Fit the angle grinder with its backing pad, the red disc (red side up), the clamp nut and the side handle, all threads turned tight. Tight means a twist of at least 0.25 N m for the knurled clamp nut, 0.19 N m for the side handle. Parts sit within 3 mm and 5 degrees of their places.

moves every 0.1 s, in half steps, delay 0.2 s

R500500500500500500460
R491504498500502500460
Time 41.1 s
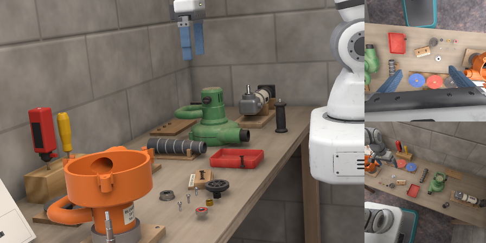C512 R504526545500600500474500403110e586425531

R477512496500504500460
R454524491500506500460
R430536485500510500460
R411546479500512500460
R400554477500514500460
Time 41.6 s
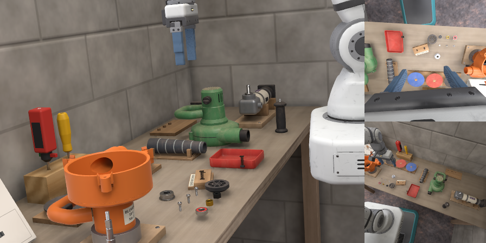C512 R493531542501600500468500405073e575427532

R397560477499516501467
R395562476499518501500
R394564474500518503500
R394566472500516503500
R397568471500516500500
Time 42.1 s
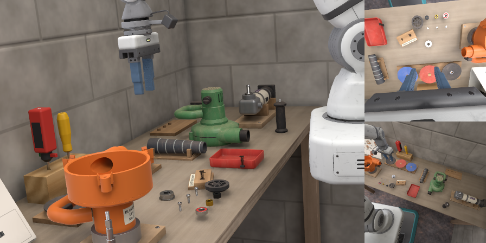C512 R468546536501600500456500410036e546437532

R399570471500518500500
R402574471500518503500
R405578468500518503500
R412584466499518501500
R419590465499520501500
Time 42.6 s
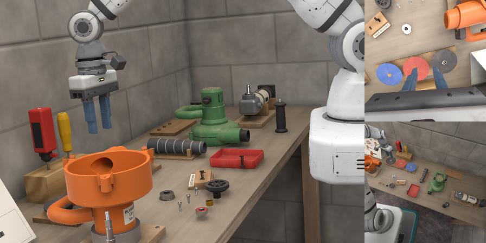C512 R440567527501600500441501419036e520457529

R436592466500518503500
R457590467500516503500
R476574473500512503500
R490554478499508501500
R499530489499506501500
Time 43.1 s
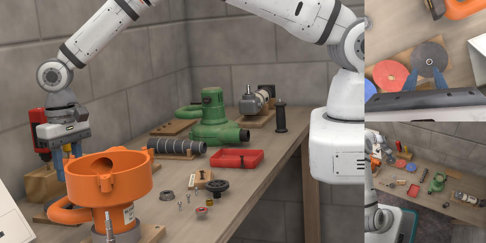C512 R427589519500600500430500428036e505479524

hold
hold
R500498500
hold
R500506500
R500518500
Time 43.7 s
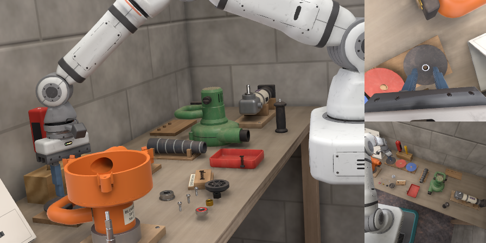C512 R427592518500600500429500430036e504482524

R501526499
R501528499
R501520499
R500510500
hold
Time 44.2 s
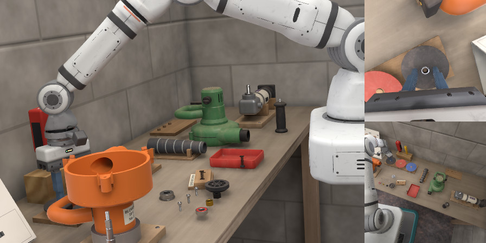C512 R427597518500600500429500430036e503485523

hold
R500504500500500500464
hold
hold
hold
R499504499
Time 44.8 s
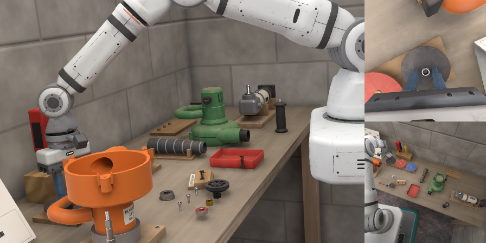C512 R427597518500600500429500430023e502485523

hold
R499500499
R499486499
R499470499
R501452501
R506446505
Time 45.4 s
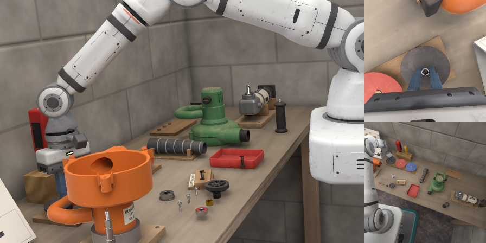C512 R427596518500600500429500430020e503483523

R515448519500498500500
R530454535
R551458560500496500500
R568462577500494500500
R575462590501494499500
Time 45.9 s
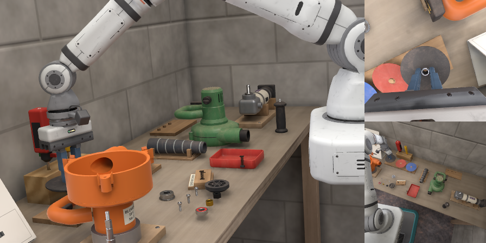C512 R433582525500600500430499428020e510471528

R578460592501494499500
R581460592
R581460592500496500500
R580460594501494499500
R580460594501494499500
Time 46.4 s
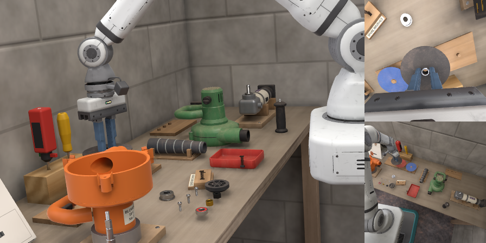C512 R452574547500600500433499426020e524454540

R580460594501494499500
R580460594501494499500
R578462592501494499500
R578462592500494500500
R579464595500494500500
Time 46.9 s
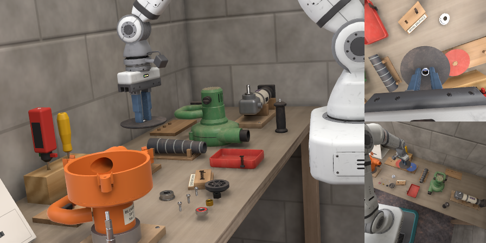C512 R473563571500600500438500422020e541443549

R580464596501494499500
R579468598
R577472599501496499500
R576474601501494499500
R575476602501494499500
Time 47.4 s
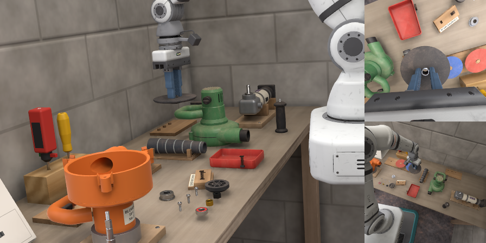C512 R494554596499600500441500419020e555437557

R575480602501494499500
R576484604500494500500
R573488607500494500500
R572492608501494499500
R569498608501494499500
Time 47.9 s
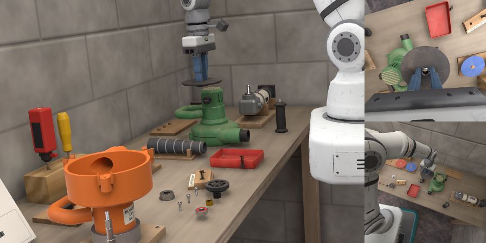C512 R514549623499600499446499416020e564437567

R569502608501494499500
R568506610501494499500
R566510608501494499500
R564516611501494499500
R561520612500494500500
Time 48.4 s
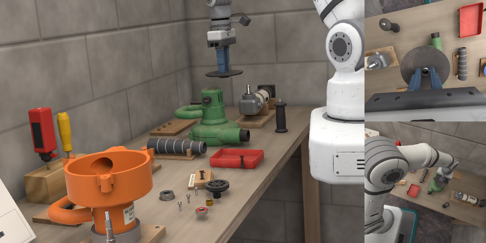C512 R534550654500600499451500413020e569444583

R560524610501494501500
R557528608503494500500
R550530599
R541530586501496499500
R527524562
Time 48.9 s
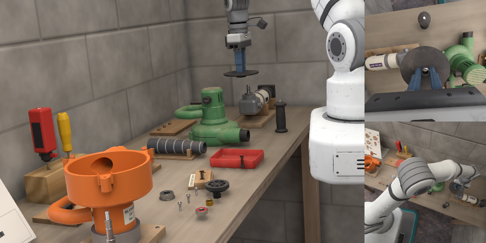C512 R548555680500600500456500410020e573460602

R518514540
R508506518
hold
hold
hold
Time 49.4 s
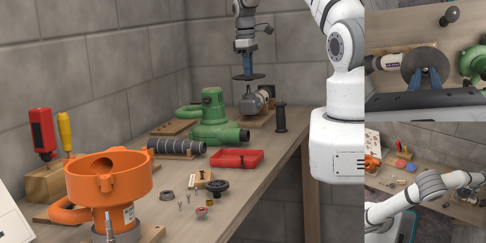C512 R554560693500600500457500410020e575468609

R496504496499498501500
R493512493
R494516495
R497518497
R499518499
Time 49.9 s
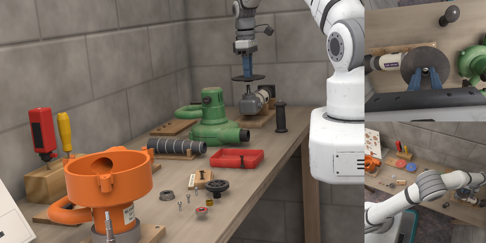C512 R552562692500600499458499409020e574468609

R500520500
R500522500
R500524500
R500524500
R500522500
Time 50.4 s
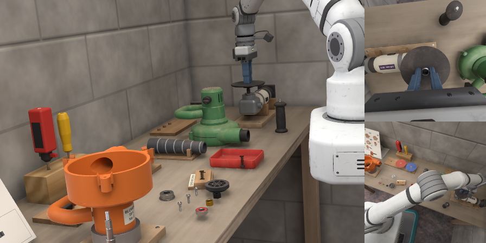C512 R552568692500600499458499409020e574470611

R500514500
hold
hold
R500502500500500500536
hold
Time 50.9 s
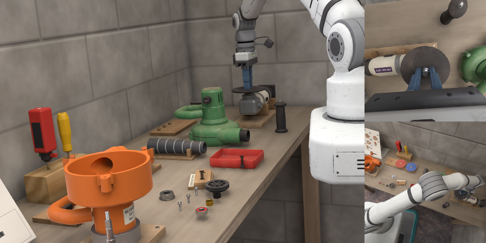C512 R552571692500600500458500409020e573471611

hold
hold
hold
hold
hold
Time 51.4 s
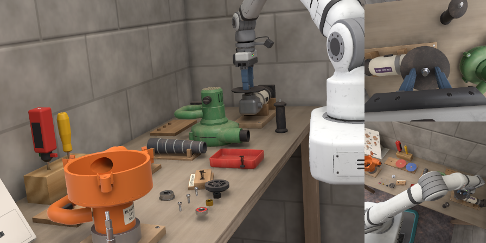C512 R552571692500600500458500409055e573471611

hold
R500492500
R500476500
R497454492503498500500
R490436472508490500500
R479432446517480499500
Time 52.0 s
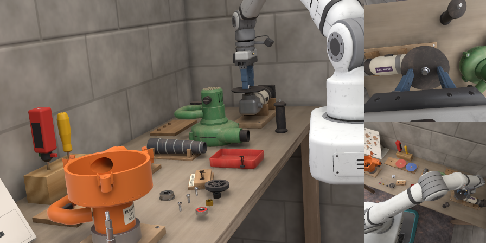C512 R552566691500600500458500409056e574469610

R469438418527470497500
R461446400531460498500
R456450393533456500500
R449460392533454500500
R441478393531450501500
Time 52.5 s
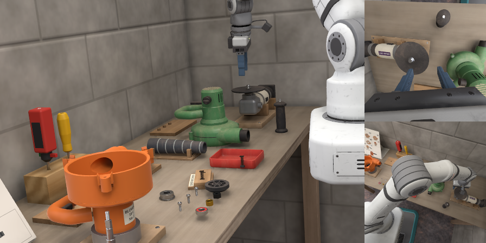C512 R545552673498598521482520404056e574443584

R431494392531446504500
R427506393532444507500
R422516395529444510500
R420524398527444511500
R417530398525444514500
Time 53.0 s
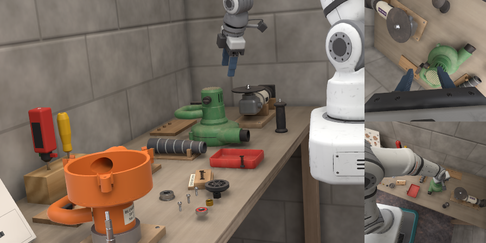C512 R526549642475586545529551419056e574432561

R414532395522446514500
R412538391519446517500
R412540394517448520500
R414542395512448522500
R415542397510450522500
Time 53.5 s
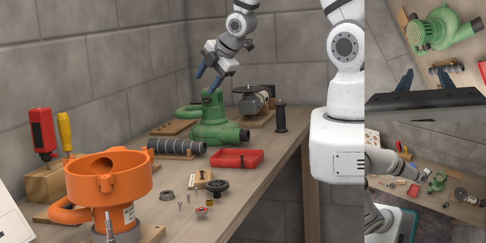C512 R506556617445572543551569449056e567433559

R415542397510452522500
R415544397508452524500
R418546397505454524500
R420548398504456525500
R421548399505456524500
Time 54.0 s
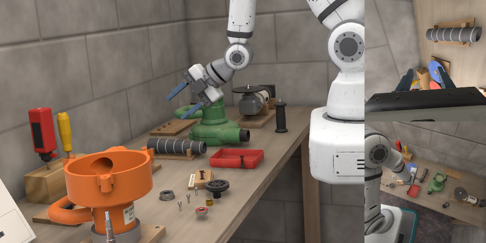C512 R484567589419555518552583480056e546446567

R420548401505458524500
R426548406504460522500
R433546413504464520500
R445538429504472517500
R462528450504480514500
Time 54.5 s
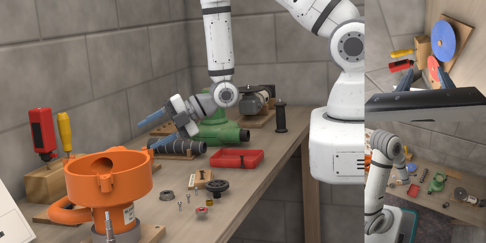C512 R465578562408536487537593501056e522466567

R477518471503488508500
hold
hold
hold
hold
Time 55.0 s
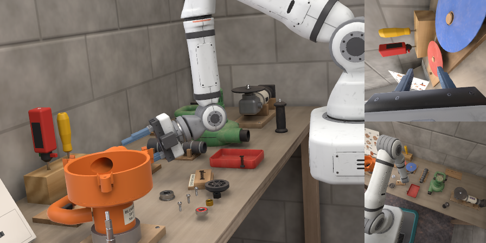C512 R457583553408529476528596508056e516474565

hold
R499500501
hold
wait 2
R496514499
R489530498
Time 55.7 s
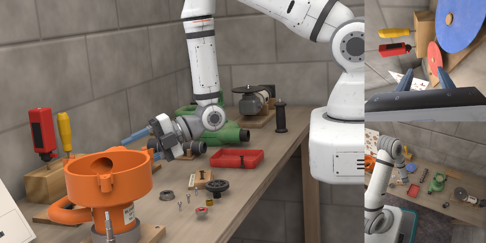C512 R457583553408529476528596508056e516474566

R484536497
R483532495
R484520494
R483510495
R489504498
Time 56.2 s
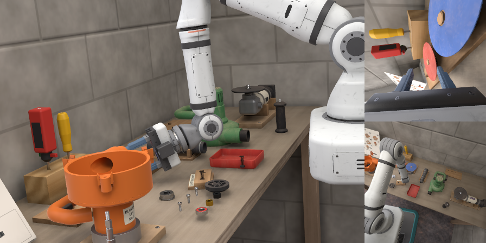C512 R453591552408529476528596508056e512481565

hold
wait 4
R501498499
hold
hold
hold
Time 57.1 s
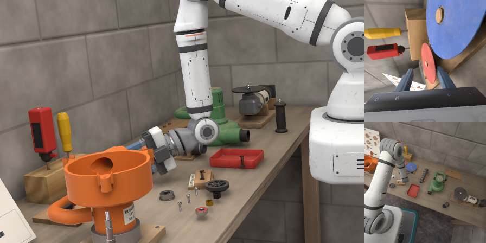C512 R452591552408529476528596508056e511481564

R500500500500500500460
R500500500500500500460
R500500500500500500460
R500500500500500500460
R500500500500500500460
R501500499500500500465
hold
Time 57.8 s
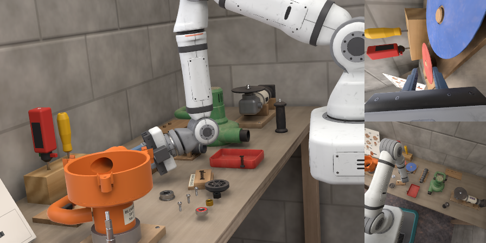C512 R452591552408529476528596508026e511481564

hold
hold
hold
hold
hold
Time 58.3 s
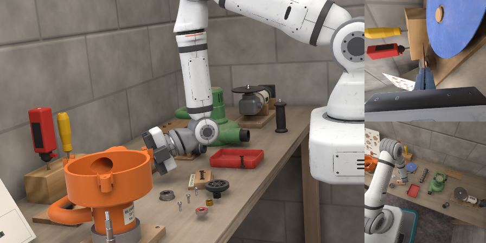C512 R452591551407529476528596507001e511482564

R500490500
R500474500
R502456504
R505442507
R515442525500506500500
R530450551501516501500
R544458577502526504500
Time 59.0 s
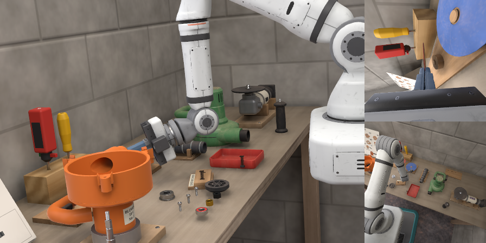C512 R452581553407529476528596507001e517471563

R556458596502534504500
R565458607502538504500
R568458613503538503500
R570458614503538503500
R570458614502538504500
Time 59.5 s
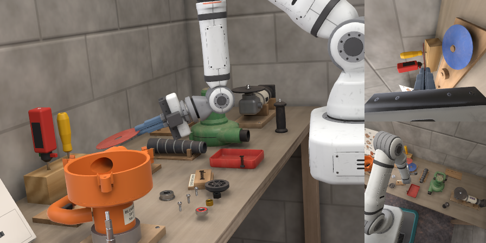C512 R468569579404527506527596501001e530461572

R570458614502538504500
R570458614503538503500
R571456612503538503500
R572458611502538504500
R574460612502538504500
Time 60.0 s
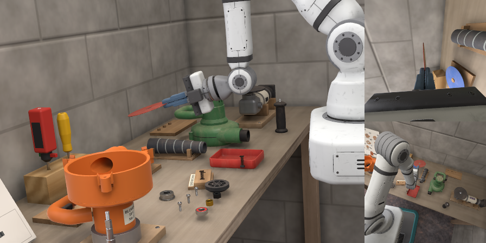C512 R485559606410524535524597495001e547452578

R575464614503540503500
R579466612503540503500
R581470611503542503500
R585478612502544504500
R588484609502544504500
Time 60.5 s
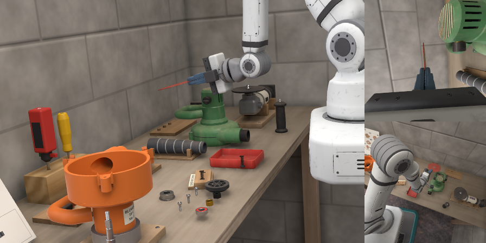C512 R505549635426521564518598489001e560446581

R593492606503544503500
R597502604504546504500
R600518598504546504500
R602532590503546503500
R597546574502544504500
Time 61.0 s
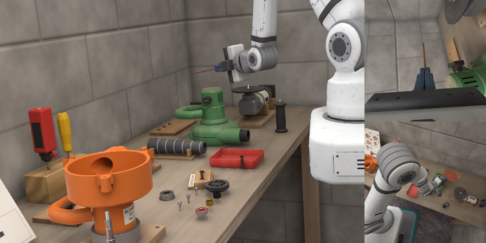C512 R529547663457517589509599486001e566449589

R588556555502540504500
R570556539503532503500
R549546523501522501500
R527530511500512500500
R510512504
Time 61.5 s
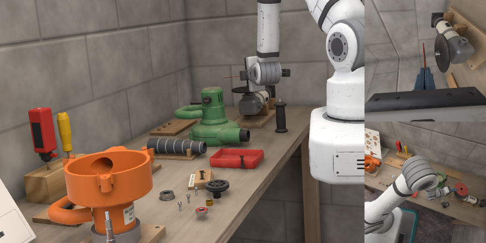C512 R551560678488514598502599486001e566462602

R501502501500502500500
hold
R499500499
R499504499
R497512500
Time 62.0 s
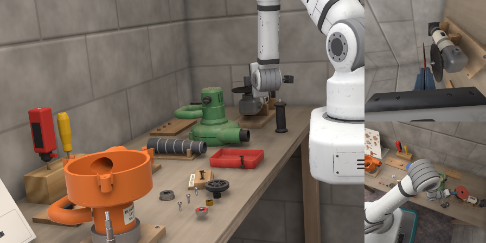C512 R554562679492514599501599486001e566463603

R496516502
R496516502
R499516501503500500500
R500514500
R500510500500500500500
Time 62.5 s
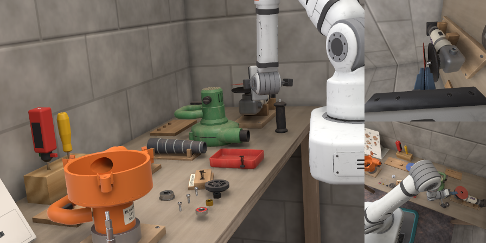C512 R553565680492514599501599486001e565467605

hold
hold
hold
R500500500500500500512
hold
hold
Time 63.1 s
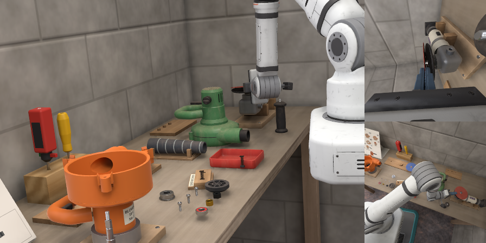C512 R553567680492514599501599486001e564468606

hold
hold
R500500500492500500500
R500500500483500498500
R501498499477500498500
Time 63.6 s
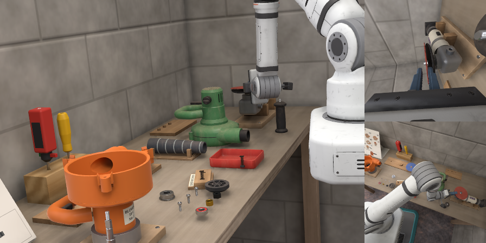C512 R553567680492516598501599484013e565467605

R501498499474500498500
R501500499472500499500
R500500497470500497500
R501500493471500496500
R499500489473500497500
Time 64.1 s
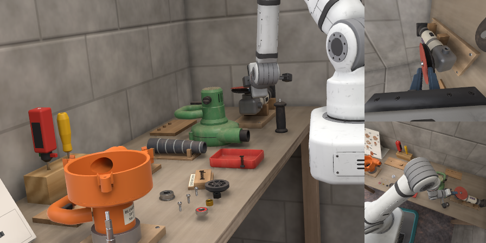C512 R553567679492536593503593464013e568457598

R500500482474500498500
R502500477474500498500
R502500474479500500500
R502500477484500499500
R501500484
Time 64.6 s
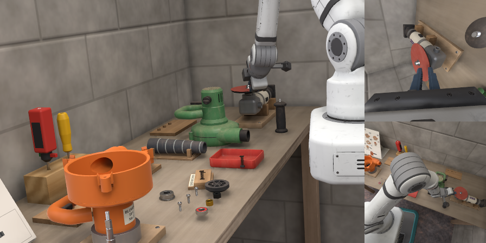C512 R553567674493558581505581442013e571449591

hold
hold
hold
R494494486497496500539
R483486468493492499500
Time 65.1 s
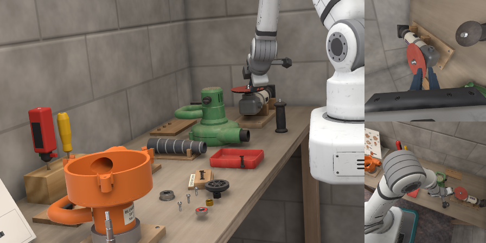C512 R553567672493561579505579439013e572448589

R467474444491486498500
R455468422489480498500
R444466404486474498500
R439466391483472498500
R436468386481468497500
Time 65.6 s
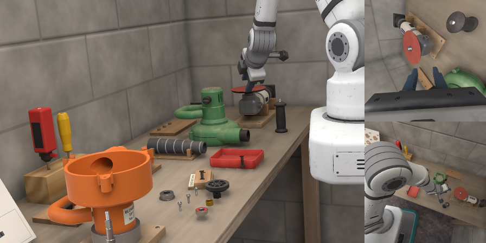C512 R543560653482569570517572433048e572439576

R436472386481466494500
R435478384483464492500
R434482382483464492500
R434486379484462491500
R434490379484460491500
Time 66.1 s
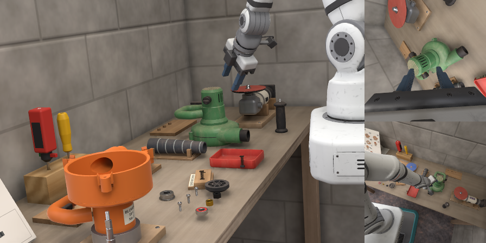C512 R528555625469579553540561432052e576430555

R433496377484456488500
R433498377485454487500
R431506373486454485500
R432514372486454482500
R434526373488452481500
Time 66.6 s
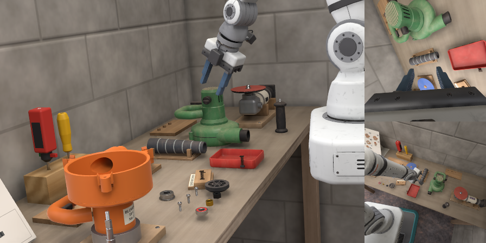C512 R512554594463588528570547447052e577427543

R435536374489452479500
R440548378492452479500
R442556383493452478500
R446566387495454476500
R449574392496456478500
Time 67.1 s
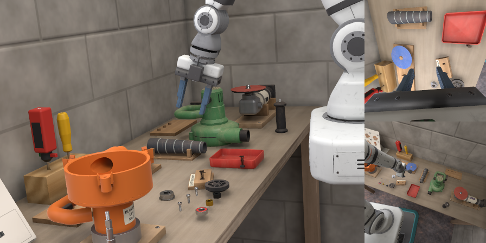C512 R497565562473596507594527479052e561431541

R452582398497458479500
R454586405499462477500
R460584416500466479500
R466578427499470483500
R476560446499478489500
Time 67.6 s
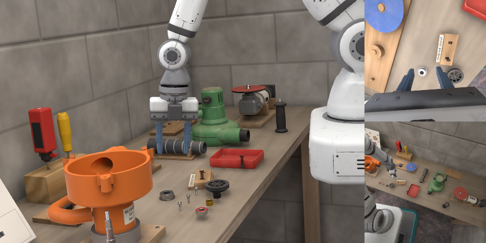C512 R485585537493600500599507514052e533445534

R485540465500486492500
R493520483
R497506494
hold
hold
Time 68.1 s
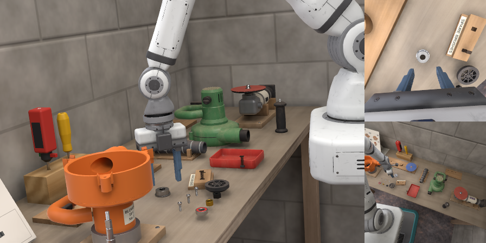C512 R481595528500600500597500526052e524454529

hold
R495500514
R489500530
R481500548
R477500558
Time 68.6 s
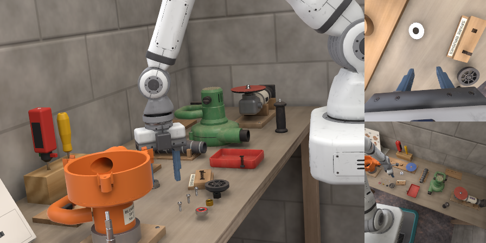C512 R480595531500600500597500525052e523454531

R482500553
R486500539
R494500519
R497500506
hold
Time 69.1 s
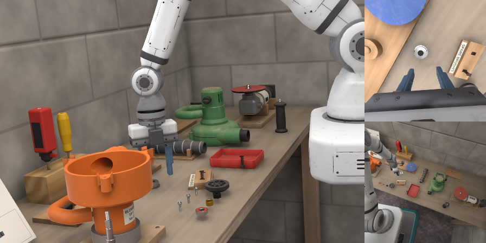C512 R476595542500600499597500525052e522456538

hold
R496498507
R492498517
R487500529
R486502536
R486500533
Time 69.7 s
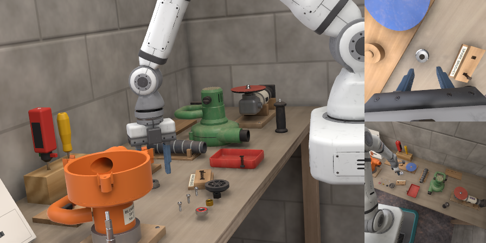C512 R473595547500600500597500525052e522457540

R489500525
R494500513
hold
hold
hold
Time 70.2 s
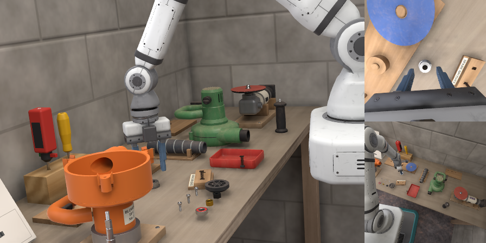C512 R471595551500600500597500525052e521458543

R501508499
R501520499
R500528497
R500528497
R500526497
R500522497
hold
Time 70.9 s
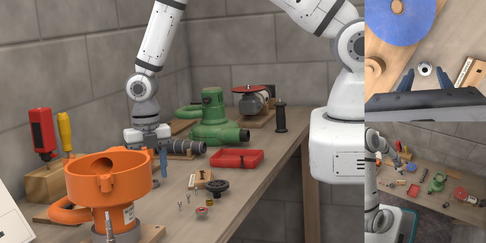C512 R472601551500600500597500525052e517462543

R500504500
hold
hold
R500498500500500500460
R500498500500500500460
R500500500500500500460
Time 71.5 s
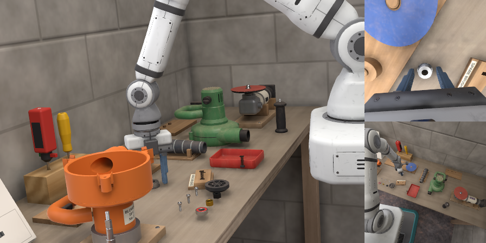C512 R471603551500600500597500525052e516464543

R500500500500500500460
R500500500500500500467
hold
R500490500
R500474500
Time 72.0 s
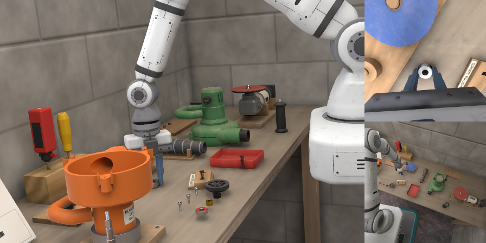C512 R471603551500600500597500525031e516464543

R511458512
R530446532500502500500
R550444558500504500500
R566454579500506500500
R577464591501508499500
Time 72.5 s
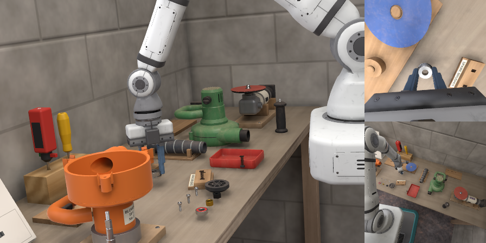C512 R477592557500600500597500524031e525455546

R580466596501508499500
R580466596501508499500
R581466595501506499500
R581466595501506499500
R581466595500508500500
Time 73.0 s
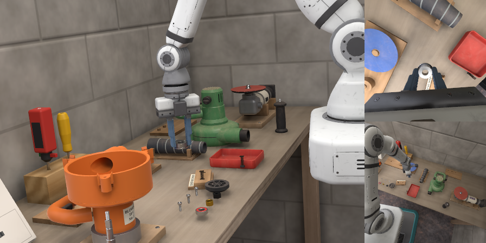C512 R495584579500600500598500518031e541446559

R580466596500508500500
R580466596501508499500
R579466598501506499500
R579466598501506499500
R576468601501508499500
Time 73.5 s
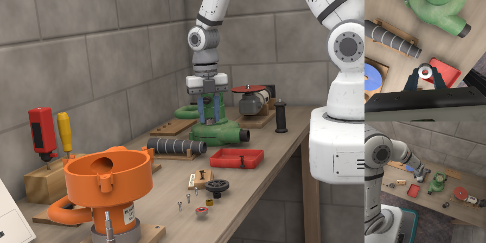C512 R519574607500600499599501511031e557441568

R575468602501508499500
R572472605501508499500
R569474608501508499500
R564476611501508499500
R560476613500508500500
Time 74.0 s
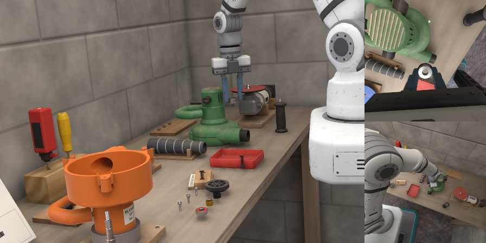C512 R538566634500600500600500504031e569441577

R553480615500508500500
R547484618501508499500
R539490621501508499500
R529494626501508499500
R518500621501508501500
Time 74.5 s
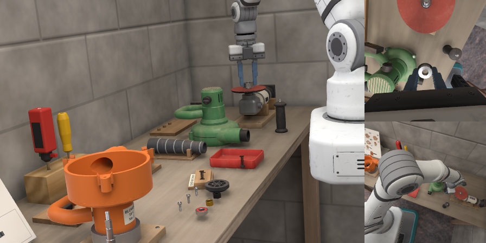C512 R550562661500600499600500497031e574450592

R506504610501506501500
R499506588503504500500
R495506563501504499500
R495504536
R498502514
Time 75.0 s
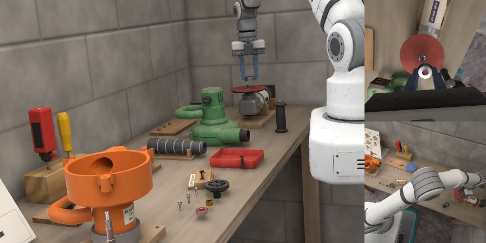C512 R553562689500600500600500492031e574467608

hold
hold
hold
R497508497
R494514495
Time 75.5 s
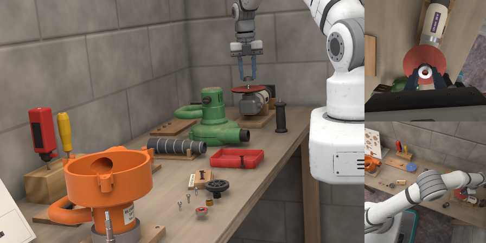C512 R553563692500600500600500491031e574468610

R497518494
R500516497
R500514500500500503500
R500510500
R500506500500500500500
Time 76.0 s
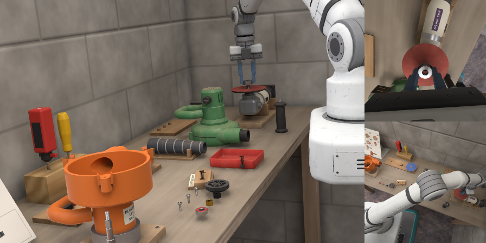C512 R552567691500600500600500491031e574469610

R499502499500508500500
R499502499500546500500
R499502499500586500500
R499502499500606500500
R499502499497612500500
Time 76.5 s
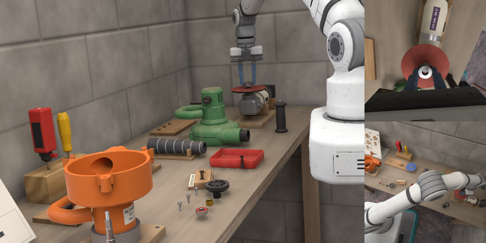C512 R552567692499600500595501469031e574469610

R499502499499612501500
R499502499499612501500
R499502499499612501500
R500502500497612500500
R501502499497612500500
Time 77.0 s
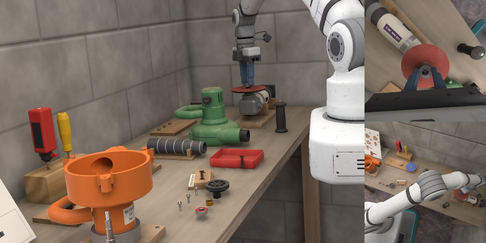C512 R552567692499600500514501401031e574469610

R501502499499612499500
R500502497499612501500
R500502497499612501500
R500502497497612500500
R500500497497612500500
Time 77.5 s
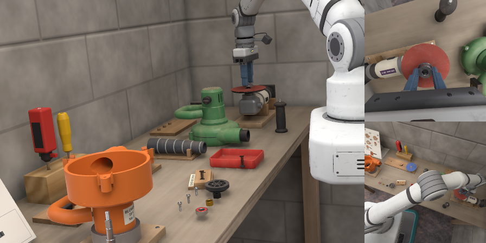C512 R552568692499600501423500436030e574470610

R498500496499612501500
R498500496499612501500
R498500496499612501500
R498500496499612501500
R497500497497612503500
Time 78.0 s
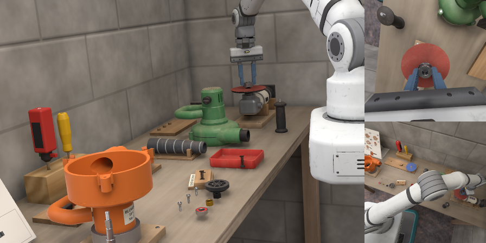C512 R552568692500600501405500532030e574470610

R496500496497612503500
R496500496499612501500
R494500497500612500500
R496500499500612503500
R496500499500612503500
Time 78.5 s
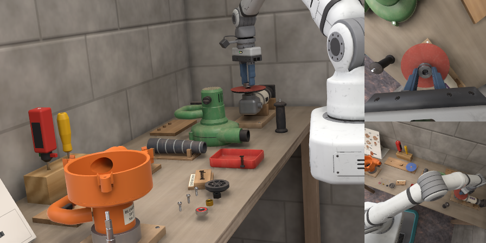C512 R553568692500600500478500598030e574470611

R496500499499612501500
R494500500500612500500
R494500500500612500500
R496500502499604501500
R496500502501566501500
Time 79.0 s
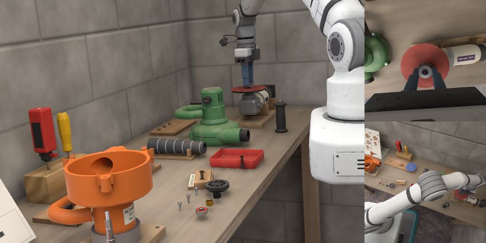C512 R552568691500600500572500570030e574470611

R496500502501526501500
hold
hold
R496500502500500500511
hold
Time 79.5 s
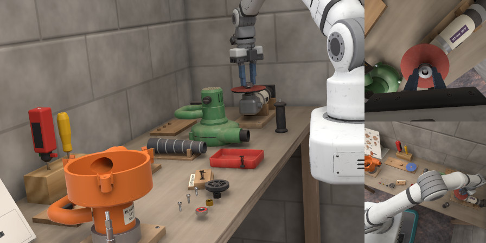C512 R552568691500600500589500545030e574470610

hold
hold
R503498500501490501500
R501498501501448501500
R500498500500404500500
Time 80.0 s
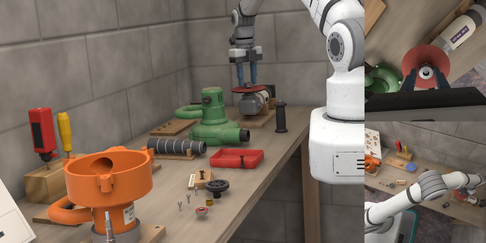C512 R552568692500600500588500547041e573470610

R500500500500382500500
R500500500500378500500
R500500500500378500500
R500500500500378500500
R500500500500378500500
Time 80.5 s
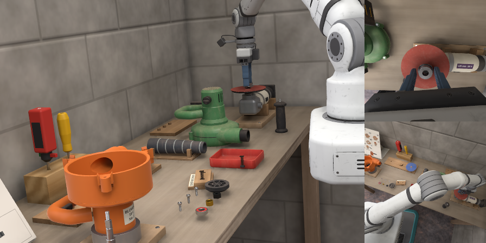C512 R552568692500600500508500600041e574470611

R501500499500378500500
R501498499500378500500
R500498500500376500500
R500500500501376501500
R500500500501378501500
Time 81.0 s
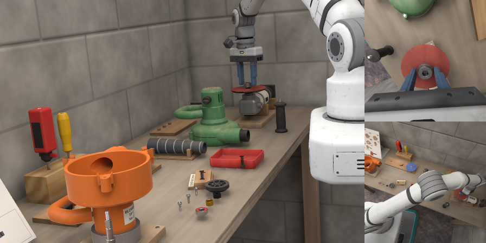C512 R552568692500600499408500540041e574470611

R500500500501378499500
R500498500501378499500
R500500500500378500500
R500500500500378500500
R500500500500376500500
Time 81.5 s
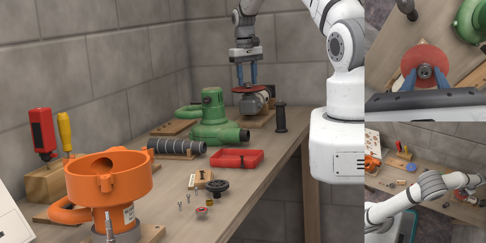C512 R552568692499600500417499445041e574470610

R500500500500376500500
R500500500500378500500
R500500500503378500500
R500498500503378500500
R501498499500378500500
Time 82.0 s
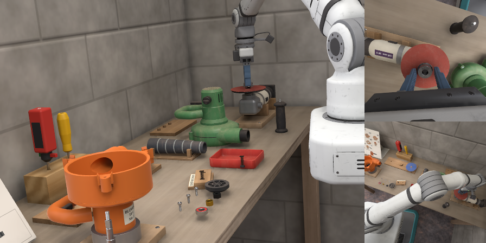C512 R552568692500600500514500401041e574470611

R500498500500376500500
R500500500500384500500
R500500500500428500500
R500500500500472500500
hold
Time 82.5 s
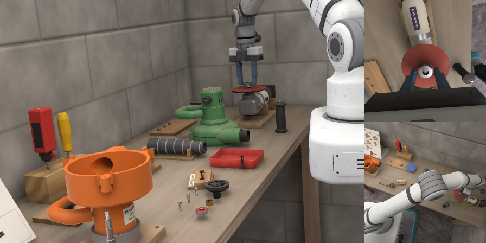C512 R552568692500600499590500456041e574470611

hold
R500500500500502500460
hold
hold
hold
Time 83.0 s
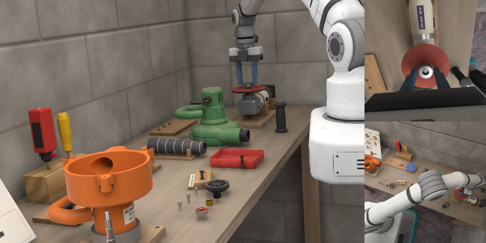C512 R552568692500600499591500458031e574470611

hold
hold
R499498501501508501500
R499498501501546501500
R499498501500588500500
R499500501500608500500
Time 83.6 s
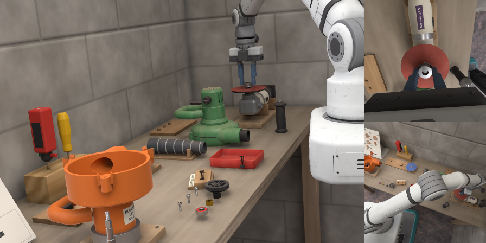C512 R552568692500600500588500453031e574470611

R500500500500612500500
R500500500500614500500
R500500500500614500500
R500500500500612500500
R499500499500612500500
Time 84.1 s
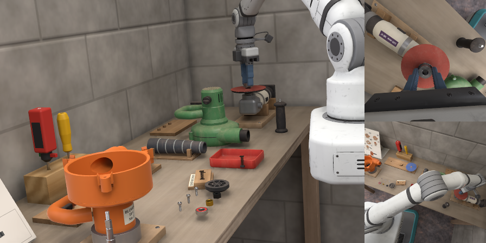C512 R552568692500600500509500400031e574470611

R499500499499614501500
R499500499499614501500
R499500499500614500500
R499500499499612501500
R499500499499612501500
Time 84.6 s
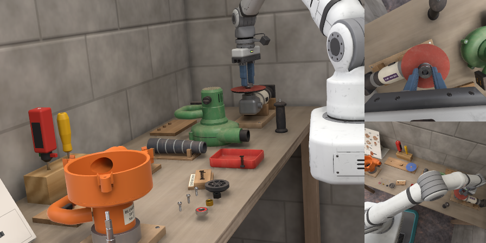C512 R552568692500600500414500450031e574470610

R499500499499614501500
R499500499499614501500
R497500497499614501500
R497500497499614501500
R497500497499614501500
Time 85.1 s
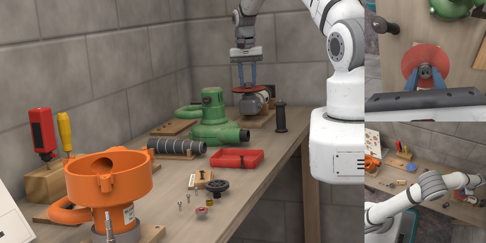C512 R552568692500600500412500548031e574470611

R497500497499612501500
R497500497499612501500
R496500499499614501500
R496500499500614500500
R497500500500614500500
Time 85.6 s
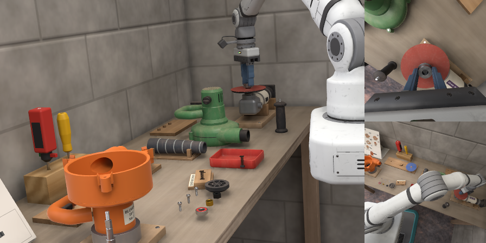C512 R552568692500600500497500600031e574470611

R499500499500612500500
R499500499499612501500
R499500499499606501500
R500500497500568500500
R500500497500526500500
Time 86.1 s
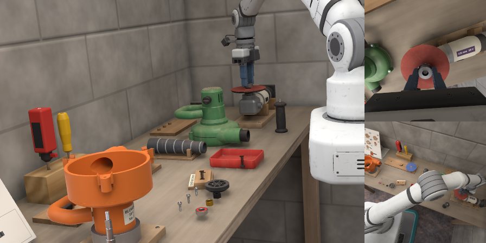C512 R552568692500600500583500556030e574470611

hold
hold
R499498499500500500511
hold
hold
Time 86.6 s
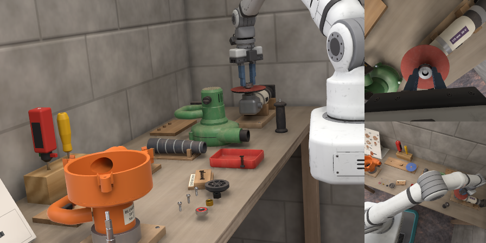C512 R552568692500600500589500546032e574470611

R501500499
R501500499500490500500
R500500500500450500500
R500500500500406500500
R500500500500382500500
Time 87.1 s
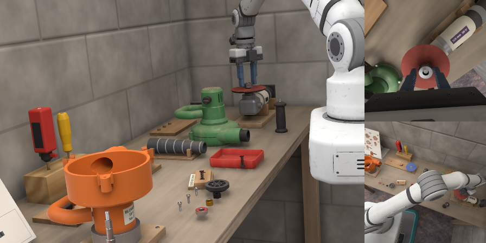C512 R552568692500600500581500558041e574470610

R500500500500378500500
R500500500500378500500
R500500500500378500500
R500500500500376500500
R500498500500376500500
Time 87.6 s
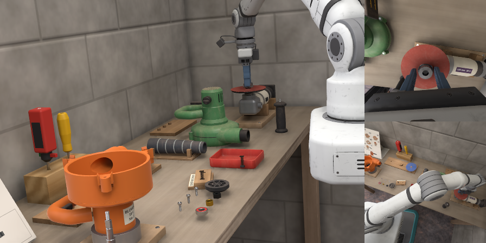C512 R552568692500600500497500600041e574470611

R500500500500378500500
R500500500500378500500
R501500499500378500500
R500500500500378500500
R500500500501378501500
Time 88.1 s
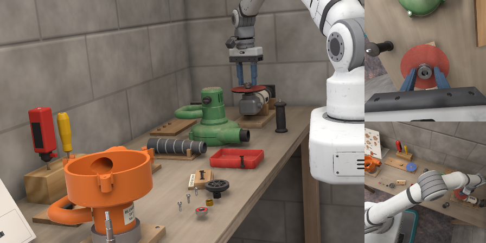C512 R552568692500600500409500540041e574470611

R500500500501376501500
R501498499501376499500
R500498500501378499500
R500500500500378500500
R501500501500378500500
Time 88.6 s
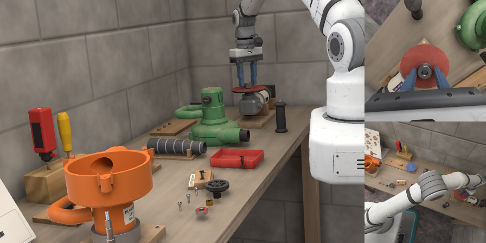C512 R552568691500600500424500435041e574470610

R501500501500378500500
R500500500501378499500
R499500499501378499500
R499498499500376500500
R500498500500376500500
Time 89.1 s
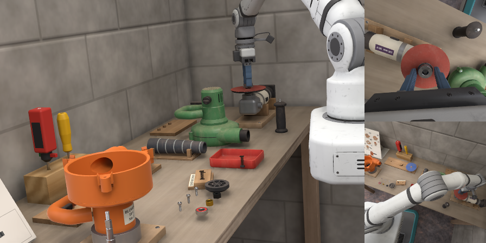C512 R552568692500600500535500406041e573470611

R501500501501386501500
R500500500501428501500
R501500499500472500500
hold
R500500500
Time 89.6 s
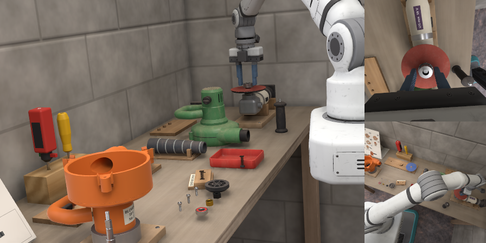C512 R552568692499600500591501458041e574470610

R500500500500502500460
hold
R500500500500500500500
hold
hold
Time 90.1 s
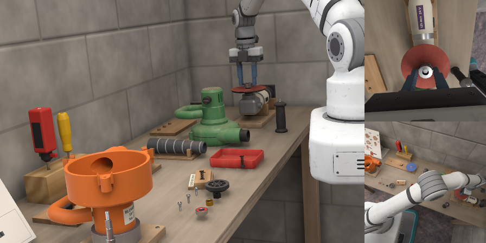C512 R552568691500600500591500458031e574470611

hold
R499500501500508500500
R499500501500546500500
R499500501500588500500
R499500501500608500500
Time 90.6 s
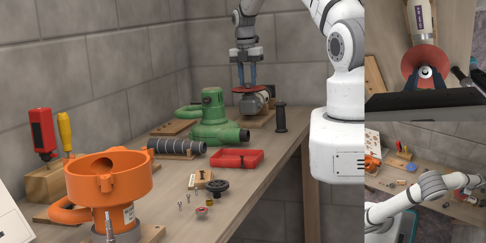C512 R552568692500600500579500439031e574470611

R500500500500614500500
R500500500500614500500
R500500500499614501500
R500500500499614501500
R500500500500614500500
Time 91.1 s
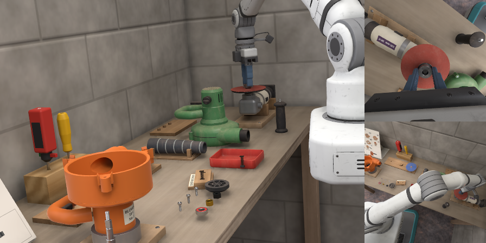C512 R552568692499600500489500401031e574470611

R499500499500612500500
R499500499499612501500
R499500499499614501500
R499500499499614501500
R499500499499612501500
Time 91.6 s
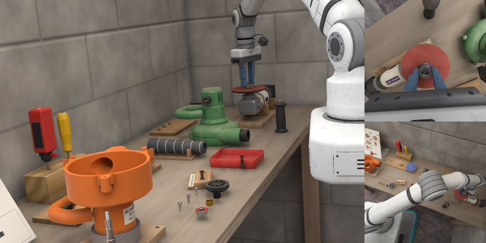C512 R552568692500600500409500459031e574470611

R499500499499612501500
R497500497499614501500
R497500497499614501500
R497500497499614501500
R497500497499614501500
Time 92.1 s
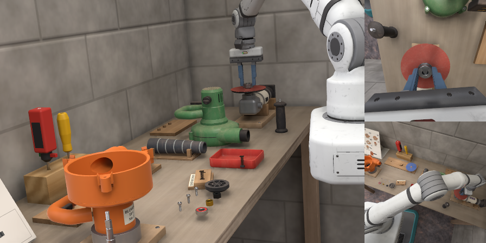C512 R552568692500600500412500548031e573470611

R497500497499612501500
R496500499500612503500
R496500499500614503500
R496500499499614501500
R497500500500614500500
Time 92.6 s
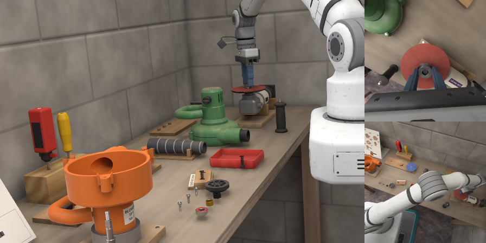C512 R552568692500600500507500600031e574470611

R497500500500612500500
R497500500500612500500
R499500499499606501500
R499500499500568500500
R499500499500526500500
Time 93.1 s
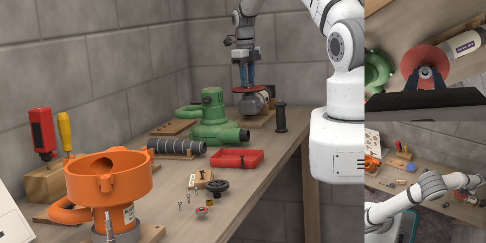C512 R552568692500600500586500550030e574470611

hold
hold
R499500499500500500511
hold
hold
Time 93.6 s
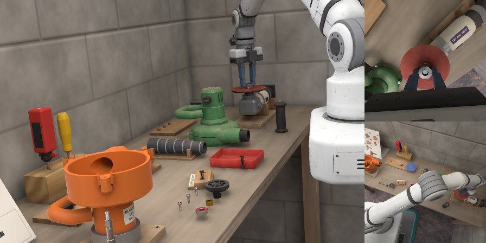C512 R552568692500600500589500546031e573470611

hold
R500498500500490500500
R500498500500450500500
R500500500500406500500
R501500499500382500500
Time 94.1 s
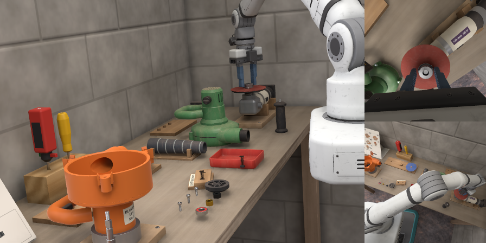C512 R552568692500600500581500558041e573470611

R501500499500378500500
R500498500500378500500
R500500500500378500500
R500500500500376500500
R500500500500376500500
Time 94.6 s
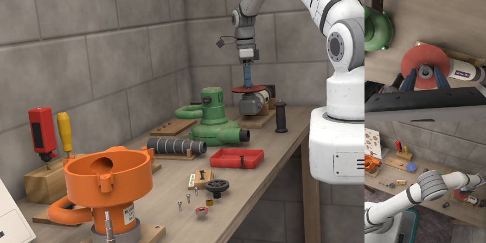C512 R552568692500600500485500599041e573470611

R500500500500378500500
R500500500500378500500
R500500500500378500500
R500500500500378500500
R500500500500378500500
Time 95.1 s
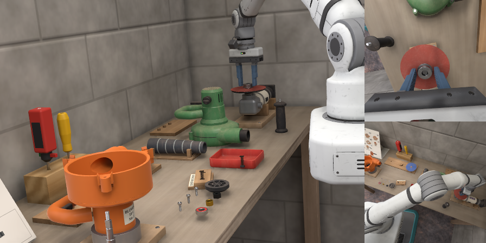C512 R552568692500600500402500519041e573470611

R500498500500378500500
R500498500500376500500
R500500500501376501500
R500500500501378501500
R501500499501378499500
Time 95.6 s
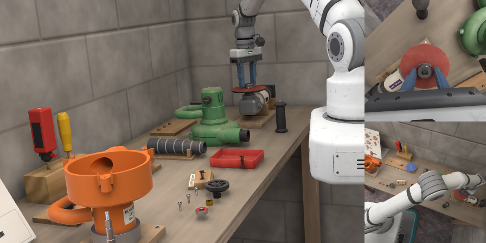C512 R552568692499600500432499427041e574470611

R501500499501378499500
R500500500500378500500
R501498501500378500500
R500500500500376500500
R500500500501376501500
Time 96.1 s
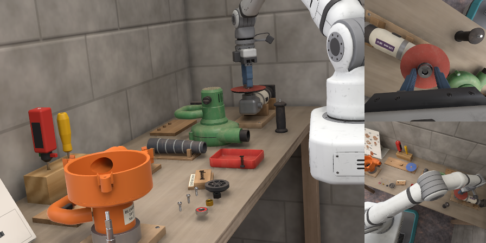C512 R552568692500600499546500411041e574470611

R500500500501386501500
R500498500501428499500
R500500500501472499500
R500500500
hold
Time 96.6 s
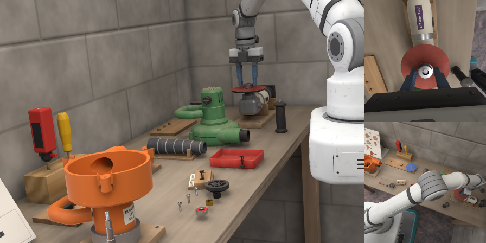C512 R552568692500600500591500458041e573470611

R500498500500502500460
hold
hold
hold
hold
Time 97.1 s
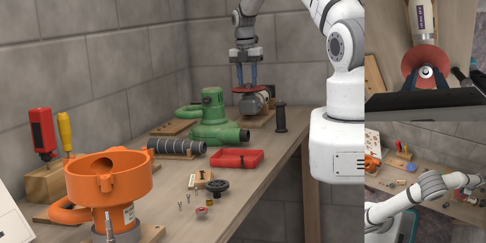C512 R552568691500600500591500458031e574470611

hold
R499500501500506500500
R499500501499546501500
R499500501499588501500
R499500501500610500500
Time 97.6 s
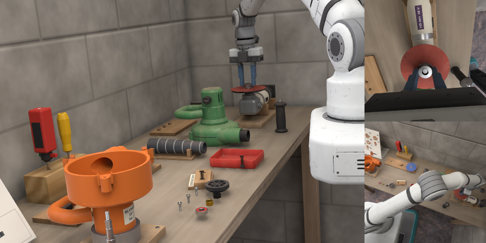C512 R552568692500600499585500447031e574470611

R500500500500614500500
R500500500500614500500
R500500500500612500500
R500500500500612500500
R500500500500614500500
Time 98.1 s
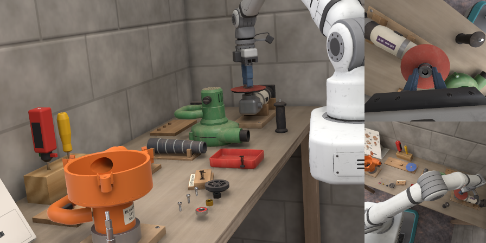C512 R552568692500600500499500400031e574470611

R499500499500614500500
R499500499499614501500
R499500499499612501500
R499500499499612501500
R499500499499614501500
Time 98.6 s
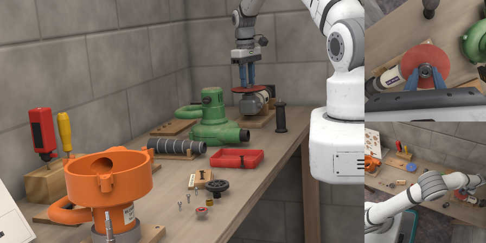C512 R552568692500600500414500449031e574470611

R499500499499614501500
R497500497499614501500
R497500497499614501500
R497500497499612501500
R497500497499612501500
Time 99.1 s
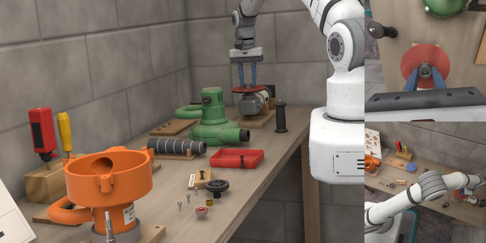C512 R552569692500600500418500557031e574470611

R497500497499614501500
R497500497499614501500
R496500499499614501500
R496500499500614500500
R496500499500612500500
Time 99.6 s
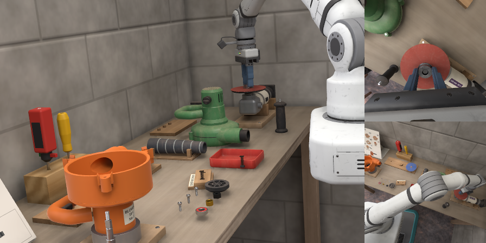C512 R552569692500600500497500600031e574470611

R497500500501612501500
R497500500500614503500
R497500500499606501500
R497500500500568500500
R497500500500526500500
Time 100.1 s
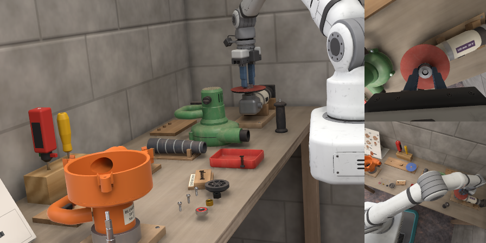C512 R552569692500600500586500550031e574470611

hold
hold
R497500500500498500510
hold
hold
hold
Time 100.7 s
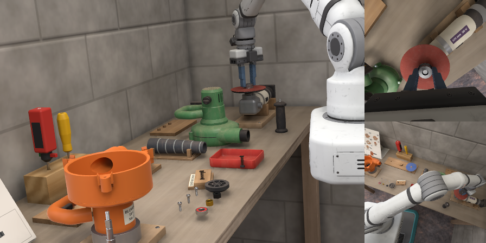C512 R552569692500600500589500546032e573471611

R501500499501474501500
R501500499501426501500
R500500500500390500500
R500500500500378500500
R500500500500378500500
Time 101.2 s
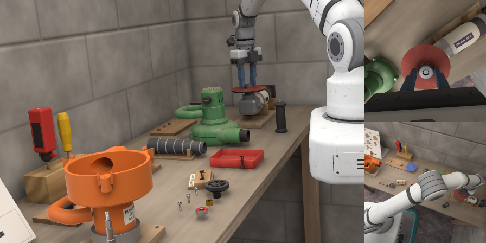C512 R552569691499600500568500574041e574470611

R501498501500378500500
R500500500500378500500
R500500500500378500500
R500500500501378499500
R500498500501376499500
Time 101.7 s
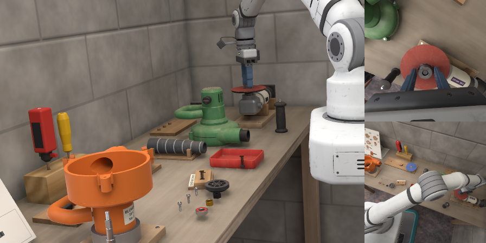C512 R552569692499600499454500589041e574471611

R500500500500376500500
R500500500500378500500
R501500499500378500500
R500498500500378500500
R500498500500378500500
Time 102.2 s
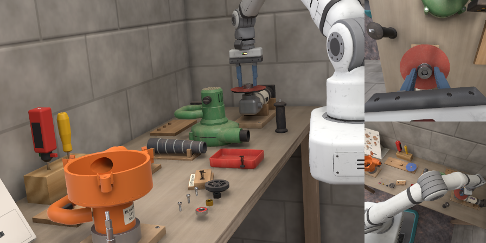C512 R552569692500600500400500497041e573470611

R500500500500378500500
R500500500500378500500
R500500500500378500500
R500500500500376500500
R501500499501376501500
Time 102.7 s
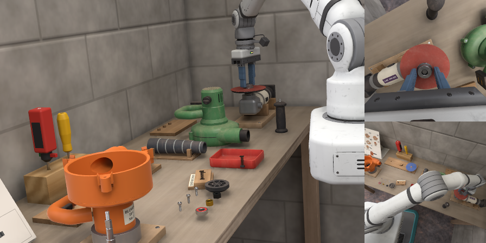C512 R552569692500600499459499409041e573471611

R501500499501378501500
R500498500501378499500
R500500500501378499500
R500500500500378500500
R501500501500404500500
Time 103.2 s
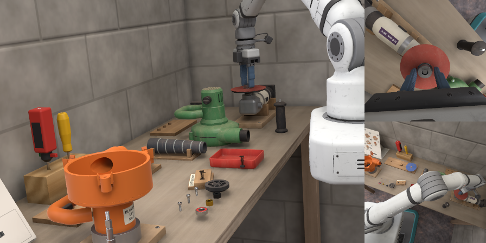C512 R552569692500600500564500423041e573470611

R500500500501452501500
R499500499501486501500
R500498500
hold
R500500500500502500460
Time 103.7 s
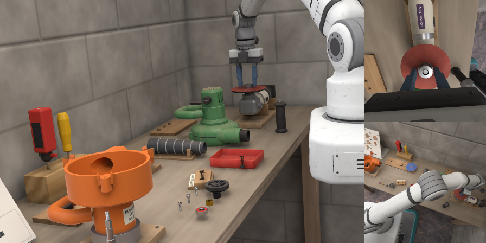C512 R552569691499600500591501458041e574470611

hold
hold
hold
R499500501
hold
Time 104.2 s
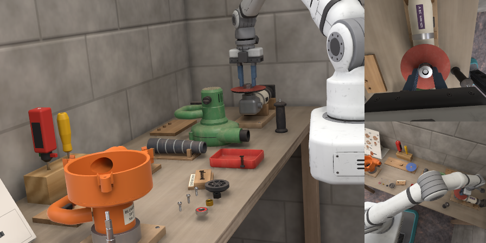C512 R552569691499600500591501458031e574470611

R499500501500524500500
R499500501500566500500
R499500501500598500500
R499500501500610500500
R500500500499612501500
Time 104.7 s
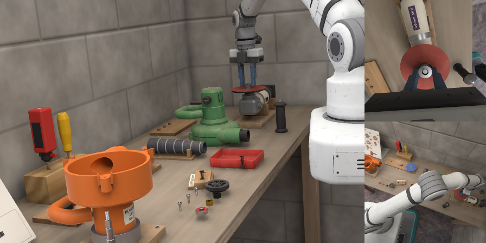C512 R552569691500600500566500425031e574470611

R500500500499612501500
R500500500497612500500
R500500500499612499500
R500500500499612499500
R501500499499612501500
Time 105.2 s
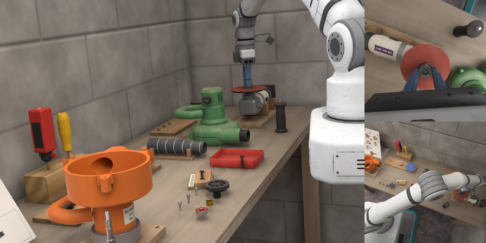C512 R552569692500600500471500404031e573470611

R500500497499610501500
R500500497499610501500
R500500497499612501500
R500500497499612501500
R498500496499612501500
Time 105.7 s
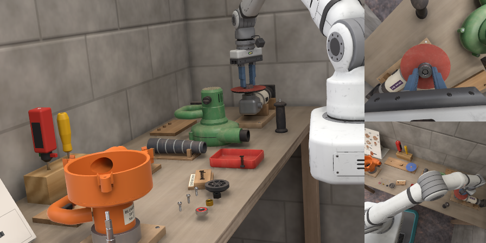C512 R552569692500600500403500474031e573470611

R498500496499612501500
R497500497499612501500
R497500497499610501500
R497500497499610501500
R497500497500612503500
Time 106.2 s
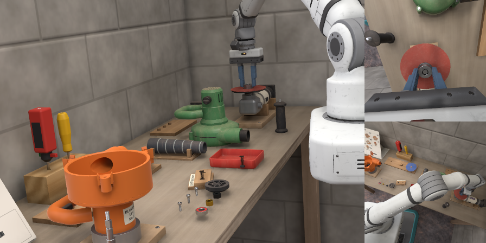C512 R552569692501600500427500568031e573471611

R496500499500612503500
R499500499499612501500
R500500500500588500500
R501500499500546500500
hold
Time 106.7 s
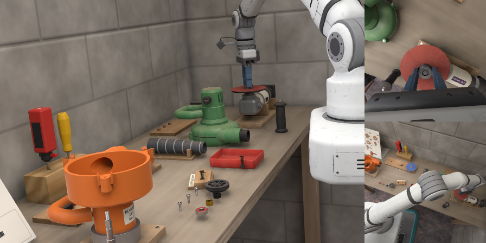C512 R552569692500600500513500599032e573471611

hold
R501500499500528500500
R501500499500552500500
R501500499500540500500
hold
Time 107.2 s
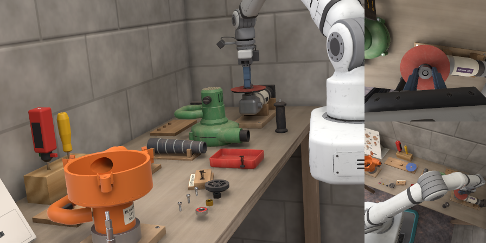C512 R552569692499600500532500595031e574470611

hold
R499500499
R499500499500506500500
R499500499500530500500
R499500499497550500500
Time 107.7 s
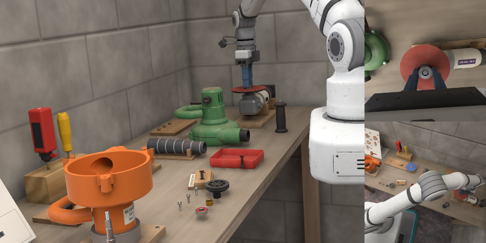C512 R552569692500600500545500589031e574470611

R500500497497540500500
hold
R500500497500504500500
hold
R500500497500508500500
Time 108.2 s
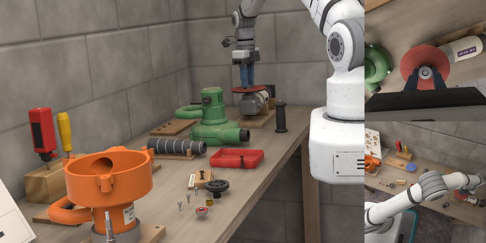C512 R552569692500600500564500577031e574471611

R500500497500544500500
R499500499500578500500
R499500499499562501500
hold
R499500499500506500500
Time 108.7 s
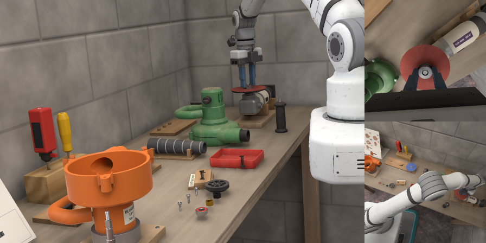C512 R552569692500600500588500548032e574471611

hold
hold
R499500499500500500534
hold
hold
hold
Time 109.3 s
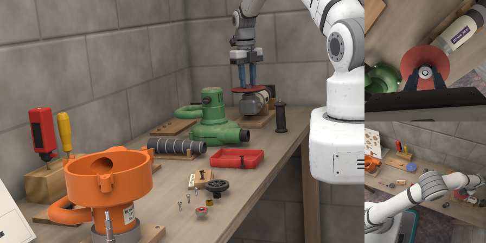C512 R552569692500600500589500546039e574470611

hold
hold
R500496500
R500484500
R501470499
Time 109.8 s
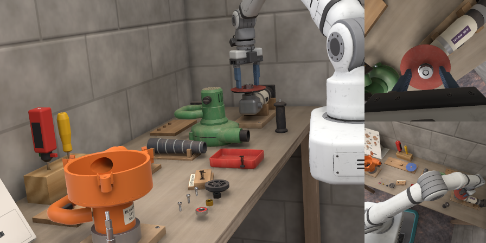C512 R552569692500600500589500546065e573470611

R509460490503496506500
R517458478506492514500
R525472466511484523500
R529488459516480530500
R532496459517480529500
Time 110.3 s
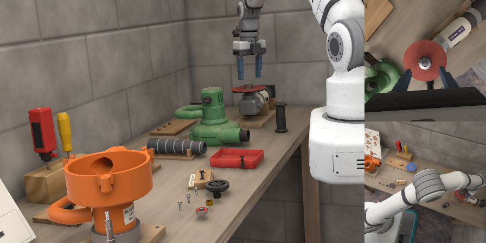C512 R555561687490599504585506552065e578460604

R532496462516482528500
R528498463514482526500
R526500465514482523500
R525498466512482522500
R525498466512484522500
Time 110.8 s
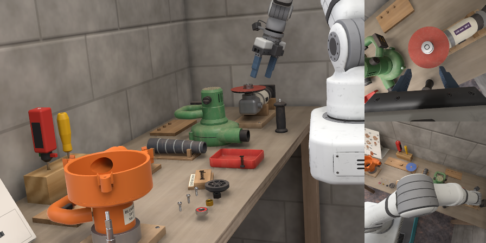C512 R563560677464592514572518567065e590450595

R525500466511484523500
R524500468513482525500
R524502468514482526500
R524508468516480528500
R524514468517476532500
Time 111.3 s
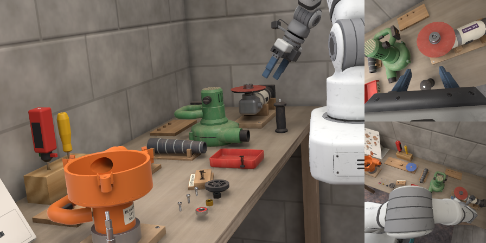C512 R570560667440578518554523581065e599448593

R525520469520474534500
R525530472523472540500
R524538473525470544500
R522550479527466548500
R519558485528466550500
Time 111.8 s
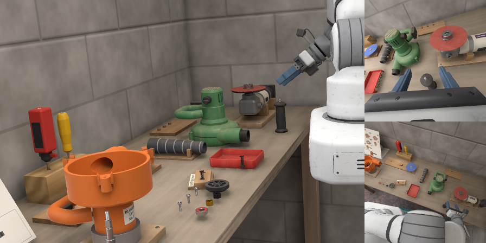C512 R576566661416552514528521594065e613459602

R514566494527468548500
R510566498525470544500
R506556500519476533500
R504538501512484522500
R501518501506492511500
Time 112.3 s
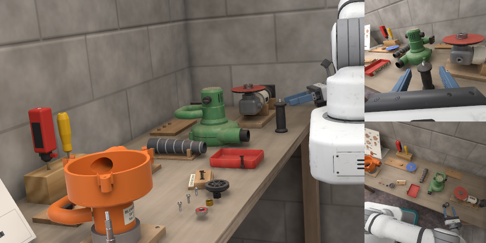C512 R579582659401514495496503600065e624493620

hold
hold
R499500499500500500500
hold
R487506499
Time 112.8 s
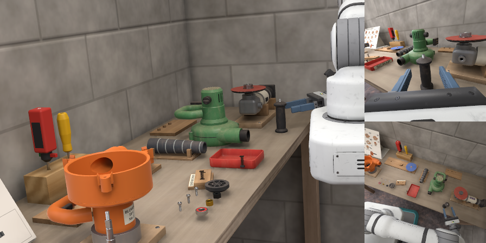C512 R580585659401509492492500600065e624498621

R474512498
R466520496
R463522496
R466518496
R471514496
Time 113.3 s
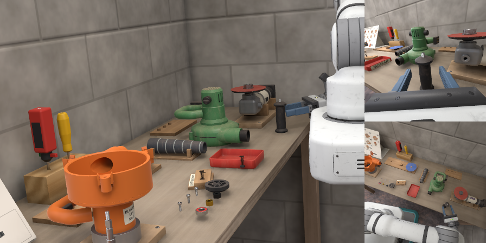C512 R572589658401509492492500600065e621501623

R484508497
R496504499
hold
hold
R500500500500500500460
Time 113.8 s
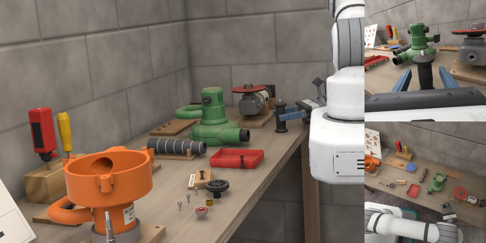C512 R569590658401509492492500600065e618502624

R500498500500500500460
R500498500500500500460
R500500500500500500460
R500500500500500500460
R500500500500500500460
hold
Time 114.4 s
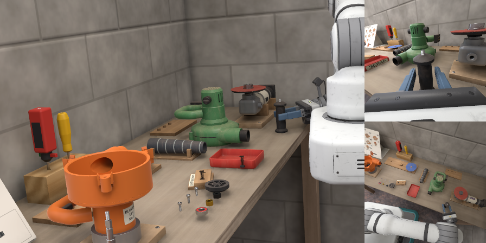C512 R569590658401509492492500600035e618502624

hold
R500496500
R500484500
R500470503500500497500
R500464506498504485500
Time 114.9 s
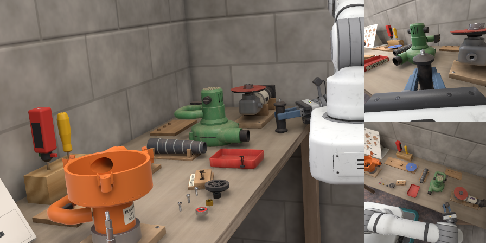C512 R569589658401509492492500600028e618501624

R502468510496510469500
R504486517493516454500
R505506521494518444500
R508516524495520437500
R510516525499522435500
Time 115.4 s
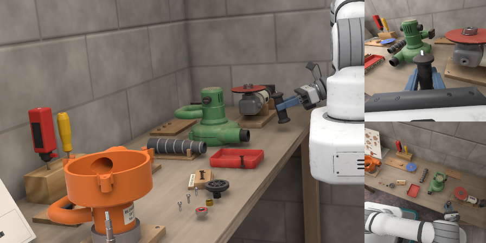C512 R570584661408539501503505600028e615481617

R513514525501524436500
R514514526505526437500
R514512526510526439500
R515510525511528440500
R517506526517528442500
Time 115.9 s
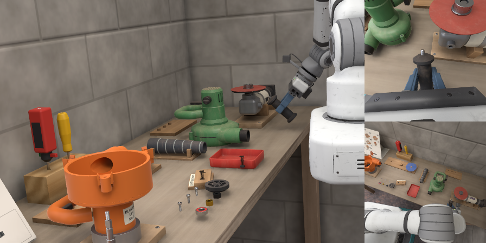C512 R573589668446582519525494597028e601462607

R517504529520526445500
R516504528524526446500
R516502528528526448500
R515500525531524450500
R514498526534522453500
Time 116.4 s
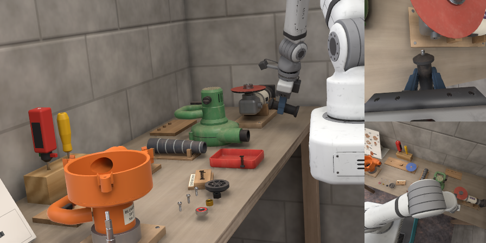C512 R578590676503589546537456582028e585457603

R513498525537520456500
R511496523540518458500
R508496518535512467500
R506496514527508476500
R503498508515504486500
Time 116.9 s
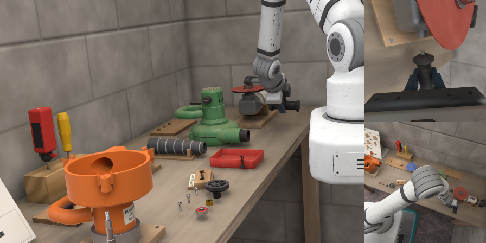C512 R581588682538563568527422557028e571466606

hold
hold
hold
R493502502
R486502504
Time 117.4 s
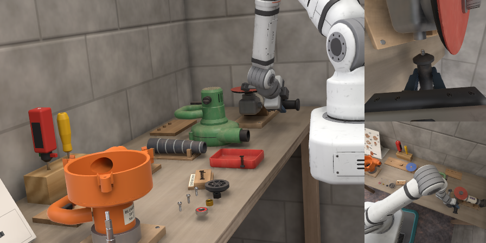C512 R581588682542558570524419553028e568468608

R482500505
R482500505501500501500
R485500505
R488500505
R489500506
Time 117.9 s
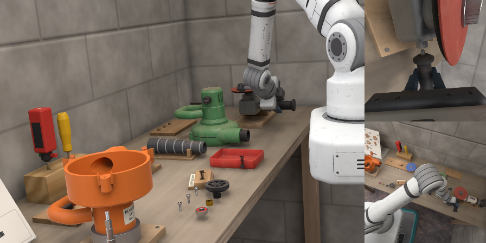C512 R577589684541558570525419553028e566470608

R490500505
R493500502
R497500500499500501500
R496502499488500505500
R497502497478500510500
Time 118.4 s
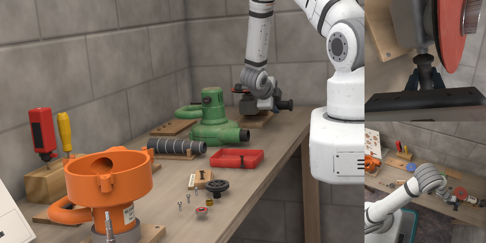C512 R576589684541558570525419553028e565470608

R497504497471500514500
R498504496467500516500
R498504496465500517500
R498502496467500516500
R498502496470502516500
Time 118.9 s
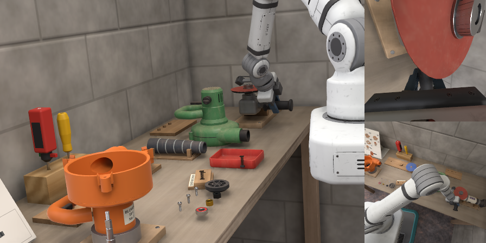C512 R575589684534579552533439572028e571465606

R498502496474502514500
R499500499486500509500
R499500499496500504500
hold
hold
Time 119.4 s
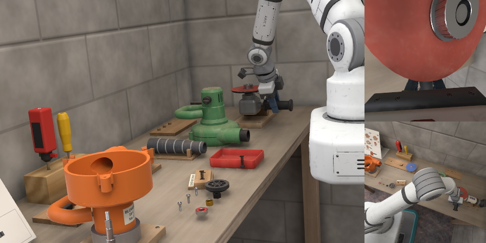C512 R575590683526590536537456582028e574464607

R500500500500502500530
hold
hold
hold
hold
hold
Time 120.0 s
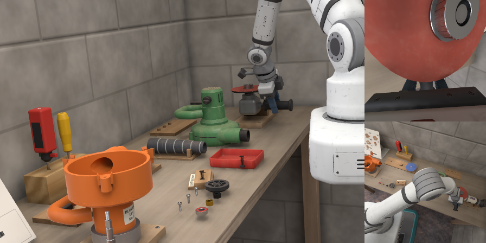C512 R575590683526590536538456582044e574464607

hold
hold
R499498499
R502486491500498500500
R509476484500494503500
R517468481503478511500
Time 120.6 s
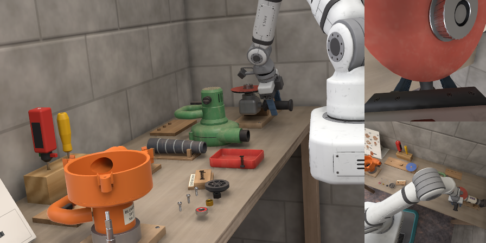C512 R575588682526590536537456582058e575463606

R522470479505460518500
R526472480511448521500
R526478480514442523500
R523482480518442525500
R523482483524444524500
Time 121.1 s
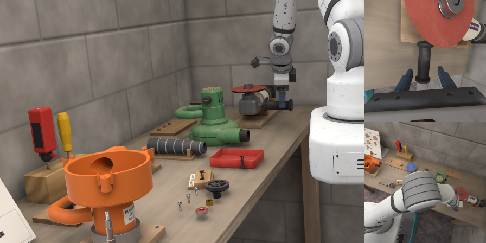C512 R581581677492588548509453588058e588453599

R522484488530446524500
R519488488532446524500
R515496492538448524500
R512500495541450523500
R511506499547452523500
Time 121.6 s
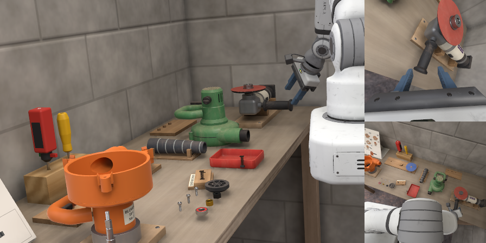C512 R586578674450565557483428567058e606455600

R509510502549456523500
R506516503552458523500
R504518504555460523500
R503522506558464523500
R502524507558468520500
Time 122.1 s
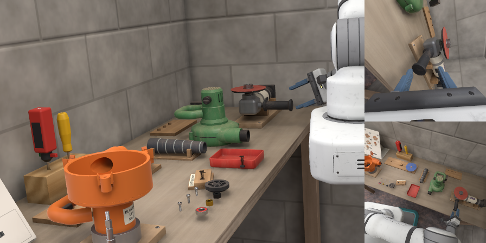C512 R588581674421530553481405525058e624477612

R502520504548476516500
R500514503536484511500
R499508501520492507500
hold
hold
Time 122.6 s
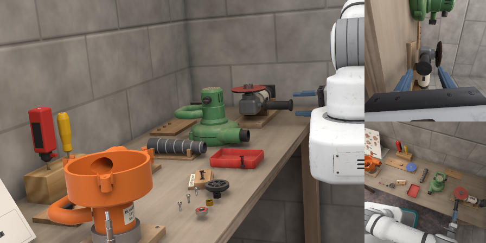C512 R589586676409500542493402484058e630499619

R500498500
R500498500500500500493
R490500502
R483502504500500497500
R478502507
R479500508
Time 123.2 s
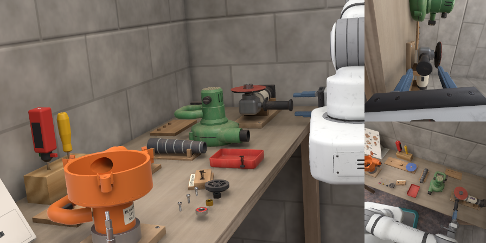C512 R587586676409500542493402484052e629499620

R481500507
R485500508
hold
hold
hold
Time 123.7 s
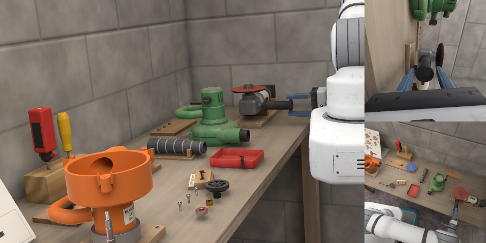C512 R583586678409501542492402484051e626499621

R499500499500500500460
R499500499500500500460
R500500500500500500460
R500500500500500500460
R500498500500500500460
hold
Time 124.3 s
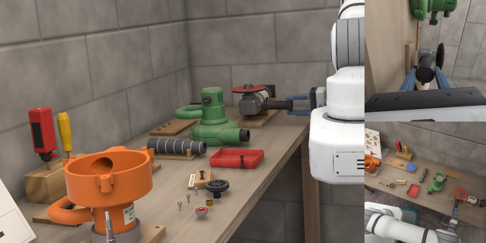C512 R582586678409501542492402485041e625499621

R500498500493500505500
R500498500460500520500
R500498500424502536500
R500498500406502545500
R500498500402502546500
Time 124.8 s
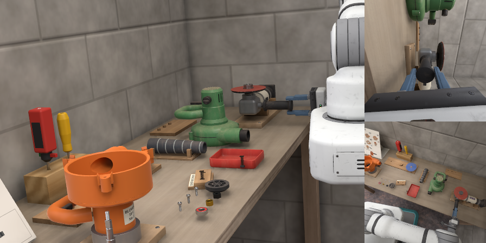C512 R582586678409501542505401513041e625499621

R500498500401502548500
R500498500401502548500
R500500500401502548500
R500500500402504546500
R500500500402504546500
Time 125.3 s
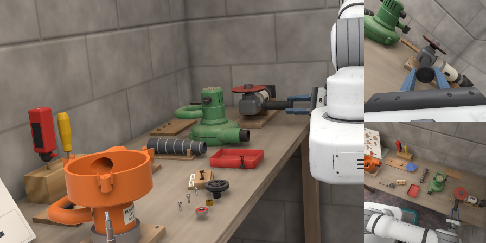C512 R582586678409501541535449579041e625499621

R500500500401504548500
R499500499401504548500
R500500497399504546500
R500500497400504545500
R500500497400504545500
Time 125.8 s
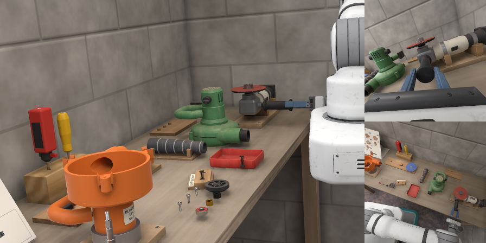C512 R583586678409500541537544582041e625500621

R498500496399504543500
R498500496399502543500
R498500496400502545500
R498498496400500545500
R498498496399500546500
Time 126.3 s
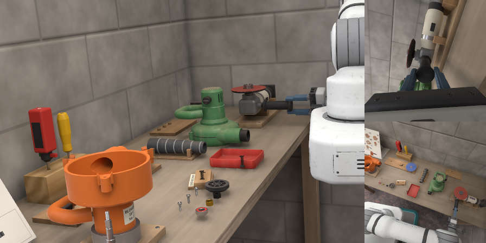C512 R583586678409500542501600501041e625500621

R498498496399500546500
R498496496402500546500
R498496496407500543500
R498496496441500527500
hold
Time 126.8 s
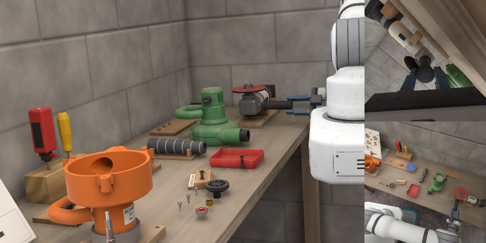C512 R582586678409501542468563429041e625499621

R500496497497500503500
hold
hold
R500496497501500501510
hold
hold
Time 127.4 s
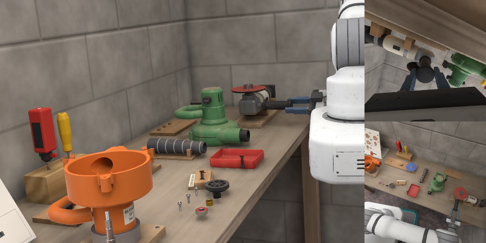C512 R582586678409501542463546419041e625499621

hold
R500500500508500497500
R499500499546500479500
R499498499586500459500
R500498500605500449500
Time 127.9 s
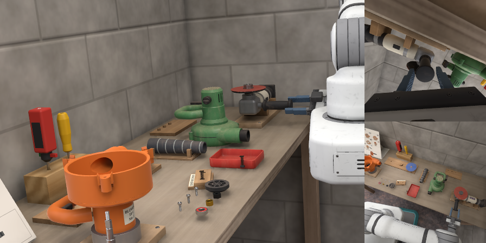C512 R582586678409501542466559426051e625499621

R500500500608498449500
R500502500611498449500
R500500500611498449500
R500498500609498448500
R500498500609498448500
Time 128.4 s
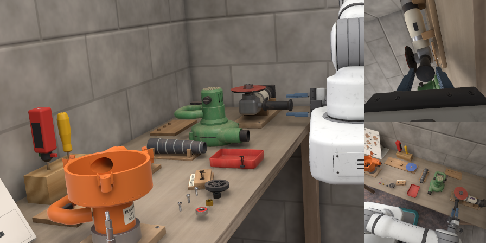C512 R582586678409501542502600503051e625499621

R500500500611498449500
R500500500609498450500
R500500500609500450500
R500500500611500449500
R500500500611498449500
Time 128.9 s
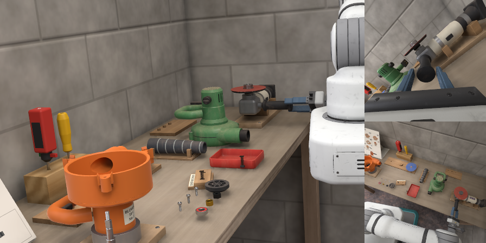C512 R582586678409501542538542582051e625499621

R500500500609498448500
R500500500609498448500
R500498500611498449500
R500500500611498449500
R500500500611500449500
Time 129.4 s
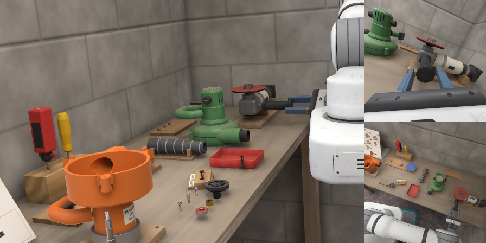C512 R582586678409501542532437571051e625499621

R500500500609500448500
R499500499609498448500
R499500499609498448500
R500500500608498449500
R500498500608498449500
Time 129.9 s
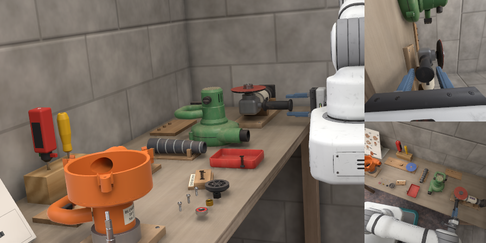C512 R582586678409501542490402481051e625499621

R500498500602498452500
R500500500566500468500
R500500500526500489500
R500500500
hold
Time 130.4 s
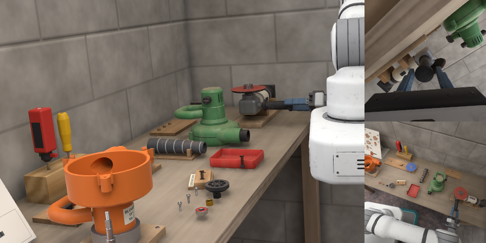C512 R582586678409501542462453420051e625499621

R500500500499500499460
R500500500500500500460
R500498500500500500460
R500500500500500500460
R499498499500500500490
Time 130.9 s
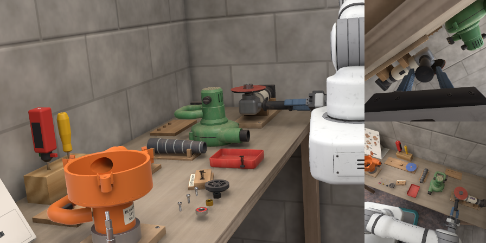C512 R582586678409501542462454420042e625499621

R499498499500500500490
R499498499492500503490
R499498499459500519500
R499498499421500537500
R499498499402502546500
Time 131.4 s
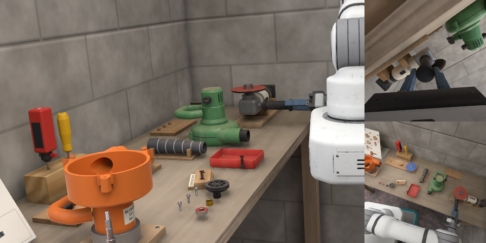C512 R582586678409501542465443426041e625499621

R499498499398502548500
R499498499398502548500
R499498499398502548500
R499498499398502548500
R499498499398502548500
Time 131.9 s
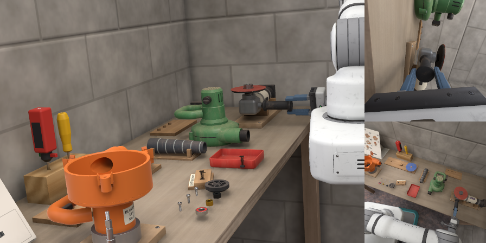C512 R582586678409501542496400495041e625499621

R499498499398502548500
R499498499396502549500
R499498499398502551500
R499498499399502549500
R499498499399504549500
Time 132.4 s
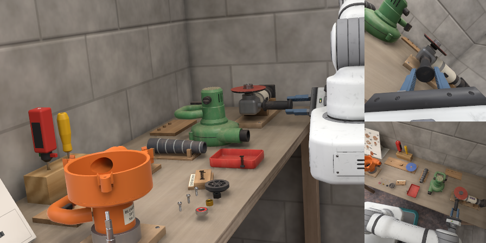C512 R582586678409502541533443575041e625499621

R499498499396504549500
R499498499396504549500
R499498499398504548500
R499498499398504548500
R499498499396504546500
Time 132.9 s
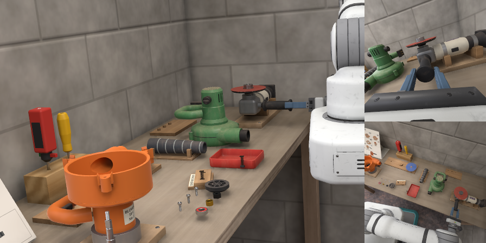C512 R582586678409501541538540584041e625500621

R499498499396504546500
R499498499396502546500
R499498499396502546500
R499498499396502546500
R499498499396502546500
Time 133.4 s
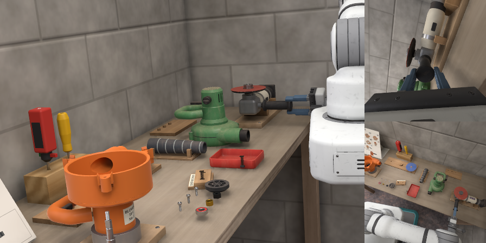C512 R582586678409500542502600503041e625500621

R499498499398500548500
R499498499398500548500
R499498499403500545500
R499498499439500529500
R499498499477500511500
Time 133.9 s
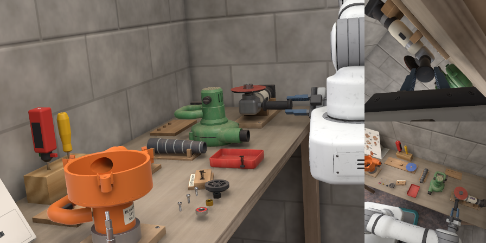C512 R582586678409501542468564430041e625499621

hold
hold
R499498499500500500510
hold
hold
hold
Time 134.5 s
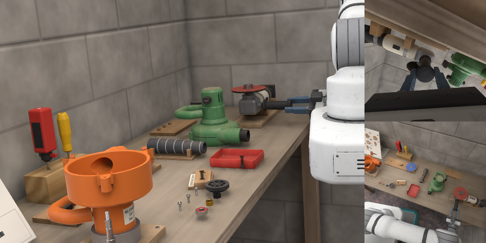C512 R582586678409501542464546419041e625499621

hold
hold
R500500500508500497500
R500500500546500479500
R500500500584500460500
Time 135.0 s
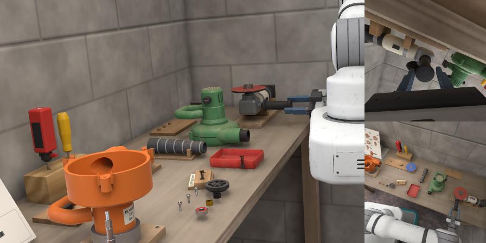C512 R582586678409501542464549420051e625499621

R500500500605500452500
R500500500611498449500
R500500500609498448500
R500498500609500448500
R501498499611500449500
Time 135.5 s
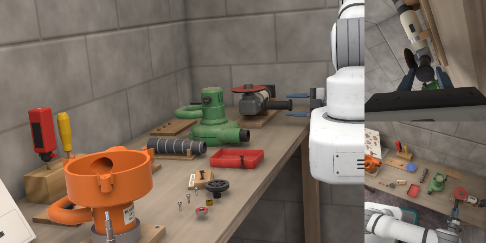C512 R582586678409501542498600493051e625499621

R500500500611498449500
R500500500609498448500
R500500500609498448500
R500500500611498449500
R500500500609498450500
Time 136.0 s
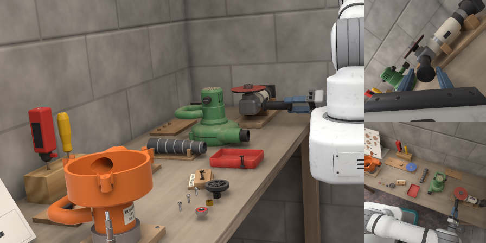C512 R582586678409501542537551578051e625499621

R500500500609498450500
R500500500609500448500
R500500500609500448500
R500498500611498449500
R499500499611498449500
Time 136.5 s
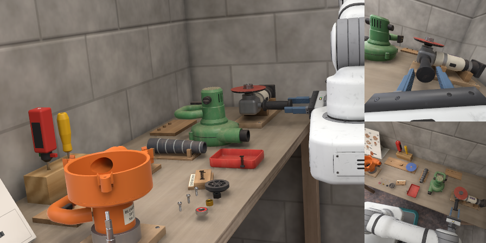C512 R582586678409501542533438571051e625499621

R500500500609498448500
R500500500609498448500
R500498500611498449500
R500500500611498449500
R500500500609500448500
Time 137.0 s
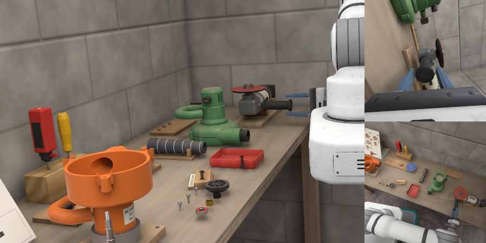C512 R582586678409501542495401491051e625499621

R500500500609500448500
R500500500602498452500
R500500500565498470500
hold
R500498500504500498500
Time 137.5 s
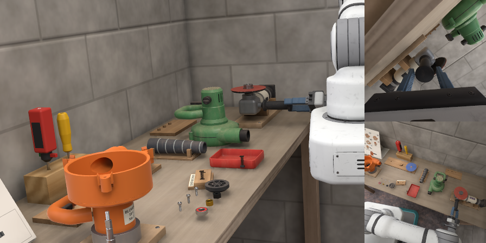C512 R582586678409501542463452421051e625499621

hold
hold
R499500499500500500460
R499500499500500500460
R500500500500500500460
R500500500500500500460
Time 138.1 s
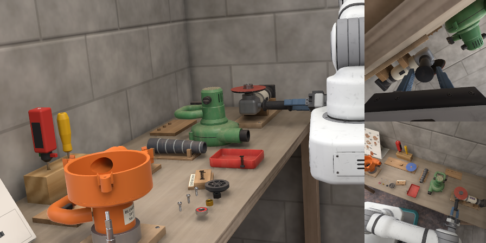C512 R582586678409501542462454420043e625499621

R500498497500500500460
hold
R500498497492500503500
R500498497459500519500
R500498497421500537500
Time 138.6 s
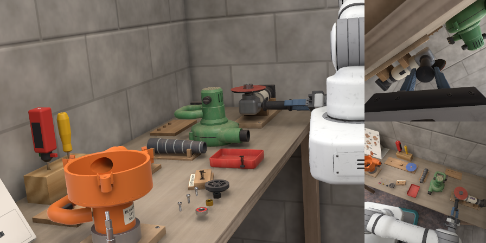C512 R582586678409501542463452421041e625499621

R499498499402502546500
R499498499398502548500
R500498497398502548500
R500498497398502548500
R500498497398502548500
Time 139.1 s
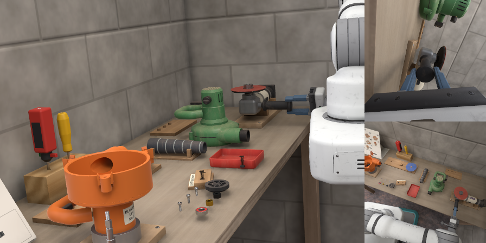C512 R582586678409501542492401485041e625499621

R500498497398502548500
R500498497396502549500
R500498497398502551500
R500498497398502551500
R499498499398502551500
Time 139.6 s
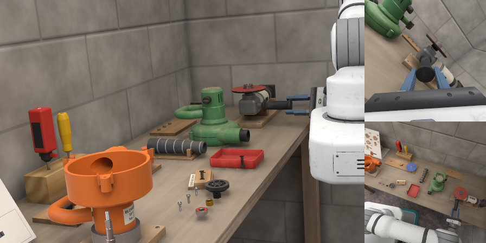C512 R582586678409502542533443575041e625499621

R499498499399504549500
R499498499399504549500
R499498499396504549500
R499498499396504549500
R499498499398504548500
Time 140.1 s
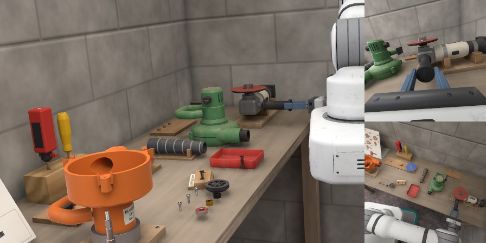C512 R582586678409501541539530587041e625499621

R500498497396504546500
R500498497396502546500
R500498497396502546500
R500498497396502546500
R500498497396502546500
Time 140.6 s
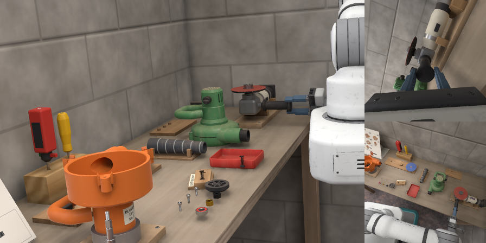C512 R582586678409500542510597521041e625500621

R500498497396502546500
R500498497398500548500
R500498497398500548500
R500498497405500546500
R500498497439500529500
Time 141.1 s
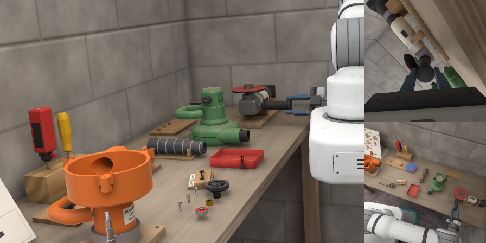C512 R582586678409501542468564430041e625499621

R500498497477500511500
hold
hold
R500498497499500501510
hold
hold
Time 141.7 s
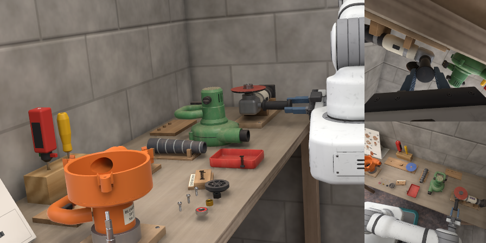C512 R582586678409501542464547419041e625499621

hold
R500500500508502497500
R500500500546500479500
R500500500584498460500
R500500500604498451500
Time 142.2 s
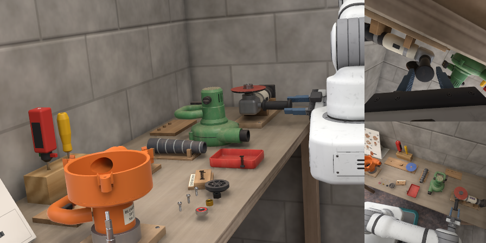C512 R582586678409501542469566432051e625499621

R500500500609500448500
R500498500611500449500
R500500500611498449500
R500500500611498449500
R500500500609498448500
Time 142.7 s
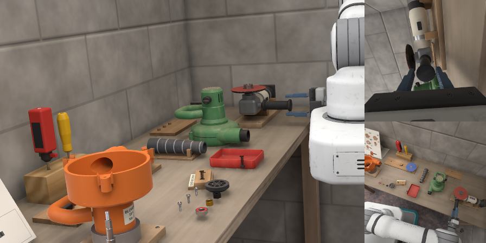C512 R582586678409501542511597523051e625499621

R500500500609498448500
R500500500611498449500
R500500500609498450500
R500498500609500450500
R500498500611500449500
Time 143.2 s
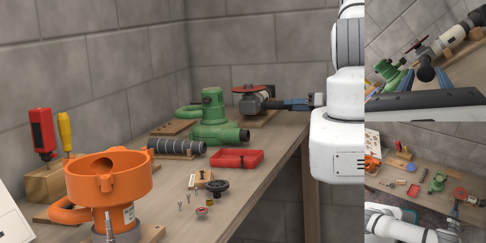C512 R582586678409501542541521589051e625499621

R500500500609498448500
R500500500609498448500
R500500500611498449500
R500500500611498449500
R500500500609498448500
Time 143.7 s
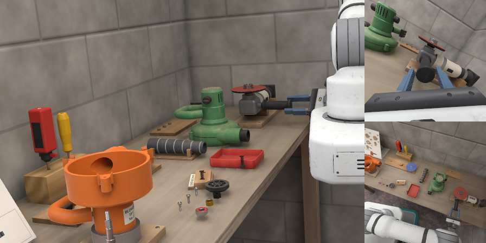C512 R582586678409501542526422557051e625499621

R500498500609498448500
R500500500611498449500
R500500500609498450500
R500500500608500449500
R500498500609500448500
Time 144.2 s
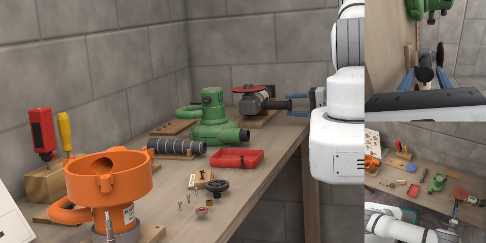C512 R582586678409501542486405472051e625499621

R499500499604498451500
R500500500565498470500
R500500500523500489500
R500500500504500498500
hold
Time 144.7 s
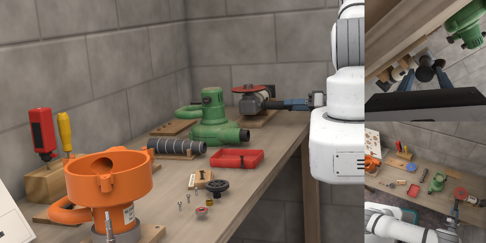C512 R582586678409501542462453420051e625499621

R500500500500500500460
R500498500500500500460
R500498500500500500460
R500500500500500500460
R499500499500500500460
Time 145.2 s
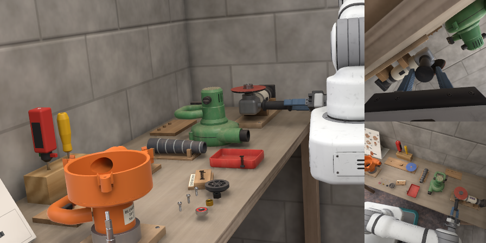C512 R582586678409501542462454420041e625499621

R499498499500500500490
R499498499493500505490
R499498499459500519490
R497498497421500537500
R497498497402502546500
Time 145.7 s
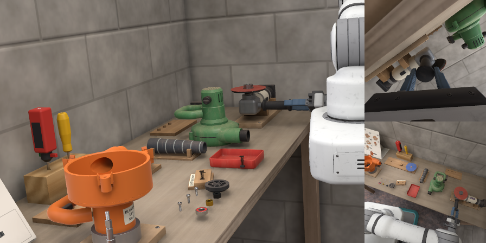C512 R582586678409501542467436431041e625499621

R497498497398502548500
R497498497398502548500
R497498497398500548500
R497498497398500548500
R497498497398502548500
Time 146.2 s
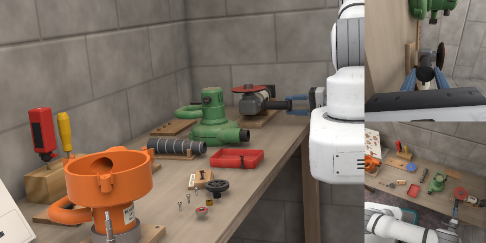C512 R582586678409501542501400504041e625499621

R497498497399502549500
R497498497399502549500
R497496497398502551500
R497496497398502551500
R499496499398504551500
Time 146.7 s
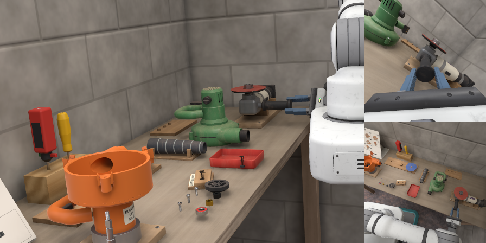C512 R582586678409502541537461584041e625499621

R499496499399504549500
R499496499399504549500
R499496499398504548500
R499496499398504548500
R499496499398504548500
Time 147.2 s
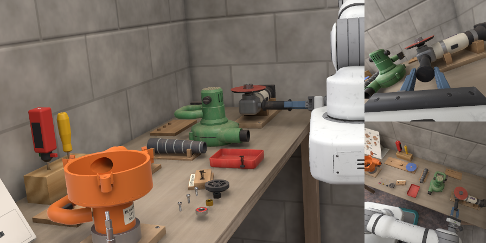C512 R582586678409501541536549579041e625500621

R499498499396504546500
R499498499396502546500
R499498499396502546500
R499498499396502546500
R499498499396502546500
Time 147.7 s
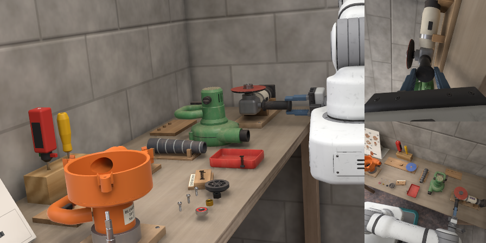C512 R582586678409500542502600503041e625500621

R499498499398500548500
R499498499398500548500
R499498499406500545500
R499498499439502529500
hold
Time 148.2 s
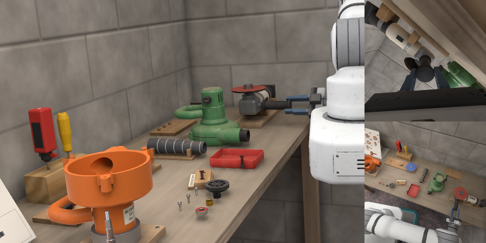C512 R582586678409501542466557425041e625499621

hold
R499498499499500501500
hold
hold
R499498499501500501510
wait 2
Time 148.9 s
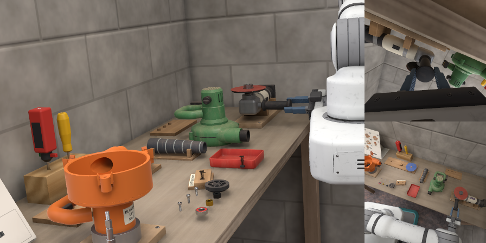C512 R582586678409501542464546419041e625499621

R500500500
R500500500507500495500
R500500500544500478500
R500500500584500460500
R500500500605498452500
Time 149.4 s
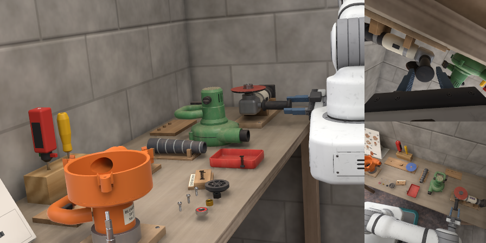C512 R582586678409501542467559426051e625499621

R500500500609498450500
R500500500611498449500
R500500500611500449500
R500498500611500449500
R500500500609500448500
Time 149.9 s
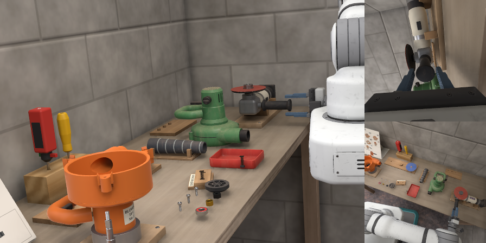C512 R582586678409501542511597522051e625499621

R500500500609498448500
R500500500609498448500
R500500500611498449500
R500498500609498450500
R500500500609498450500
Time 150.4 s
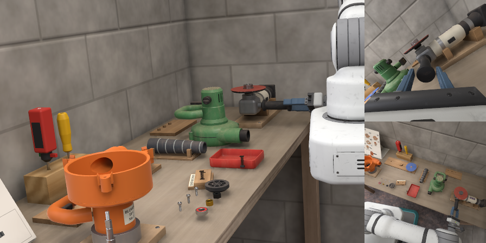C512 R582586678409501542541521589051e625499621

R500500500609498448500
R500500500609500448500
R500498500611498449500
R500500500611498449500
R500500500611498449500
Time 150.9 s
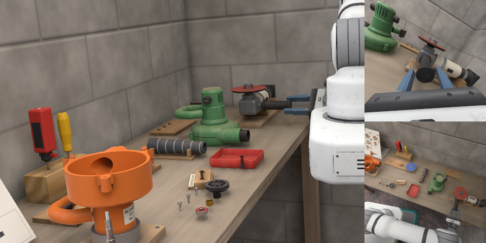C512 R582586678409501542526422557051e625499621

R500500500609500448500
R500500500609500448500
R500498500609498448500
R500500500609498448500
R500500500611498449500
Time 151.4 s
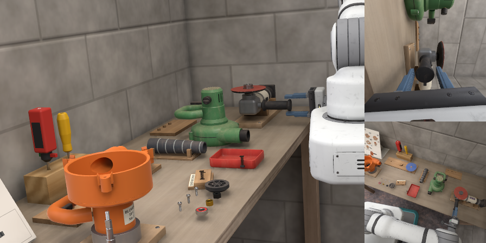C512 R582586678409501542486405472051e625499621

R499500499602498452500
R500500500565500470500
R500498500525500487500
hold
hold
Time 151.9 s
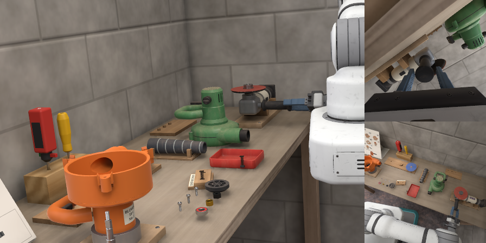C512 R582586678409501542462454420051e625499621

R500500500499500501460
R500500500499500501460
R500500500500500500460
hold
R499500499500500500460
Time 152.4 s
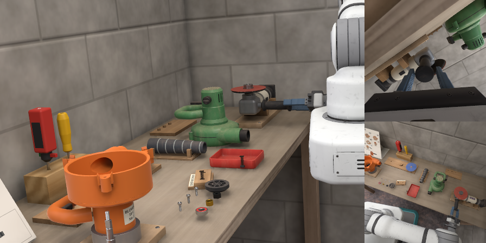C512 R582586678409501542462453420043e625499621

R500498497500500500490
R500500497493500505490
R500500497461500519490
R499498499425500535500
R499498499406500545500
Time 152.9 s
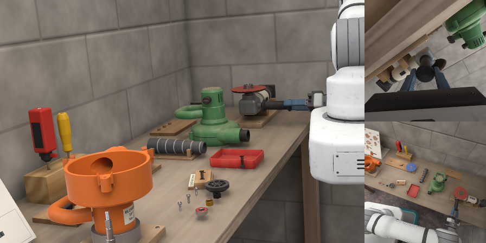C512 R582586678409501542467436430041e625499621

R498498496402500546500
R498498496402502546500
R498498496401502548500
R498498496401500548500
R498498496402500546500
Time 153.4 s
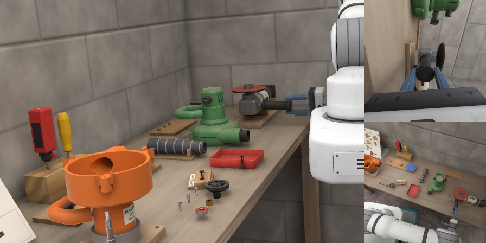C512 R582586679410501543499400500041e625499621

R498498496403500547500
R498498496402502549500
R498496496402502549500
R499496499402502549500
R499496499402504549500
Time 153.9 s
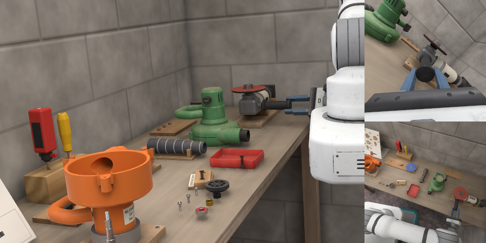C512 R582586678409502541536453581041e625499621

R499496499402504546500
R499496499402504546500
R499496499402504546500
R499496499402504546500
R499496499402504546500
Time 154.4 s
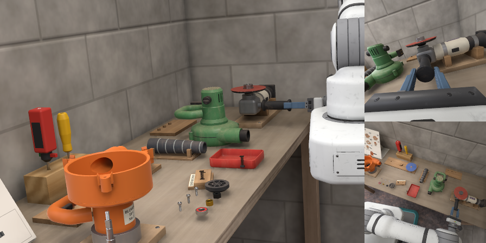C512 R581586678409501541537547580041e625499621

R500496500402504546500
R500498500400504545500
R500498500400502545500
R500498500402502543500
R500498500400502545500
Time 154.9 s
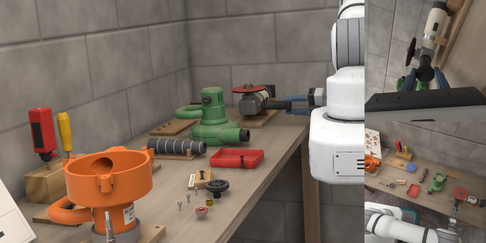C512 R581586678409500542504600509041e625500622

R500498500406502542500
R499498499439500529490
R499498499475500513490
R500498500492500503490
hold
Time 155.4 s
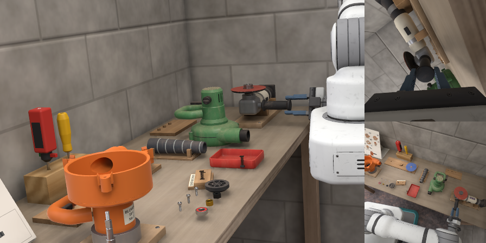C512 R581586678409501542481589458041e625499621

hold
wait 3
R500498500475500513500
R500498500453500522500
R500498500463500518500
R499498499482500508500
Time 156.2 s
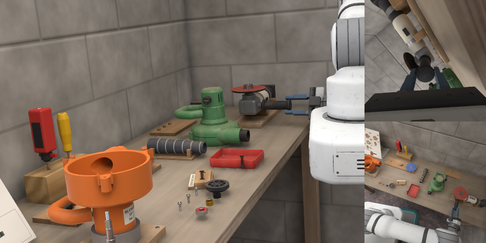C512 R581586678409501542475579445042e625499621

hold
hold
hold
hold
R500500500472500513500
R500500500452500524500
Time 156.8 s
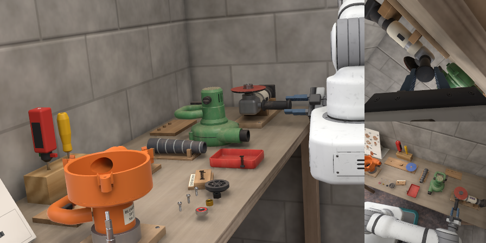C512 R581586678409501542473575439041e625499621

R500500500461502519500
hold
hold
R499500499496500502534
hold
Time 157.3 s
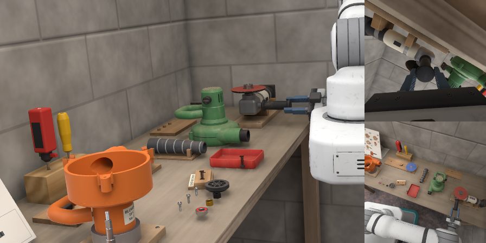C512 R581586678409501542466557425041e625499621

hold
hold
hold
hold
R503498500
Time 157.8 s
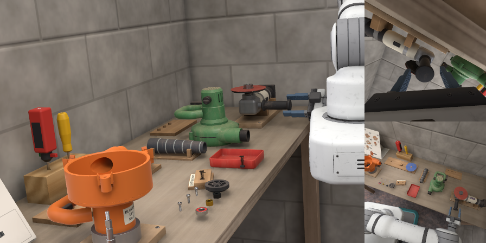C512 R581586678409501542465555424075e625499621

R512498495
R526500489
R541500481
R553500475
R558498472
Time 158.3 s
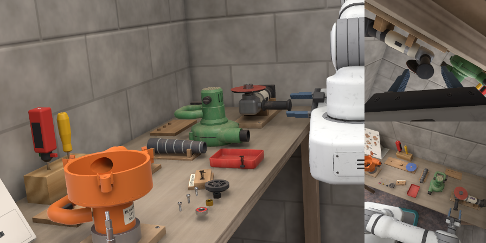C512 R586586676409501542465555424075e628499620

R557498473
R543500479
R529500486
R514500494
hold
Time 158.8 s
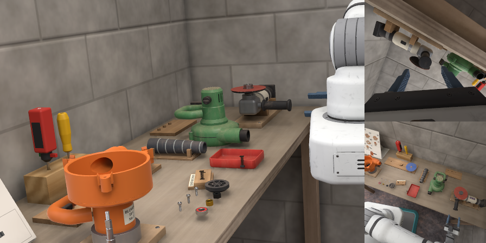C512 R599586670409501542465555424075e638499616

R500500500
hold
hold
hold
hold
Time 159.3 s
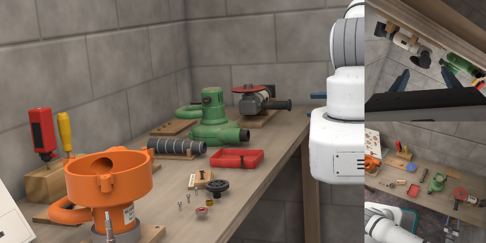C512 R600586670409501542465555424075e638499616

hold
hold
hold
hold
hold
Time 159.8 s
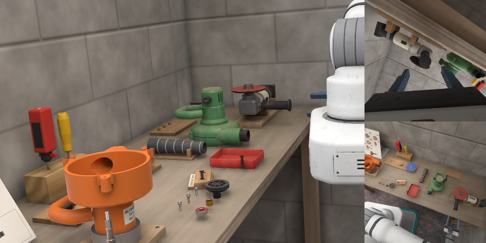C512 R600586670409501542465555424075e638499616

done
